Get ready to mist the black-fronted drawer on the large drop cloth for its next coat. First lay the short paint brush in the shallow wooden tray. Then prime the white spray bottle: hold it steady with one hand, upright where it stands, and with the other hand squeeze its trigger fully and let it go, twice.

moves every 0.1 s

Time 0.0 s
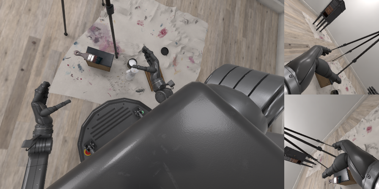C574 R536641303413508548549513586096t515488623i521606624m504606625r487607622l472604602e604589213 L446651259564505576577493436096t515512623i521394624m504394625r487393622l472396602e443605144

R500499500 L500499500
R500502500 L500501500e490500500
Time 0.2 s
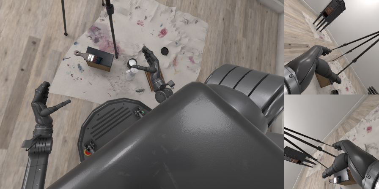C574 R536641303413508548548513586096t515488623i521606624m504606625r487607622l472604602e604589213 L446651259564505576577493436096t515512623i521394624m504394625r487393622l472396602e443605144

R501505499 L501505499e477500502
R500506500e503504504 L500506500e470500503
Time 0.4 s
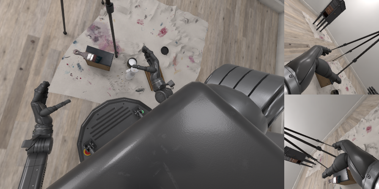C574 R537640302413508548549513586096t515488623i521606624m504606625r487607622l472604602e605588212 L447651258564505576576493436096t515512623i521394624m504394625r487393622l472396602e440604143

Re504502505 Le473498504
hold
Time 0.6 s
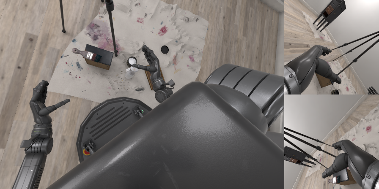C573 R537639302413508548549513586096t515488623i521606624m504606625r487607622l472604602e606587212 L448649257565505576576493436096t515512623i521394624m504394625r487393622l472396602e434602143

R500498500
hold
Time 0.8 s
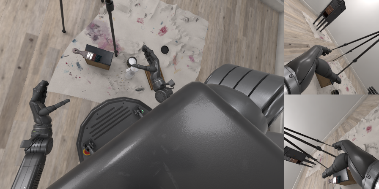C573 R537639302413508548549513586096t515488623i521606624m504606625r487607622l472604602e606587212 L447650258565505576576493436096t515512623i521394624m504394625r487393622l472396602e433602144

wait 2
Rr500499500
Ri501500500m501500500r500480501l501492504 L500499500
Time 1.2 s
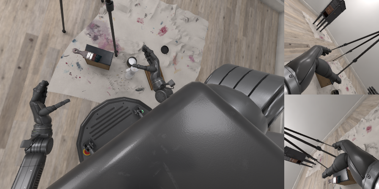C573 R537639302413508548549513586096t515488623i521606624m504606625r487606622l472604602e606587212 L447650258565505576576493436096t515512623i521394624m504394625r487393622l472396602e433602144

Ri502500500m502500500r501448487l503463506
Ri502500500r502437457l507439486
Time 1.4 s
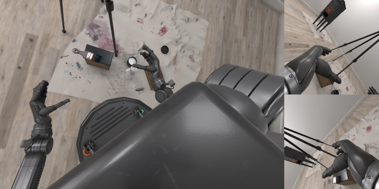C573 R537639302413508548549513586096t515488623i522605624m505606625r488568617l474580609e606587212 L447650258565505576576493436096t515512623i521394624m504394625r487393622l472396602e433602144

Rr502458447l506447460
Rr502486461l505473456
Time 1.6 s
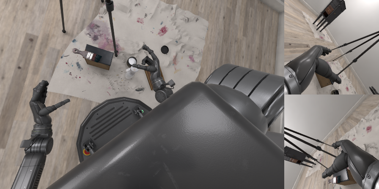C573 R537639302413508548549513586096t515488623i523606624m506606625r489540576l479539579e606587212 L447650258565505576576493436096t515512623i521394624m504394625r487393622l472396602e433602144

Rr501499487l501496474
Rr500500498l500500491
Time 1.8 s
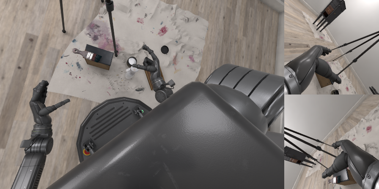C573 R537639302413508548549513586096t515488623i523606624m506606625r490540570l479539564e606587212 L447650258565505576576493436096t515512623i521394624m504394625r487393622l472396602e433602144

Rr500500498
Rr500501497l500500498e492502491
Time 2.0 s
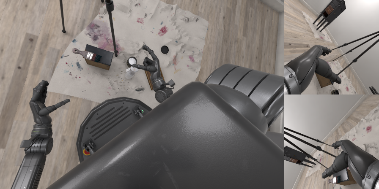C573 R537639302413508548549513586096t515488623i523606624m506606625r490540568l479538563e606587212 L447650258565505576576493436096t515512623i521394624m504394625r487393622l472396602e433602144

Rr500500498l500500498e484504484
Rr500500498e479504479
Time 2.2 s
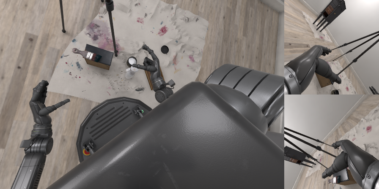C573 R537639302413508548549513586096t515488623i523606624m506606625r490540567l479539562e603588209 L447649257565505576576493436096t515512623i521394624m504394625r487393622l472396602e433602144

Rr500500499l500500498e479504481
Re479504483
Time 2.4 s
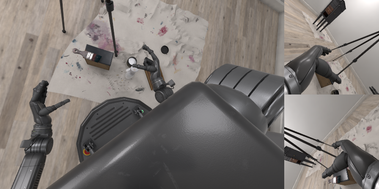C573 R537639302413508548549513586096t515488623i523606624m506606625r490540566l478539561e599589206 L447650258565505576576493436096t515512623i521394624m504394625r487393622l472396602e433602144

Re480504485
Re480504486
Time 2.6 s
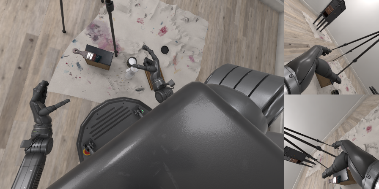C573 R537640302413508548549513586096t515488623i523606624m506606625r490540566l478539560e595589203 L447650258565505576576493436096t515512623i521394624m504394625r487393622l472396602e433602144

R499501501500500499500t500504501i500493501m500496500e483504489
R497504505498498497500t500509501i500492501m500491500e493504498
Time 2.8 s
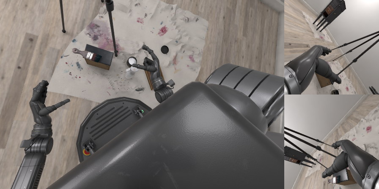C573 R537640302413509548549513586096t515490624i523601625m506604625r490540566l478539560e592590200 L447649258565505576576493436096t515512623i521394624m504394625r487393622l472396602e433602144

R494507509496495493500t500511501i501493501m500488500
R491512513495493489500t500506500i501495500m500495500
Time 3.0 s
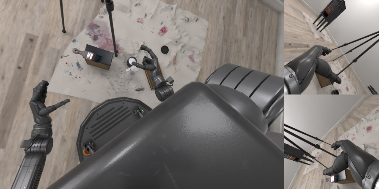C573 R536642304412515544546513588084t515498624i524597626m506596625r490540566l478539560e592591202 L447650258565505576576493436096t515512623i521394624m504394625r487393622l472396602e433602144

R488515516494491487500t500504500i500495500m500495500
R487518518493491486500t500507501l500500499
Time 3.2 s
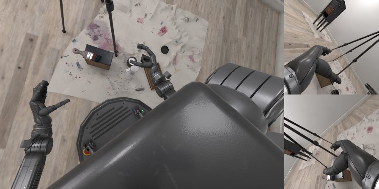C573 R533646307411525538542513590080t515499624i524593625m506595625r490540566l478539560e594593206 L447650258565505576576493436096t515512623i521394624m504394625r487393622l472396602e433602144

R486519519492490485500t500502500i499500500m501500500
R483520518492491484500i501500500m500499500
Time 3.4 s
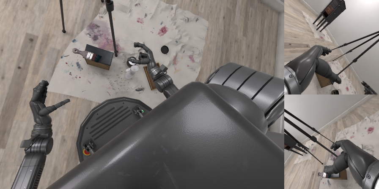C573 R530650311412536530537514592076t515502625i523594625m506594625r490540566l478539559e597595212 L447650258565505576576493436096t515512623i521394624m504394625r487393622l472396602e433602144

R479520517493491483500i501500500l501500500
R476522515494492482500i500499500m500499500
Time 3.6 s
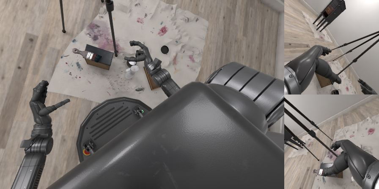C573 R526655314415547523533514593077t515501624i524593625m506593625r490540566l479539559e597598218 L447650258565505576576493436096t515512623i521394624m504394625r487393622l472396602e433602144

R473523514495492482500
R470523512496493482500
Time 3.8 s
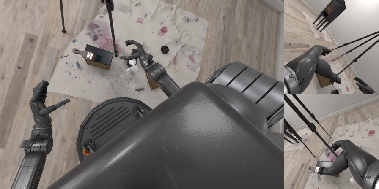C573 R521660316420558517530513594077t515501624i524593625m506593625r490540566l479539559e595603223 L447650258565505576576493436096t515512623i521394624m504394625r487393622l472396602e433602144

R466524511496493481500
R464525508497495480500e467524521
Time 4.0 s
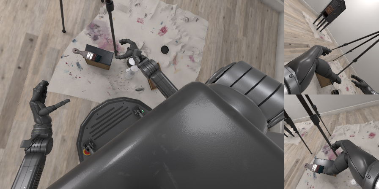C573 R514666318427568512527512595077t515501624i523593625m506593625r490540566l479539559e590607227 L447650258565505576576493436096t515512623i521394624m504394625r487393622l472396602e433602144

R461526506497496480500e467522526
R457527504498497480500e466521531
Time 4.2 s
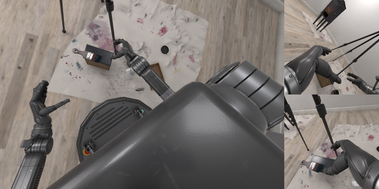C573 R507671319437577509527510596077t515501624i523593625m506593625r490540566l479539559e583612232 L447650258565505576576493436096t515512623i521394624m504394625r487393622l472396602e433602144

R455527502498497480500e465519535
R453528500499498480500e460517538
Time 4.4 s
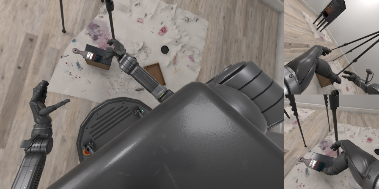C573 R498677319448585507526507596077t515501624i523593625m506593625r490540566l479539559e576616239 L448650257565505576576493436096t515512623i521394624m504394625r487393622l472396602e433602143

R453526499499499481500e457513539
R455525499499500482500e454509539
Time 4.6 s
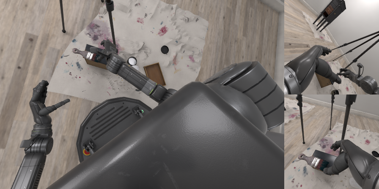C573 R489683319459591507527505596077t515501624i523593625m506593625r490540566l479539559e568619246 L448649257565505576576493436096t515512623i521394624m504394625r487393622l472396602e433602143

R460522499500500484500e455505536
R468517499500500487500e462502528
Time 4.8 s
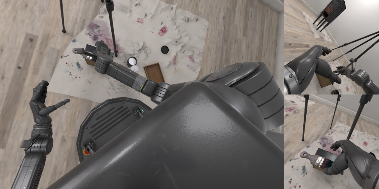C573 R482688319469595507527501596077t515501624i523593625m506593625r490540566l479539559e559620254 L448650257565505576576493436096t515512623i521394624m504394625r487393622l472396602e433602143

R479511499500500491500e471500517
R489505499e484500507
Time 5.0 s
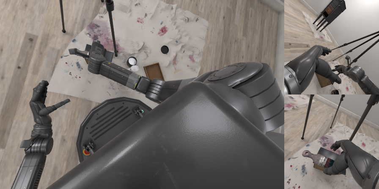C573 R479690319475597507527500596077t515501624i523593625m506593625r490540566l479539559e553620258 L448650257565505576576493436096t515512623i521394624m504394625r487393622l472396602e434602143

hold
hold
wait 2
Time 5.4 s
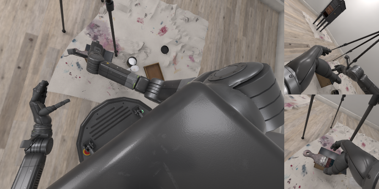C573 R478690319475597507527500596077t515501624i523593625m506593625r490540566l479539559e552620258 L448649257565505576576493436096t515512623i521394624m504394625r487393622l472396602e434602143

hold
hold
R501499500
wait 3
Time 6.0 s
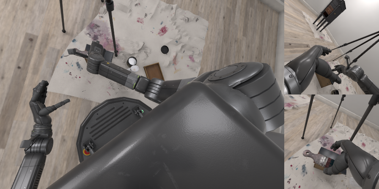C573 R478690319475597507527500596077t515501624i523593625m506593625r490540566l479539559e552620258 L448649257565505576576493436096t515512623i521394624m504394625r487393622l472396602e434602143

R500508500
R498518500
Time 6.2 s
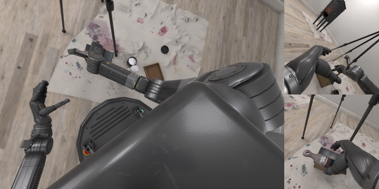C573 R478691319475597507527500596077t515501624i523593625m506593625r490540566l479539559e551620258 L448649257565505576576493436096t515512623i521394624m504394625r487393622l472396602e433602143

R497525500
R496526500
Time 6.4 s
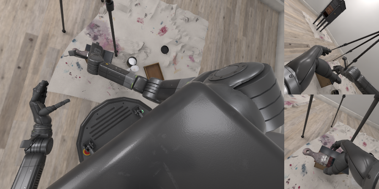C573 R478696319475597507527500596077t515501624i523593625m506593625r490540566l479539559e549620259 L448649257565505576576493436096t515512623i521394624m504394625r487393622l472396602e434602143

R497524500
R498519500
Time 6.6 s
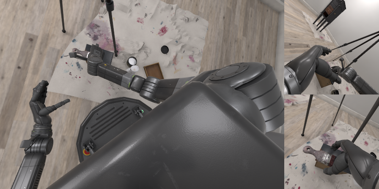C573 R477702319475597507527500596077t515501624i523593625m506593625r490540566l479539559e546619259 L448649257565505576576493436096t515512623i521394624m504394625r487393622l472396602e434602143

R499510500
R499504500
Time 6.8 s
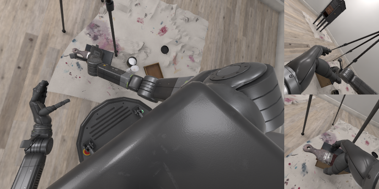C573 R476704319475596507527500596077t515501624i523593625m506592625r490540566l479539559e544619260 L448649257565505576576493436096t515512623i521394624m504394625r487393622l472396602e434602143

hold
Rt500504500i500498500m500497500
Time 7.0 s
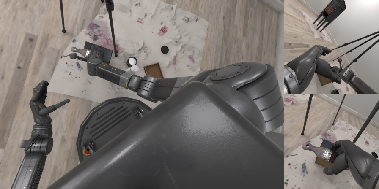C573 R476704319475597507527500596077t515501624i523593625m506593625r490540566l479539559e543619260 L448650257565505576576493436096t515512623i521394624m504394625r487393622l472396602e434602144

Rt500506500i500495500m500495500
Rm500495501
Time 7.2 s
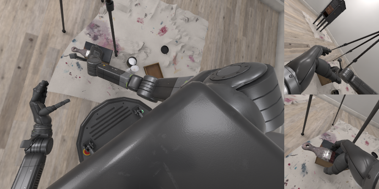C573 R477704319475597507527500596072t515504624i523591625m506592625r490540566l479539559e543619260 L448650257565505576576493436096t515512623i521394624m504394625r487393622l472396602e434602143

Rt500505500i500495500m500494501
Rt500505500i500495500
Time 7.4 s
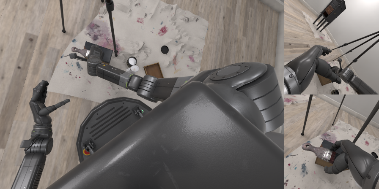C573 R476704319475597508527499596067t515507624i523588625m506590625r490540566l479539559e543619260 L448649257565505576576493436096t515512623i521394624m504394625r487393622l472396602e434602143

Rt500505500i500495500m500495500
Rt500505500i500495500m500495500
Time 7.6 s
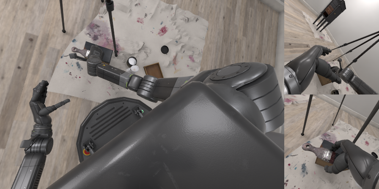C573 R476704319475597508527499596062t515510624i523584625m506588625r490540566l479539559e543619260 L448650257565505576576493436096t515512623i521394624m504394625r487393622l472396602e434602143

Rt500505500i500495500m500495500
Ri500495500m500495500
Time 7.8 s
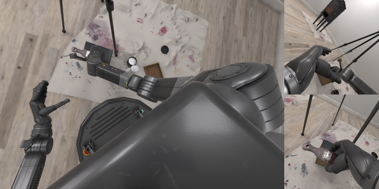C573 R476704319475597508527499596056t515513624i523582625m507587625r490540566l479539559e543619260 L448650257565505576576493436096t515512623i521394624m504394625r487393622l472396602e434602143

Rt500504500i500495500m500495500
Rt499504500i500495500m500495500
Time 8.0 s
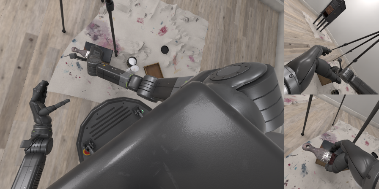C573 R476704319475597508527499596052t516515624i523579625m507585625r490540566l479539559e543619260 L448649257565505576576493436096t515512623i521394624m504394625r487393622l472396602e434602143

Ri500495500m499495501
Rt500498500i501500500
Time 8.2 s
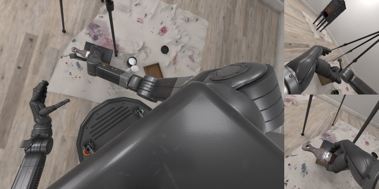C573 R476704319475597508527499596049t515516624i523577626m507583625r490540566l479539559e543619260 L448649257565505576576493436096t515512623i521394624m504394625r487393622l472396602e434602143

Ri500501500m499495501
Rm500495500
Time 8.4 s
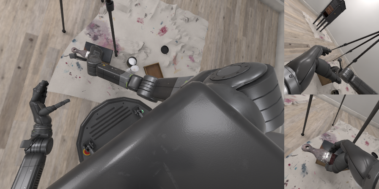C573 R476704319475597508527499596051t515514624i524578626m506582625r490540566l479539559e543619261 L448649257565505576576493436096t515512623i521394624m504394625r487393622l472396602e434602144

R501501498m500495500
Rm500495500
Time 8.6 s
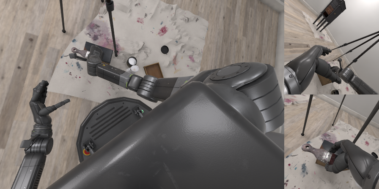C573 R476704319475597508527499596050t515514624i524578626m507580625r490540566l479539559e543619260 L448650257565505576576493436096t515512623i521394624m504394625r487393622l472396602e434602143

Rm500495500
Rm500495500
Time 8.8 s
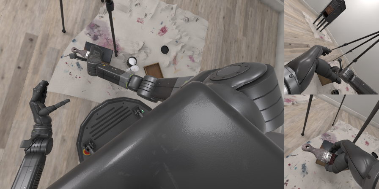C573 R476704319475597508527499596050t515514624i523578626m507578625r490540566l479539559e543619260 L448649257565505576576493436096t515512623i521394624m504394625r487393622l472396602e434602143

Rm500495500
Rm499495500
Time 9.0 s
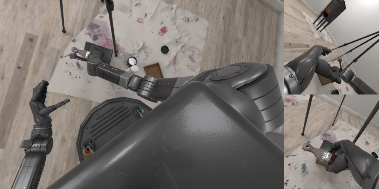C573 R476704319475597508527499596049t515513624i523578626m507577625r490540566l479539559e543619260 L448649257565505576576493436096t515512623i521394624m504394625r487393622l472396602e434602143

hold
Rt500508499i500496499
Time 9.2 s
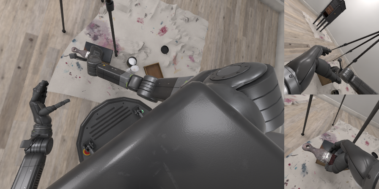C573 R476704319475597508527500596049t515513624i523578626m506575625r490540566l479539559e543619260 L448649257565505576576493436096t515512623i521394624m504394625r487393622l472396602e434602143

Rt501525495i499488498m500490497r500500497l500501498
Rt503539489i498481496m499483494l500500497
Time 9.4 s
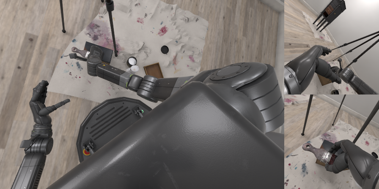C573 R476704319475597507527500596045t515516624i523576625m506575625r490540566l479539559e543619260 L448649257565505576576493436096t515512623i521394624m504394625r487393622l472396602e434602143

Rt504541487i498480496m499480493r500500497l501500497
R501499499t504541486i498478494m499478492r500500497l501501498
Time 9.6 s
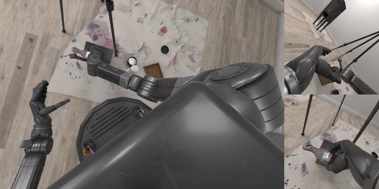C573 R476704319475597507527500596043t515517624i523575625m506575625r490540563l479539557e543619260 L448649257565505576576493436096t515512623i521394624m504394625r487393622l472396602e434602143

R501489499t504541486i499478495r500500497l501501498
R502478499r500500497l500500498
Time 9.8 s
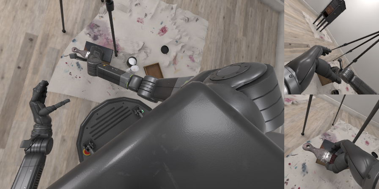C573 R477703318475597507527500596042t515517624i523575625m506574625r490540562l479540555e544619260 L448649257565505576576493436096t515512623i521394624m504394625r487393622l472396602e434602143

R502467499r500500497l500500498e518501496
R503463498t503535490i498483496m499482495l500500498e519501498
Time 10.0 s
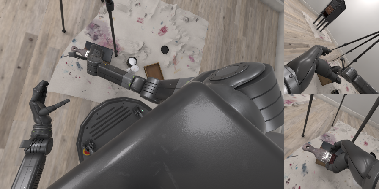C573 R477697318475597507527500596042t515517624i524575625m507574625r490540560l479540554e548620258 L448649257565505576576493436096t515512623i521394624m504394625r487393622l472396602e434602143

R502467498r500501497l500501498e517500503
R502476498t504538488i498481496m499481494l500501498e514499507
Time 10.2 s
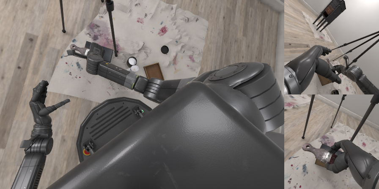C573 R477690318475597507527500596043t515517624i524575625m506574625r490540558l479540553e551620259 L448649257565505576576493436096t515512623i521394624m504394625r487393622l472396602e433602143

R501486500t504542485i498479494m499479492e508499508
R500493500r499501499l500501499
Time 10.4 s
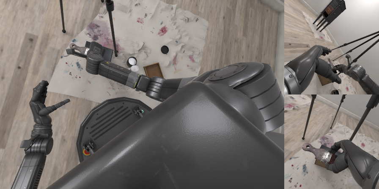C573 R478687318475597507527500596043t515517624i524575625m506574625r490541557l479541552e553619260 L448649257565505576576493436096t515512623i521394624m504394625r487393622l472396602e433602143

hold
Rr499501499
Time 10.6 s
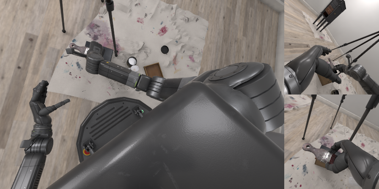C573 R478687318475597507527500596042t515517624i523575625m506574625r490542557l478541551e554619260 L448649257565505576576493436096t515512623i521394624m504394625r487393622l472396602e434602143

hold
R506497501500501500500e506499503
R517492502499503501500e516499504
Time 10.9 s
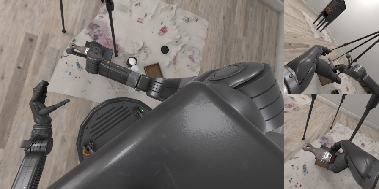C573 R478687318475597507528500596042t515517624i523575625m506574625r490542556l478542551e554619261 L448649257565505576576493436096t515512623i521394624m504394625r487393622l472396602e434602143

R531486503498506501500e528498501
R543481503496508502500e536497497
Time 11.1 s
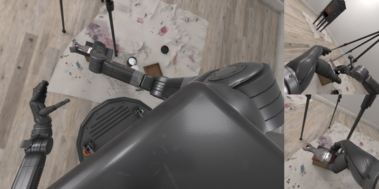C573 R483684319474596507531502595042t515517624i523575625m506574625r490542556l478542551e559619261 L448649257565505576576493436096t515512623i521394624m504394625r487393622l472396602e434602143

R550477504496510502500e540495494
R554476505496511502500e542492493
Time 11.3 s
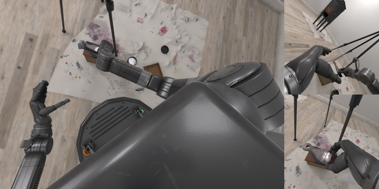C573 R493680319473596506537505593042t515517624i523575625m506574625r490542556l478542551e567618260 L448649257565505576576493436096t515512623i521394624m504394625r487393622l472396602e433602143

R556476505496512502500e542490493
R556476505495512502500
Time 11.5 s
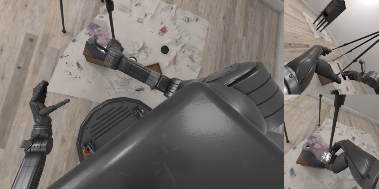C573 R503675320473596505544508589042t515517624i523575625m506574625r490542556l478542551e575616259 L448649257565505576576493436096t515512623i521394624m504394625r487393622l472396602e433602143

R557479503496513502500
R558483500496513501500
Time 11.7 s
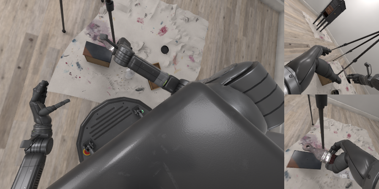C573 R514671321471596505551511585042t515517624i523575625m506574625r490542556l478542551e583614257 L448649257565505576576493436096t515512623i521394624m504394625r487393622l472396602e433602143

R560490495497514501500e537483485
R559495492498515500500e535482482
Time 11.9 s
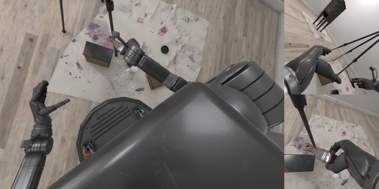C573 R526669320471596505559514579042t515517624i523575625m506574625r490542556l478542551e591610253 L447649257565505576576493436096t515512623i521394624m504394625r487393622l472396602e433602143

R558502488499516499500e529483478
R556508486500516498500e523484475
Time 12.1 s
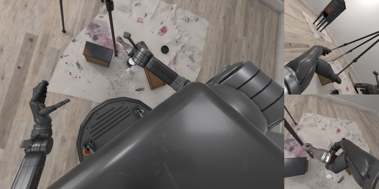C573 R537669318472596507567514573042t515517624i523575625m506574625r490542556l478542551e597607249 L447649257565505576576493436096t515512623i521394624m504394625r487393622l472396602e433602143

R557514483500517498500e519485473
R554518481500517498500e514486472
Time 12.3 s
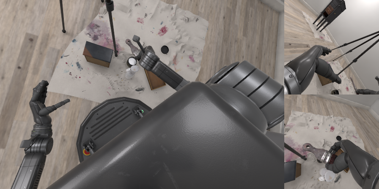C573 R549672315474596510575513564042t515517624i523575625m506574625r490542556l478542551e601604244 L447649257565505576576493436096t515512623i521394624m504394625r487393622l472396602e433602143

R552521479500516498500t503539487i498481495m500480493r500502499e510489474
R550524479500515497500t502531492i499485497m500484495l500501499e507490476
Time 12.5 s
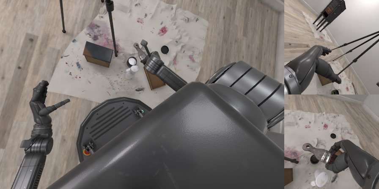C573 R559676312477596513582513556042t515517624i523575625m506574625r490542556l478542551e603601239 L447649258565505576576493436096t515512623i521394624m504394625r487393622l472396602e433602144

R549528479499515498500t502530492m500485495e504493480
R547531480499515499500t502533491i499484497m499484495e500495483
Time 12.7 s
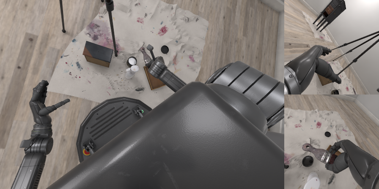C573 R569681307479597514587512547043t515516624i524575625m507574625r490543555l478542550e604599235 L447649257565505576576493436096t515512623i521394624m504394625r487393622l472396602e433602143

R546534480499514499500t503537489i498482496m499482494e498498487
R543536481499513499500t504541487i498480495m499480493e496500491
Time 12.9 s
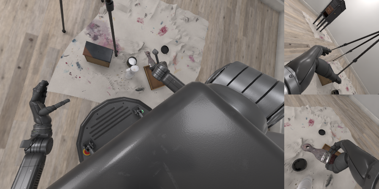C573 R578688304481597516592512538043t515517624i524575625m507574625r490544555l478543550e604599232 L447649257565505576576493436096t515512623i521394624m504394625r487393622l472396602e433602144

R542538481498512500500t504542485i498479494m499479492
R540540482498511501500
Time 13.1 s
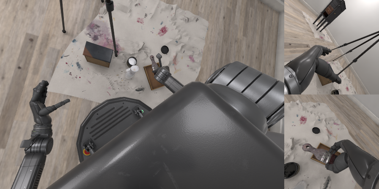C573 R586696300483597516595512530042t515517624i524575625m507574625r490544555l478543550e603599231 L447650258565505576576493436096t515512623i521394624m504394625r487393622l472396602e433602144

R538542482498511501500
R535544484498510500500
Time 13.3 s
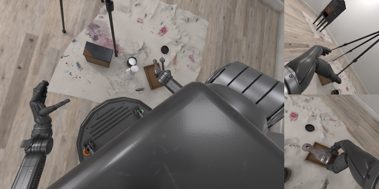C573 R594705297483597516596513523042t515517624i524574625m507574625r490544555l478543550e601601231 L447650258565505576576493436096t515512623i521394624m504394625r487393622l472396602e433602144

R527545488498508500500e483517515
R516547492499505500500e477521522
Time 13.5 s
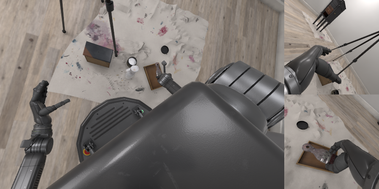C573 R600714294483597515598514517042t515517624i524574625m507574625r490544555l478543550e597604233 L447650258565505576576493436096t515512623i521394624m504394625r487393622l472396602e433602144

R507542496
R502533498
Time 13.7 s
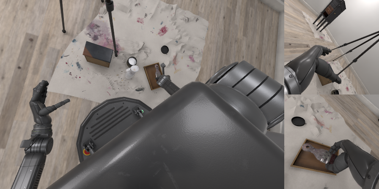C573 R602723293483597516598514515042t515517624i524574625m507574625r490544555l478543550e592608238 L447650258565505576576493436096t515512623i521394624m504394625r487393622l472396602e433602144

R501521499
R500509500
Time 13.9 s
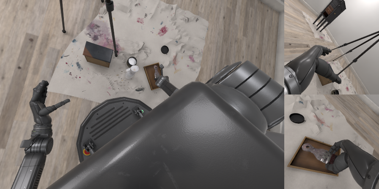C573 R602728293483597516598514515042t515517624i524574625m507574625r490544555l478543550e588611241 L447650257565505576576493436096t515512623i521394624m504394625r487393622l472396602e433602144

hold
Rt504535490i498483496m499482494
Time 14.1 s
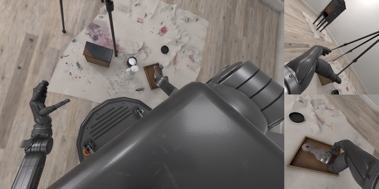C573 R602729293484597516598514515042t515517624i524574625m507574625r490544555l478543550e588612242 L447650258565505576576493436096t515512623i521394624m504394625r487393622l472396602e433602144

Rt503530492i498485497m499484495
hold
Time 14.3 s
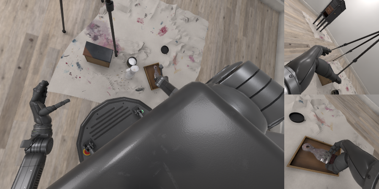C573 R602729293484597516598514515043t515517624i523575625m506574625r490544555l478543550e588612242 L447650258565505576576493436096t515512623i521394624m504394625r487393622l472396602e433602144

Ri499485497 Lt517491502i501493497m500497500
Lt548461497i502480490m500484497r499493498l499498499
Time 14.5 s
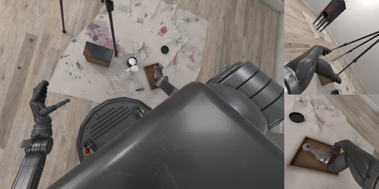C573 R602729293484597516598514515043t515517624i523575625m506574625r490544555l478543550e588612242 L447650258565505576576493436096t519511624i521393624m504393625r487393622l472396602e433602144

Lt559431479i504471482m500471491r498479491l496494496
Lt538412459i505469476m500462482r497474486l492488490
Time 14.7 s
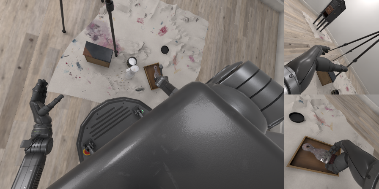C573 R602729293484597516598514515043t515517624i523575625m506574625r490544555l478543550e588612242 L447650258565505576576493436086t562478620i523377616m504378622r487384619l471394601e433602144

Lt499421455m500470481r496473481l491486487
Lt481450470l492487486
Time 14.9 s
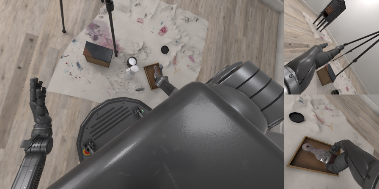C573 R602729293484597516598514515043t515517624i523575625m506574625r490544555l478543550e588612242 L447650258565505576576493436049t577421588i526361602m504353609r484366608l465386596e433602144

Lt483479488i501497496m501496496r499494495l496493493
Lt490495500i501501501m501507506r500502502l498497496
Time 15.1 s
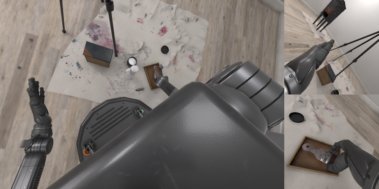C573 R602729293484597516598514515043t515517624i523575625m506574625r490544555l478543550e588612242 L447650258565505576576493436031t562400576i527359600m504348604r483358601l462381590e433602144

Lt493506509i502510509m500555524r501525516l499505504
Lt488513515i502517514m500600501r504578512l505544517
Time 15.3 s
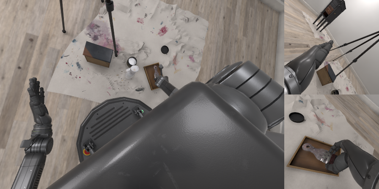C573 R602729293484597516598514515043t515517624i523575625m506574625r490544555l478543550e588612242 L447650258565505576576493436022t557401580i527363605m504364617r483366607l461382592e433602144

Lt481519515i502520514m501596457r507599472l514576495
Lt478516509i501515509m502556441r506571440l516572460
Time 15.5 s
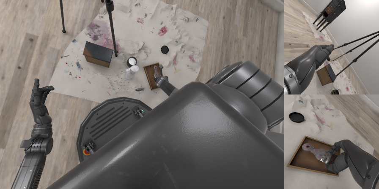C573 R602729293484597516598514515043t515517624i523575625m506574625r490544555l478543550e588612242 L447650258565505576576493436000t547411591i528379617m504447607r487437613l460429606e433602144

Lt486509503i501508504m501514461l519534451
Lt493502499m500501488r500501476l505504468
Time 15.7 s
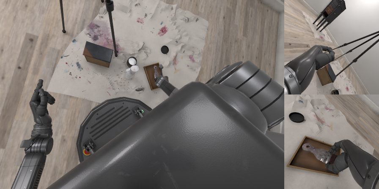C573 R602729293484597516598514515043t515517624i523575625m506574625r490544555l478543550e588612242 L447650258565505576576493436000t534419594i529389622m505461571r490463564l479463566e433602144

Lt499502501i500500499m500500494l499500491
Lt500502501m500499495r500500498l500500497
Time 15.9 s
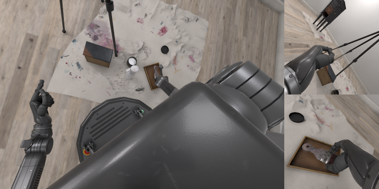C573 R602729293484597516598514515043t515517624i523575625m506574625r490544555l478543550e588612242 L447650258565505576576493436000t533420594i529391623m505461568r490463560l478463556e433602144

R500502500500497500500 Li500499499l500500498
R501504499499493500500 Li500498498
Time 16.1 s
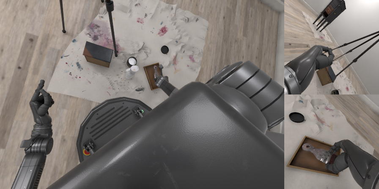C573 R602729293484597515598514516043t515517624i523575625m506574625r490544555l478543550e587612242 L447650258565505576576493436000t533421595i528393624m505460564r490462559l478463556e433602144

R501507498499490499500 Li501497498
R501509498500488499500
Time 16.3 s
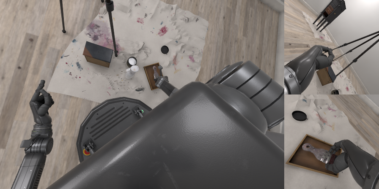C573 R602730292483598513596513523043t515517624i523575625m506574625r490544555l478543550e587612243 L447650258565505576576493436000t533422595i528394624m505460564r490462558l478463554e433602144

R500514499500489499500 Li501496497
R501518499500492499500 Li500496497
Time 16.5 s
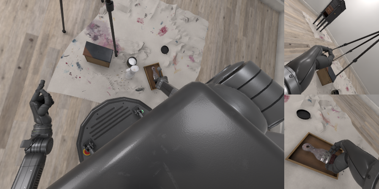C573 R602733292483598512594513530043t515517624i523575625m506574625r490544555l478543550e585613245 L447650258565505576576493436000t533422595i529394624m505460564r490462558l478463554e433602144

R500519499500496499500t502535490i499483496m500483494l500499501
R500516499t501528493i499486497m500486496
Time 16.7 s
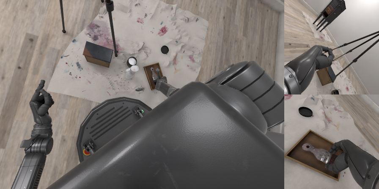C573 R602737292483598511593512534043t515517624i523575625m507574625r490544555l478542550e580615250 L447650258565505576576493436000t533422595i528394624m505460564r490462558l478463554e433602144

R500509500t500510499i499495499m500495499l501500500
Rt500499500i499501500m499500500l500501499
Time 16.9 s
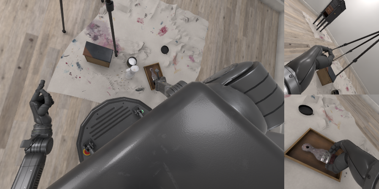C573 R602740292483598511593512534043t515516624i524575625m507574625r490544555l478542551e575617256 L447650257565505576576493436000t533422595i528394624m505460564r490462558l478463554e433602144

R500499500500500500500t501499500i500502500m499501500
R500499500t501499500i500502500m500502500
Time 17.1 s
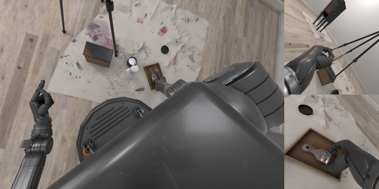C573 R602740292483598511593512534047t515514624i523576625m506576625r490544555l477543550e575617256 L447650258565505576576493436000t533422595i528394624m505460564r490462558l478463554e433602144

Rt500499500i500502500m500502500
Rt500495500i500505500m500506500r500499502l501499502
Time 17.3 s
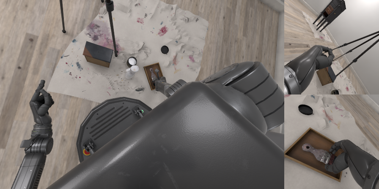C573 R602740292483598511593512534048t515514624i523577625m506577625r490544555l477543550e575617257 L447650258565505576576493436000t533422595i528394624m505460564r490462558l478463554e433602144

R500499500t500492500i500509500m500509500r500497506
Rt500494500i500507500r500499504l501498504
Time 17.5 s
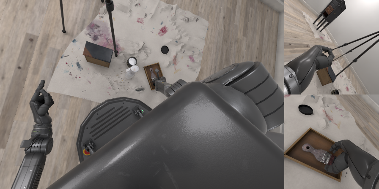C573 R602740292483598511593512534057t515510625i523582626m506582625r490542558l478542552e575617257 L447650257565505576576493436000t533422595i528394624m505460564r490462558l478463554e433602144

Rt500498500r500498506l501499504
Rr500500504l500499503
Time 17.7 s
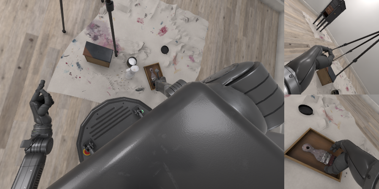C573 R602740292483598511593512534063t515507624i523585625m506585625r490542561l478541554e575617257 L447650258565505576576493436000t533422595i528394624m505460564r490462558l478463554e433602144

Rl501498504
Rr500500502l501499504
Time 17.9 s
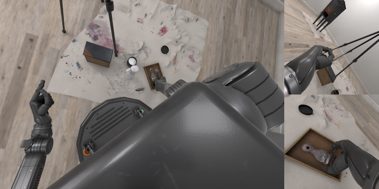C573 R602740292483598511593512534063t515508624i523585625m506585625r490541563l478540556e575617257 L447650258565505576576493436000t533422595i528394624m505460564r490462558l478463554e433602144

Rr500500502l501499503
Rl500500502
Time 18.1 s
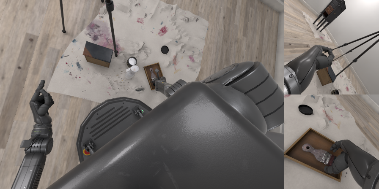C573 R602740292483598511593512534063t515508624i523585625m506585625r490541565l479539559e575617257 L447650258565505576576493436000t533422595i528394624m505460564r490462558l478463554e433602144

Rr500499501
R498496499r500499501 L504500501499501500500
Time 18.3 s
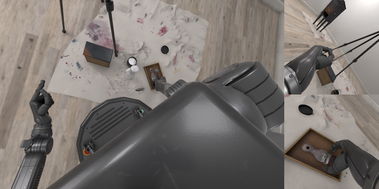C573 R602740292483598511593512534063t515508624i523585625m506585625r490541566l478539559e575617256 L447650258565505576576493436000t533422595i528394624m505460564r490462558l478463554e433602144

R499487500 L512503503496502500500
R502477500t500498500i501503500m500503500e527491456 L520505506494503499500
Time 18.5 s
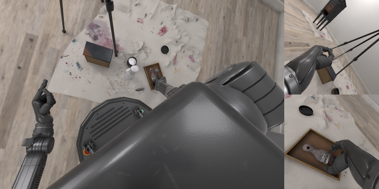C573 R602737292483598511593512534063t515508624i523586625m506586625r490540566l478539560e578616251 L450651258566508575575490435000t533422595i528394624m505460564r490462558l478463554e433602144

R503466501t500492500i501508500m500508500e533484454 L529507508492505499500
R501459499t500488500i500512500m500513500e536479457 L535509511490507498500
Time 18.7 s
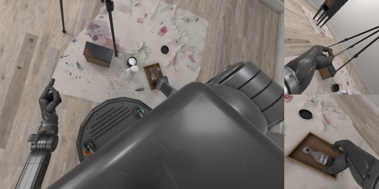C573 R602730292483598511593512534073t515503625i524591626m507591626r490540566l478539560e584613242 L456653260569511572573486433000t533422595i528394624m505460564r490462558l478463554e434603145

R499455492502497503500m500510500 L542511513487508498500
R498453479504495507500 L548513516485509498500
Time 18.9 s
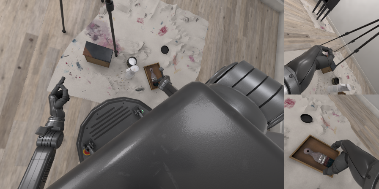C573 R602721290481597512592514536087t515496625i524598626m507598626r490540566l478539560e592608234 L465655263573516567569478430000t533422595i528394624m505460564r490462558l478463554e435605147

R497454470507492511500 L552514516484509498500
R495456468509490513500 L552515517484510498500
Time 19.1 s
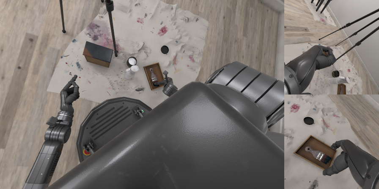C573 R601712284473595515589519541088t515495624i523598626m507598625r490540566l478539560e599600224 L476658266577522560564470429000t533422595i528394624m505460564r490462558l478463554e437608150

R488462475510487513500 L553515517484510498500
R479467488511486511500e505475468 L552515518483510498500
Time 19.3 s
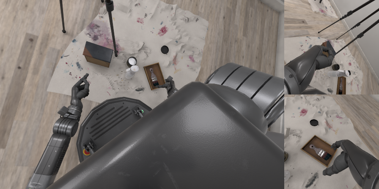C573 R598705280464591518583523550088t515495624i523598626m507599625r490540566l478539560e602593215 L486662269581526552558461429000t533422595i528394624m505460564r490462558l478463554e440611156

R468476505511485508500 L552516517483510498500
R461483519511483506500 L552516517484510498500
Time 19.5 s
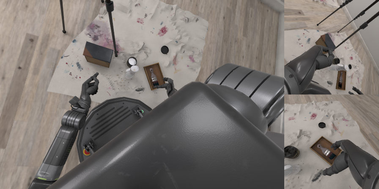C574 R591700281457588521576523560088t515495624i523598626m507599625r490540566l478539560e602590211 L497666272585531543553452430000t533422595i528394624m505460564r490462558l478463554e443615162

R458491526510482505500 L553516517484510498500
R459496527510483504500 L553515518484510498500
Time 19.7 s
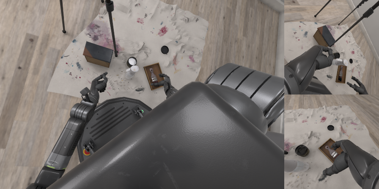C574 R583699287452585521568521571088t515495624i523598626m507599625r490540566l478539560e600592211 L507669275588533534547444432000t533422595i528394624m505460564r490462558l478463554e447617169

R460502524511483504500 L552515518484510498500
R465507519511483505500 L548515516485509499500e522507545
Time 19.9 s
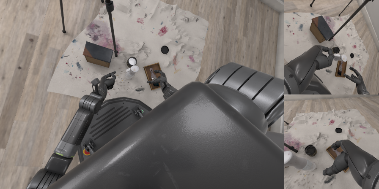C574 R575700292448582522559516579088t515495624i523598626m507599625r490540566l478539560e595596211 L518672278591535524542436436000t533422595i528394624m505460564r490462558l478463554e452619178

R469513513511484505500 L540512513487507499500e519504540
R473519508511484505500 L530508510490505499500
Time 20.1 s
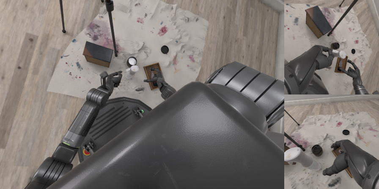C574 R569702294442579521549513586088t515495624i523598626m507599625r490540566l478539560e588601212 L526674280592536517539430439000t533422595i528394624m505460564r490462558l478463554e456620187

R474523504512485505500 L518505506494504499500
R477523503511486505500 L509502503
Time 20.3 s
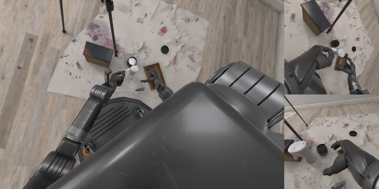C574 R564707294437575521539507592088t515495624i523598626m507599625r490540566l478539560e578608215 L529676281592536513537428441000t533422595i528394624m505460564r490462558l478463554e459620191

R481518503509488504500
R487513503507491503500
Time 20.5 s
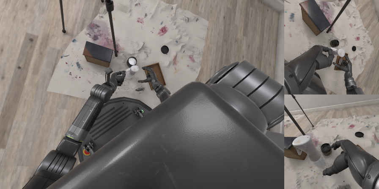C574 R560711295434572520531502595088t515495624i523598626m507599625r490540566l478539560e573612221 L529676281592536513536428441000t533422595i528394624m505460564r490462558l478463554e459620192

R492507502504495502500
R496503500502498501500
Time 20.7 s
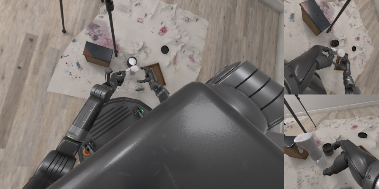C574 R558712295432571520529500596088t515495624i523598626m507599625r490540566l478539560e572614225 L529676281592536513536428441000t533422595i528394624m505460564r490462558l478463554e459620192

hold
hold
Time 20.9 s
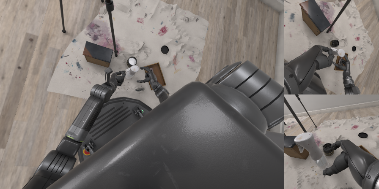C574 R558712295432571520529500596088t515495624i523598626m507599625r490540566l478539560e572614226 L529676281592536513537428441000t533422595i528394624m505460564r490462558l478463554e459620192

hold
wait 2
L499498499
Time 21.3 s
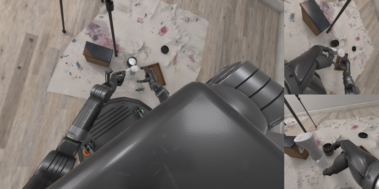C574 R559712295432571520529500596088t515495624i523598626m507599625r490540566l478539560e572614226 L529676281592536513537428441000t533422595i528394624m505460564r490462558l478463554e459620192

R499498499
hold
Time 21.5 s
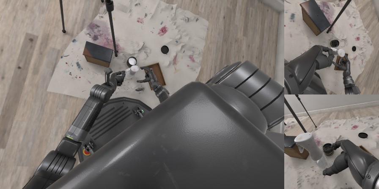C574 R558712295432571520529500596088t515495624i523598626m507599625r490540566l478539560e572614226 L529675281592536513537428441000t533422595i528394624m505460564r490462558l478463554e459620192

hold
R500499500
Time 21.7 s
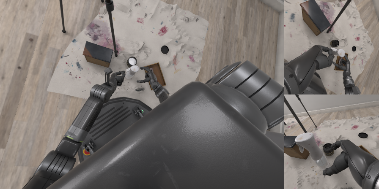C574 R558712295432571520529500596088t515495624i523598626m507599625r490540566l478539560e572614225 L529675281592536513537428441000t533422595i528394624m505460564r490462558l478463554e459620192

hold
R499499501t500503500i500498500m500498500
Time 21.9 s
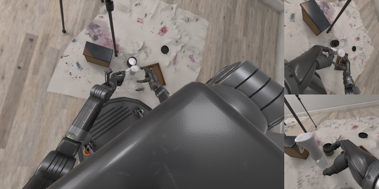C574 R558712295432571520529500596088t515495624i523598626m507598625r490540566l478539560e572614225 L529675281592536513537428441000t533422595i528394624m505460564r490462558l478463554e459620192

R491502503t500505501
R481506505t500519502i500491501m500491500r500500498l501500498
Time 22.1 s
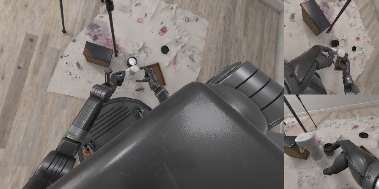C574 R556713296432571520529500596082t515499625i523596626m507597625r490540566l478539559e571614226 L529675281592536513537428441000t533422595i528394624m505460564r490462558l478463554e459620192

R473509507t500502500i500499500m500499500r500501500l501500500
R471510508t500513500i500493501m500493500r500500498l500500499
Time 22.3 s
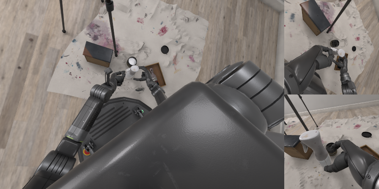C574 R551715297432571520529500596072t515506626i523593626m507593626r490540565l479539559e568616228 L529675281592536513537428441000t533422595i528394624m505460564r490462558l478463554e459620192

R474509507t500491498i500503499m500502500r500500501l500500501
R478508505e491504511
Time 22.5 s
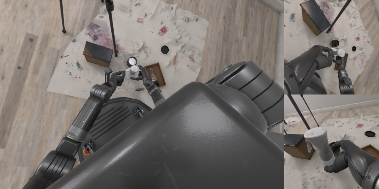C574 R546717299432571520529500596071t515505625i523592626m506592626r490540565l479539559e565617230 L529675281592536513537428441000t533422595i528394624m505460564r490462558l478463554e459620192

R487504503
R495501501
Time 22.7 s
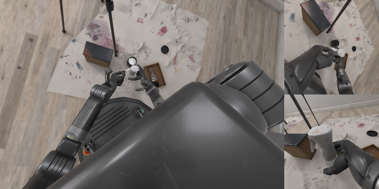C573 R544718299432571520529500596080t515499624i523595625m507594626r490540566l479539559e564617232 L529675281592536513537428441000t533422595i528394624m505460564r490462558l478463554e459620192

Rt500499500
Rt500504500i500497500m500498500
Rt500510500i500491500m500492500
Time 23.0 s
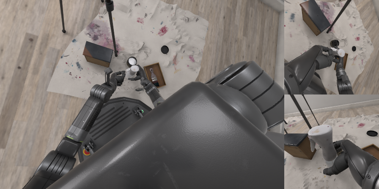C573 R543718299432571520529500596079t515499624i523594625m507594626r490540566l479539559e564617232 L529675281592536513537428441000t533422595i528394624m505460564r490462558l478463554e459620192

Rt500513500i500487500m500488500
Rt500512500i500487500m500488500
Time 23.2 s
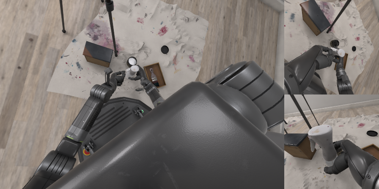C573 R543718299432571520529500596064t515507624i523586625m507587626r490540566l479539559e564617232 L529675281592536513537428441000t533422595i528394624m505460564r490462558l478463554e459620192

Rt500512500i500488500m500488500
Rt500510500i500488500m500488500
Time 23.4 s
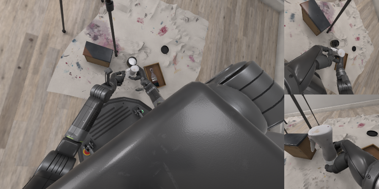C573 R543718299432571520529500596050t515514624i523579625m507580626r490540566l479539559e564617232 L529675281592536513537428441000t533422595i528394624m505460564r490462558l478463554e459620192

Rt500501500i500499500m500496500
Rt501514498i500495499m499494498r500500499l500500499
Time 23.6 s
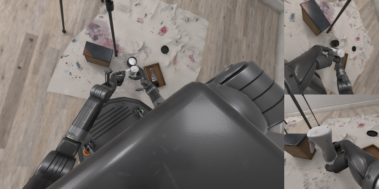C573 R544718299432571520529500596048t515513625i524576626m507578626r490540566l479539559e564617232 L529675281592536513537428441000t533422595i528394624m505460564r490462558l478463554e459620192

Rt502531492i499488497m499487495r500500497l500500497
Rt504542487i498480496m499480493l501500497
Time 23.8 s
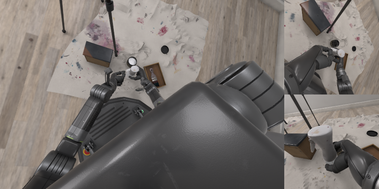C573 R544718299432571520529500596047t515516624i524577625m506578625r490540565l478539558e564617232 L529675281592536513537428441000t533422595i528394624m505460564r490462558l478463554e459620192

Rr500500497
R500500500t504542486i498477495m500477493r500500497l501501498
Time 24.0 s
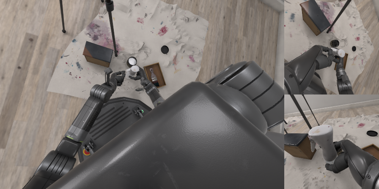C573 R544718299432571520529500596045t515517624i524576625m506578625r490540563l479539557e564617232 L529675281592536513537428441000t533422595i528394624m505460564r490462558l478463554e459620192

R500501500l501501498
Rr500500497l500500498
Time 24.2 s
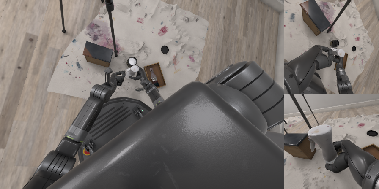C573 R544718299432571520529500596045t516516624i524576625m507578625r490540561l479540555e564618233 L529675281592536513537428441000t533422595i528394624m505460564r490462558l478463554e459620192

Rt503542485r500500497l500500498
hold
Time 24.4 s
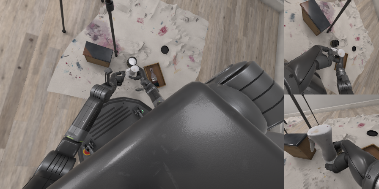C573 R544718299432570520529500596045t516516624i525576625m507577625r490540560l479540554e564618233 L529675281592536513537428441000t533422595i528394624m505460564r490462558l478463554e459620192

Rr500501497l500501498
hold
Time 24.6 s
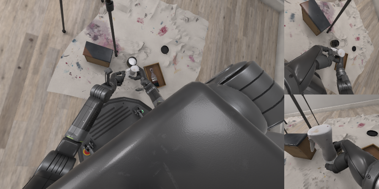C573 R544718299432570520529500596045t516516624i525576625m507578625r490540558l479540553e564618233 L529675281592536513537428441000t533422595i528394624m505460564r490462558l478463554e459620192

L500504503
Rr500501499l500501499 L500513509
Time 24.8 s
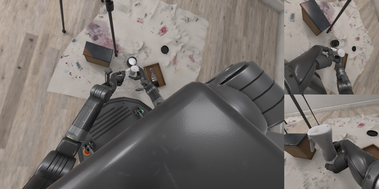C573 R544718299432571520529500596045t516516624i525576625m507578625r490541557l478541552e564618233 L529676281592536513537428441000t533422595i528394624m505460564r490462558l478463554e459620192

L500523514
L502528517e500496533
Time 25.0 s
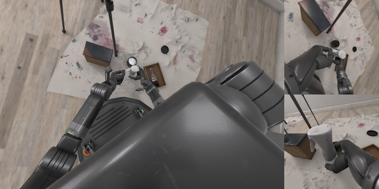C573 R544718299432571520529500596045t516516624i525576625m507578625r490541557l478541551e564618233 L529680284592536513536428441000t533422595i528394624m505460564r490462558l478463554e460620196

Rr499502499 L506526514e499495535
L510518508e501495528
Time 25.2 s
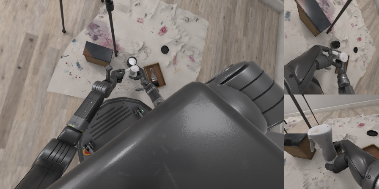C573 R544718299432571520529500596045t516516624i525576625m507578625r490542556l478541551e564618233 L530686287592536513536428441000t533422595i528394624m505460564r490462558l478463554e459619204

R499500499 L512510502e505496517
R498500499 L513505501e507497511
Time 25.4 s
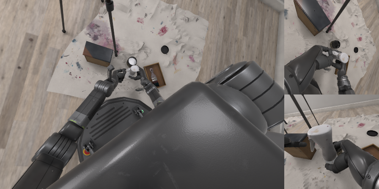C573 R544718299432571520529500596045t516516624i525576625m507578625r490543556l478542551e564618233 L533688288592536513536428441000t533422595i528394624m505460564r490462558l478463554e460618207

R496500500 L511504500e507498509
R495500500 L511502500e507498507
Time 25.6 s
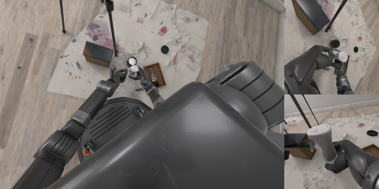C573 R543718299432571520529500596045t516517624i525576625m507578625r490543556l478542551e564618233 L535689288592536513536428441000t533422595i528394624m505460564r490462558l478463554e461617209

R494500499 L511501500i501496497e506498507
R493500499e501500501 L513501499i500496497e507498507
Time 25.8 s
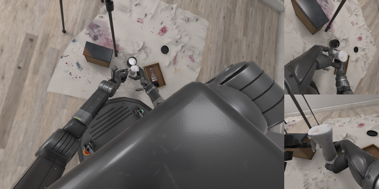C573 R543718299432571520529500596045t516517624i524576625m507578625r490543556l478542551e563618232 L536690288592536514537428441000t533422595i529393624m505460564r490462558l478463554e462617210

R492500499 L513501499i500497497e507498507
R491500499 L513500499i500497496e507497507
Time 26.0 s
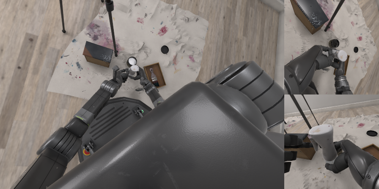C573 R543718300433571521529500596045t516517624i524576626m507578625r490543556l478542551e564617232 L538690288592537514538429441000t533422595i529389622m505460564r490462558l478463554e464617211

R491500499 L512499499e505497507
Li500502499e502498506
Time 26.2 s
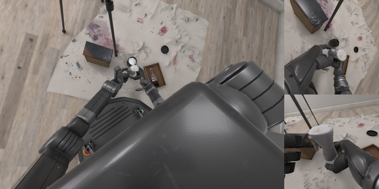C573 R543718300433571521530500596045t516517624i524576626m507578625r490543556l478542551e564617232 L539691289592537515538429441000t533422595i529386618m505460564r490462558l478463554e465616212

R492501498 Li500502500
Li500504501
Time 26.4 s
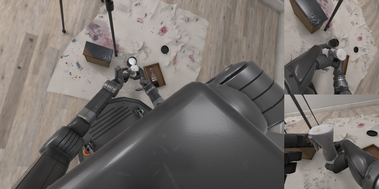C573 R543718300433571521530500595045t516517624i524576626m507578625r490543556l478542551e564617232 L540691289592537515539429441000t533422595i529385617m505460564r490462558l478463554e465616212

hold
Li500506503
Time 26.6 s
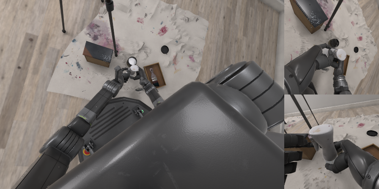C573 R542718300433571521530500595045t516517624i524576626m507578625r490543556l478542551e564617232 L540691289592537515539429441000t533422595i529385617m505460564r490462558l478463554e465616212

hold
L507497497i499507504
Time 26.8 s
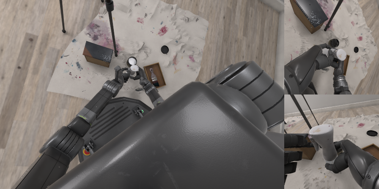C573 R542718300433571521530500595045t516517624i524576626m507578625r490543556l478542551e564617232 L540691289592537515539429441000t533422595i529385617m505460564r490462558l478463554e465616212

R492500498 L508497496i499507504e499498505
R491500498 L510498495e499498505
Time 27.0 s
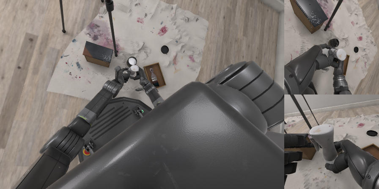C573 R543718299433571521530500595045t516517624i524576626m507578625r490543556l478542551e564617232 L540691288592537515539429441000t533422595i529385618m505460564r490462558l478463554e465616212

L509498495i499508504e498498506
R491501499 L509498495i499508504e499499505
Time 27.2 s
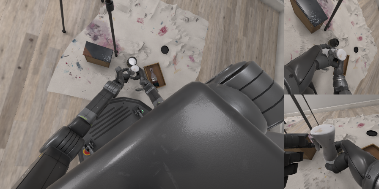C573 R542718299433571521530500595045t516517624i524576626m507578626r490543556l478542551e564617232 L540691288591538515539429441000t533422595i530385618m505460564r490462558l478463554e465616212

L508498496499502498500i498509505e499499505
Le499499506
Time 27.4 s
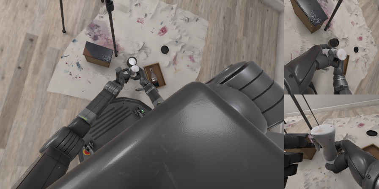C573 R543718300433571521530500595045t515517624i524576626m507578626r490543556l478542551e564617232 L540691288591538516539429441000t533422595i531385619m505460564r490462558l478463554e465617212

hold
Li497511505
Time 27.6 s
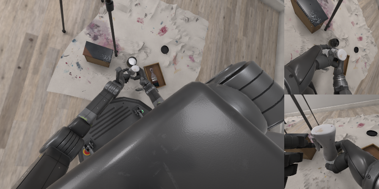C573 R543718299433571521530500595045t515517624i524576626m506578626r490543556l478542551e564617232 L540691288591538516540429441000t533422595i531386619m505460564r490462558l478463554e465617212

R492501499 L504498497i496513505
R494501499 L497497498i496513505e485497510
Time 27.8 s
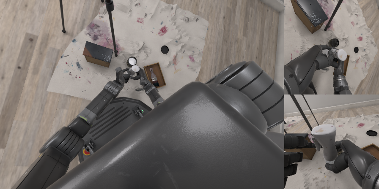C573 R543718299433571521530500595045t515517624i524576626m507578626r490543556l478542551e564617232 L540691288591538516540429441000t533422595i530387621m505460564r490462558l478463554e465617212

R497501500 L488496499e475497511
R500501501 L481493500i497511504e470497508
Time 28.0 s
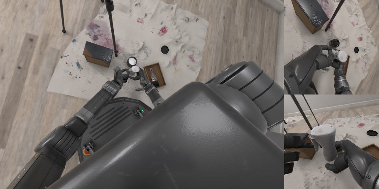C574 R543718299432571520529500596045t515517624i525576626m507578626r490543556l478542551e564617232 L537691288591538515539429441000t533422595i528391622m505460564r490462558l478463554e461616213

R501501501500499500500 L480491499e471498503
R502501501 L483490499i498509502
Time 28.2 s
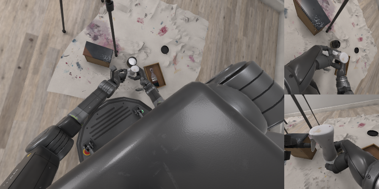C573 R543718299432570520529500596045t516517624i525576626m507578626r490543556l478542551e565617233 L534689288592537514538428441000t533422595i527399625m505460564r490462558l478463554e456616213

L489492500i501497499
R503500499 L494496499i502493498
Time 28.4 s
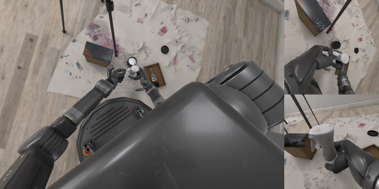C573 R543718300432570520528500596045t517517624i525576626m507578626r490543556l478542551e565617233 L531688288592536514537428441000t533422595i526401625m505460564r490462558l478463554e452616213

L498498499i502491497
Li501493497
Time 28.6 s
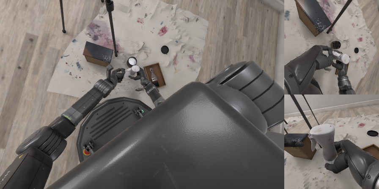C574 R543718299432570520528500596045t517517624i525576626m507578626r490543556l478542551e565617233 L530688288592536513537428441000t533422595i528394623m505460564r490462558l478463554e451616213

L503500500
L507503500
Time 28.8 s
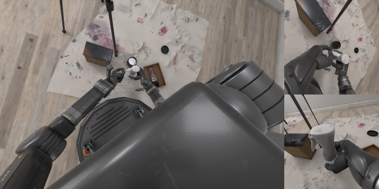C574 R543718299432570520528500596045t517517624i525576626m507578626r490543556l478542551e565617233 L531688288592536513537428441000t533422595i528391622m505460564r490462558l478463554e452616213

R500501499 L511505500
R498501499 L512505499
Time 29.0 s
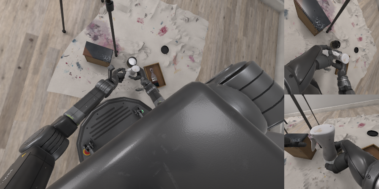C574 R543718299432570520528500596045t517517624i525576626m507578626r490543556l478542551e565617233 L533689288592536513537428441000t533422595i528390621m505460564r490462558l478463554e454616214

R496500499 L513503498
R495500499 L512502498
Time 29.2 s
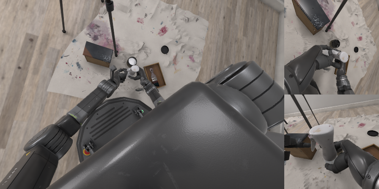C574 R543718299432571520528500596045t517517624i525576626m507578626r490543556l478542551e565617233 L535690288592536513537428441000t533422595i528390621m505460564r490462558l478463554e457616214

R496500499 L512501499
R495500499 L512501498
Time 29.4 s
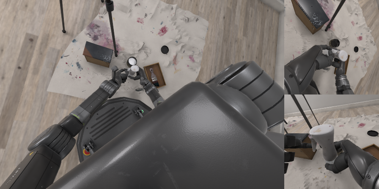C574 R543718300432571520529500596045t516517624i525576626m507578626r490543556l478542551e565617233 L537690288592536514537428441000t533422595i529388620m505460564r490462558l478463554e459616214

R493501499 L513500498i500502501
R492501498 L513500498i500503502
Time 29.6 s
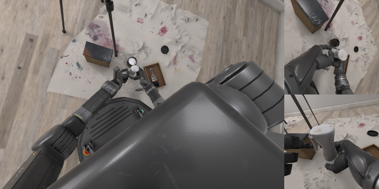C574 R542718300432571520529500596045t516517624i525576626m507578625r490543556l478542551e564617233 L539691288592537514538428441000t533422595i529387620m505460564r490462558l478463554e461616214

R491501498 L513499498
R491501498 L512499498i499506503
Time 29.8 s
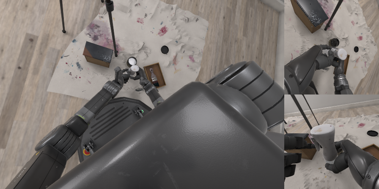C574 R542718300433571520529500596045t516517624i524576626m507578626r490543556l478542551e564617233 L540691288592537515539429441000t533422595i530385619m505460564r490462558l478463554e463616213

R490501498 L512498498
hold
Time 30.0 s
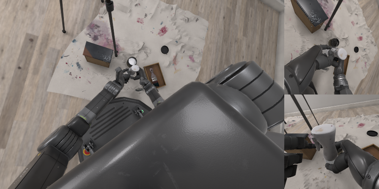C574 R542718300433571520529500596045t516518624i524576626m506579626r490543556l478542551e564617233 L540691288591538516539429441000t533422595i530384619m505460564r490462558l478463554e464616213

Li498508503
Li498509503
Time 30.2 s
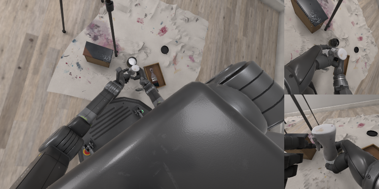C574 R542718300433571520529500596045t516518624i524576626m506579626r490543556l478542551e564617232 L540691288591538516540429441000t533422595i530385619m505460564r490462558l478463554e465616213

Li498510504
R490501498 L507497498i498511504
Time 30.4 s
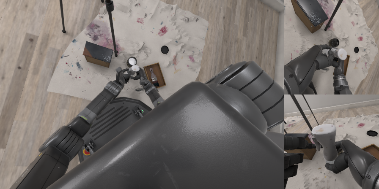C574 R542718300433571520529500596045t515518624i524576626m506579626r490543556l478542551e564617232 L541691288591538516540429442000t533422595i530385619m505460564r490462558l478463554e465616212

R492501498 L497496499i498512504
R495501498 L486495501i497513504
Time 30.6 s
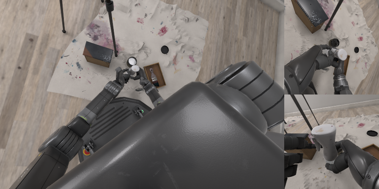C574 R542718300433571520529500596045t515518624i524576626m506579626r490543556l478542551e564617232 L540691288591538516540429442000t533422595i529387620m505460564r490462558l478463554e464616212

R497501499 L478491501i498512504
R498501500 L475487500i499511503e464499502
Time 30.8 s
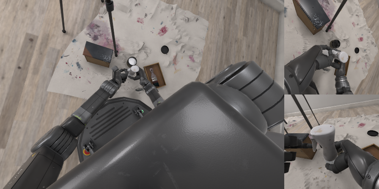C574 R542718299432571520529500596045t515517624i525576626m507578626r490543556l478542551e564617232 L535690288591538515539429442000t533422595i527394622m505460564r490462558l478463554e458616213

R500501500 L476484496i500508502e464499497
R503500499 L476483493i501496499
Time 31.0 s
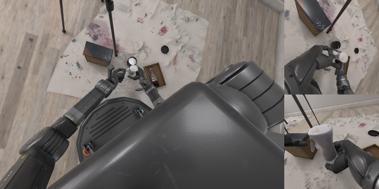C573 R542718299432571520528500596045t516517624i525576626m507578625r490543556l478542551e564617232 L530687288592537514538428441000t533422595i527400624m505460564r490462558l478463554e452616212

L479479485i501491498
R502500499 L480476479
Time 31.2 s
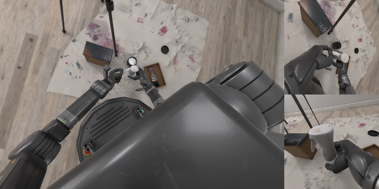C573 R542718299432571520528500596045t516517624i525576626m507578626r490543556l478542551e565617232 L526683285592537514537428441000t533422595i528395623m505460564r490462558l478463554e446617208

L484478478i501495499
Rt502532491i497483496m499482495 L488483484
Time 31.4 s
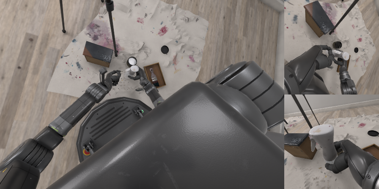C573 R542718299432571520528500596045t516517624i525576626m507578626r490543556l478542551e565617233 L523679281592537514537428441000t533422595i528391622m505460564r490462558l478463554e441617202

Rt500511498i499494499m500494499 L494490491
Rt500499500i500501500m500501500 L498496496
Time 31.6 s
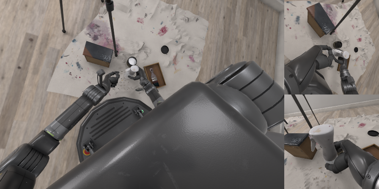C573 R542718299432571520528500596046t516516624i525576626m507578626r490543556l478542551e565617233 L521677279592537513537428441000t533422595i529390622m505460564r490462558l478463554e439617200

Rt500499500i500501500
Rt500499500i500502500m500502500
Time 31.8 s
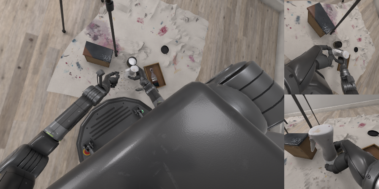C573 R542718299432571520528500596049t517514624i525578626m507580626r490543556l478542551e565617233 L521677279592536513537428441000t533422595i529390622m505460564r490462558l478463554e439617200

R501500500t500499500i500502500m500502500
Rt499495500i500505500m500506500r500499501l500499501
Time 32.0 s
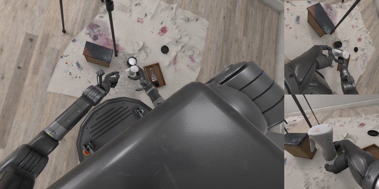C573 R542718299432571520528500596051t517514624i525579626m507581626r490543556l478542551e565617233 L521677279592536513537428441000t533422595i529390622m505460564r490462558l478463554e438617200

Rt499489500i499511500m499510500r500499502l500499504
Rt499487500i499514500m499514500r500498506l500499503
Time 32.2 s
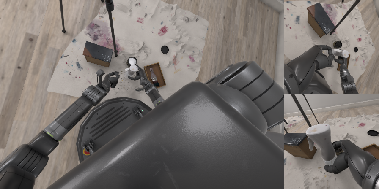C573 R543719299432571520528500596061t516509624i525584626m507586626r490542557l478541552e565617233 L521677279592536513537428441000t533422595i529390622m505460564r490462558l478463554e438617200

Rt499488500i499513500m499513500r500499504l501499505
Ri499507499m500507499r500499507l501499504
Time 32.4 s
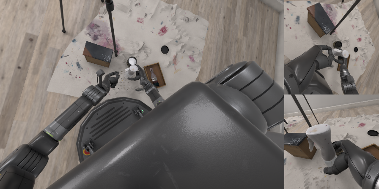C573 R543719299432571520528500596079t515501624i524594626m506595626r490541561l478540555e565617233 L521677279592536513537428441000t533422595i529390622m505460564r490462558l478463554e438617200

Rt500497500m500501499l501499504
Rr500499503
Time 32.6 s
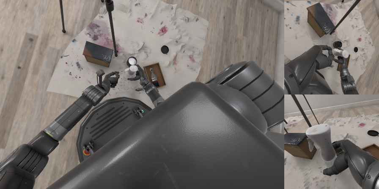C573 R543719299432571520528500596084t515497624i524596625m506597625r490541564l478539558e565617233 L521677279592536513537428441000t533422595i529390622m505460564r490462558l478463554e438617200

Rm500499500r500500502
Rl500500501
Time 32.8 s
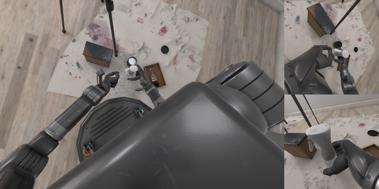C573 R543719299432571520528500596084t515497624i523596625m506596625r490540565l479539559e565617233 L521677279592536513537428441000t533422595i529390622m505460564r490462558l478463554e438617200

hold
hold
R510495497
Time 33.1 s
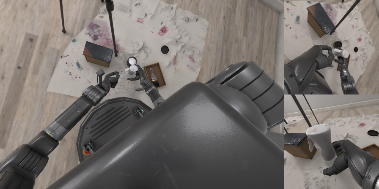C573 R543719299432571520528500596084t515497624i523596625m506596625r490541566l478539560e565617233 L521677279592536513537428441000t533422595i529390622m505460564r490462558l478463554e438617200

R521490493
R533486490
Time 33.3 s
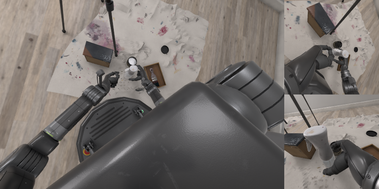C573 R546717298432571520528500596084t515497624i523596625m506596625r490541566l478539560e567616231 L521677279592536513537428441000t533422595i529390622m505460564r490462558l478463554e439617200

R536484488499501500500
R538480486498504499500
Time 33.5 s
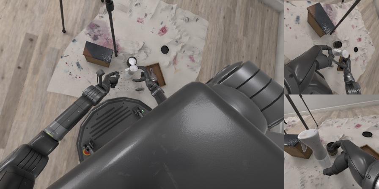C573 R553714296432571520529501596084t515497624i523596625m506596625r490541566l478539560e572614227 L521677279592536513537428441000t533422595i529390622m505460564r490462558l478463554e438617200

R535477484496507498500
R528478486496508498500
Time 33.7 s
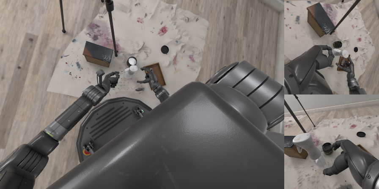C573 R560710293434572521533503594084t515497624i523596625m506596625r490541566l478539560e577611221 L521677279592536513537428441000t533422595i529390622m505460564r490462558l478463554e438617200

R520483490496507498500
R510490495
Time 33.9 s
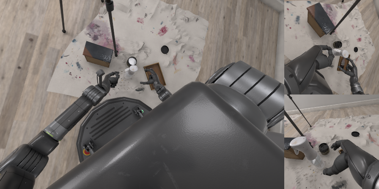C573 R565707291436574522537505593084t515497624i523596625m506596625r490541566l478539560e580607216 L521677279592536513537428441000t533422595i529390622m505460564r490462558l478463554e438617200

hold
hold
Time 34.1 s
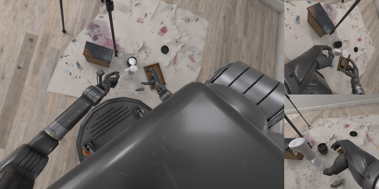C573 R566706290437574522539506592084t515497624i523596625m506596625r490541566l478539560e581606215 L521677279592536513537428441000t533422595i529390622m505460564r490462558l478463554e438617200

R500499500500500500500
hold
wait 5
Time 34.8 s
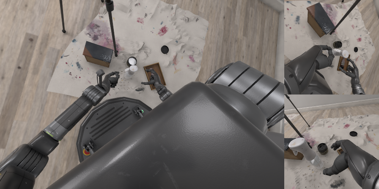C573 R566706290437574522539506592084t515497624i523596625m506596625r490541566l478539560e581606215 L521677279592536513537428441000t533422595i529390622m505460564r490462558l478463554e438617200

hold
hold
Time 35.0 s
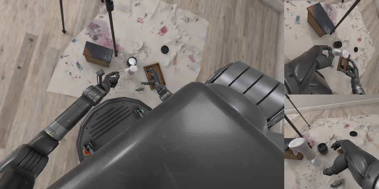C573 R566706290437574522539506592084t515497624i523596625m506596625r490541566l478539560e581606215 L521677279592536513537428441000t533422595i529390622m505460564r490462558l478463554e438617200

hold
hold
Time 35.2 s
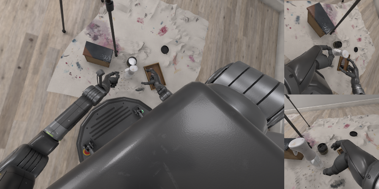C573 R566706290437574522539506592084t515497624i523596625m506596625r490541566l478539560e581606215 L521677279592536513537428441000t533422595i529390622m505460564r490462558l478463554e438617200

hold
hold
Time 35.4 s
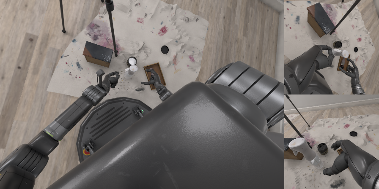C573 R566706290437574522539506592084t515497624i523596625m506596625r490541566l478539560e581606215 L521677279592536513537428441000t533422595i529390622m505460564r490462558l478463554e438617200

hold
hold
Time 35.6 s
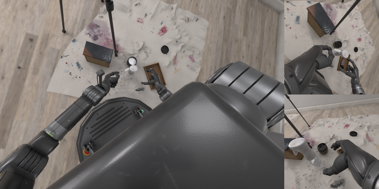C573 R566706290437574522539506592084t515497624i523596625m506596625r490541566l478539560e581606215 L521677279592536513537428441000t533422595i529390622m505460564r490462558l478463554e438617200

done
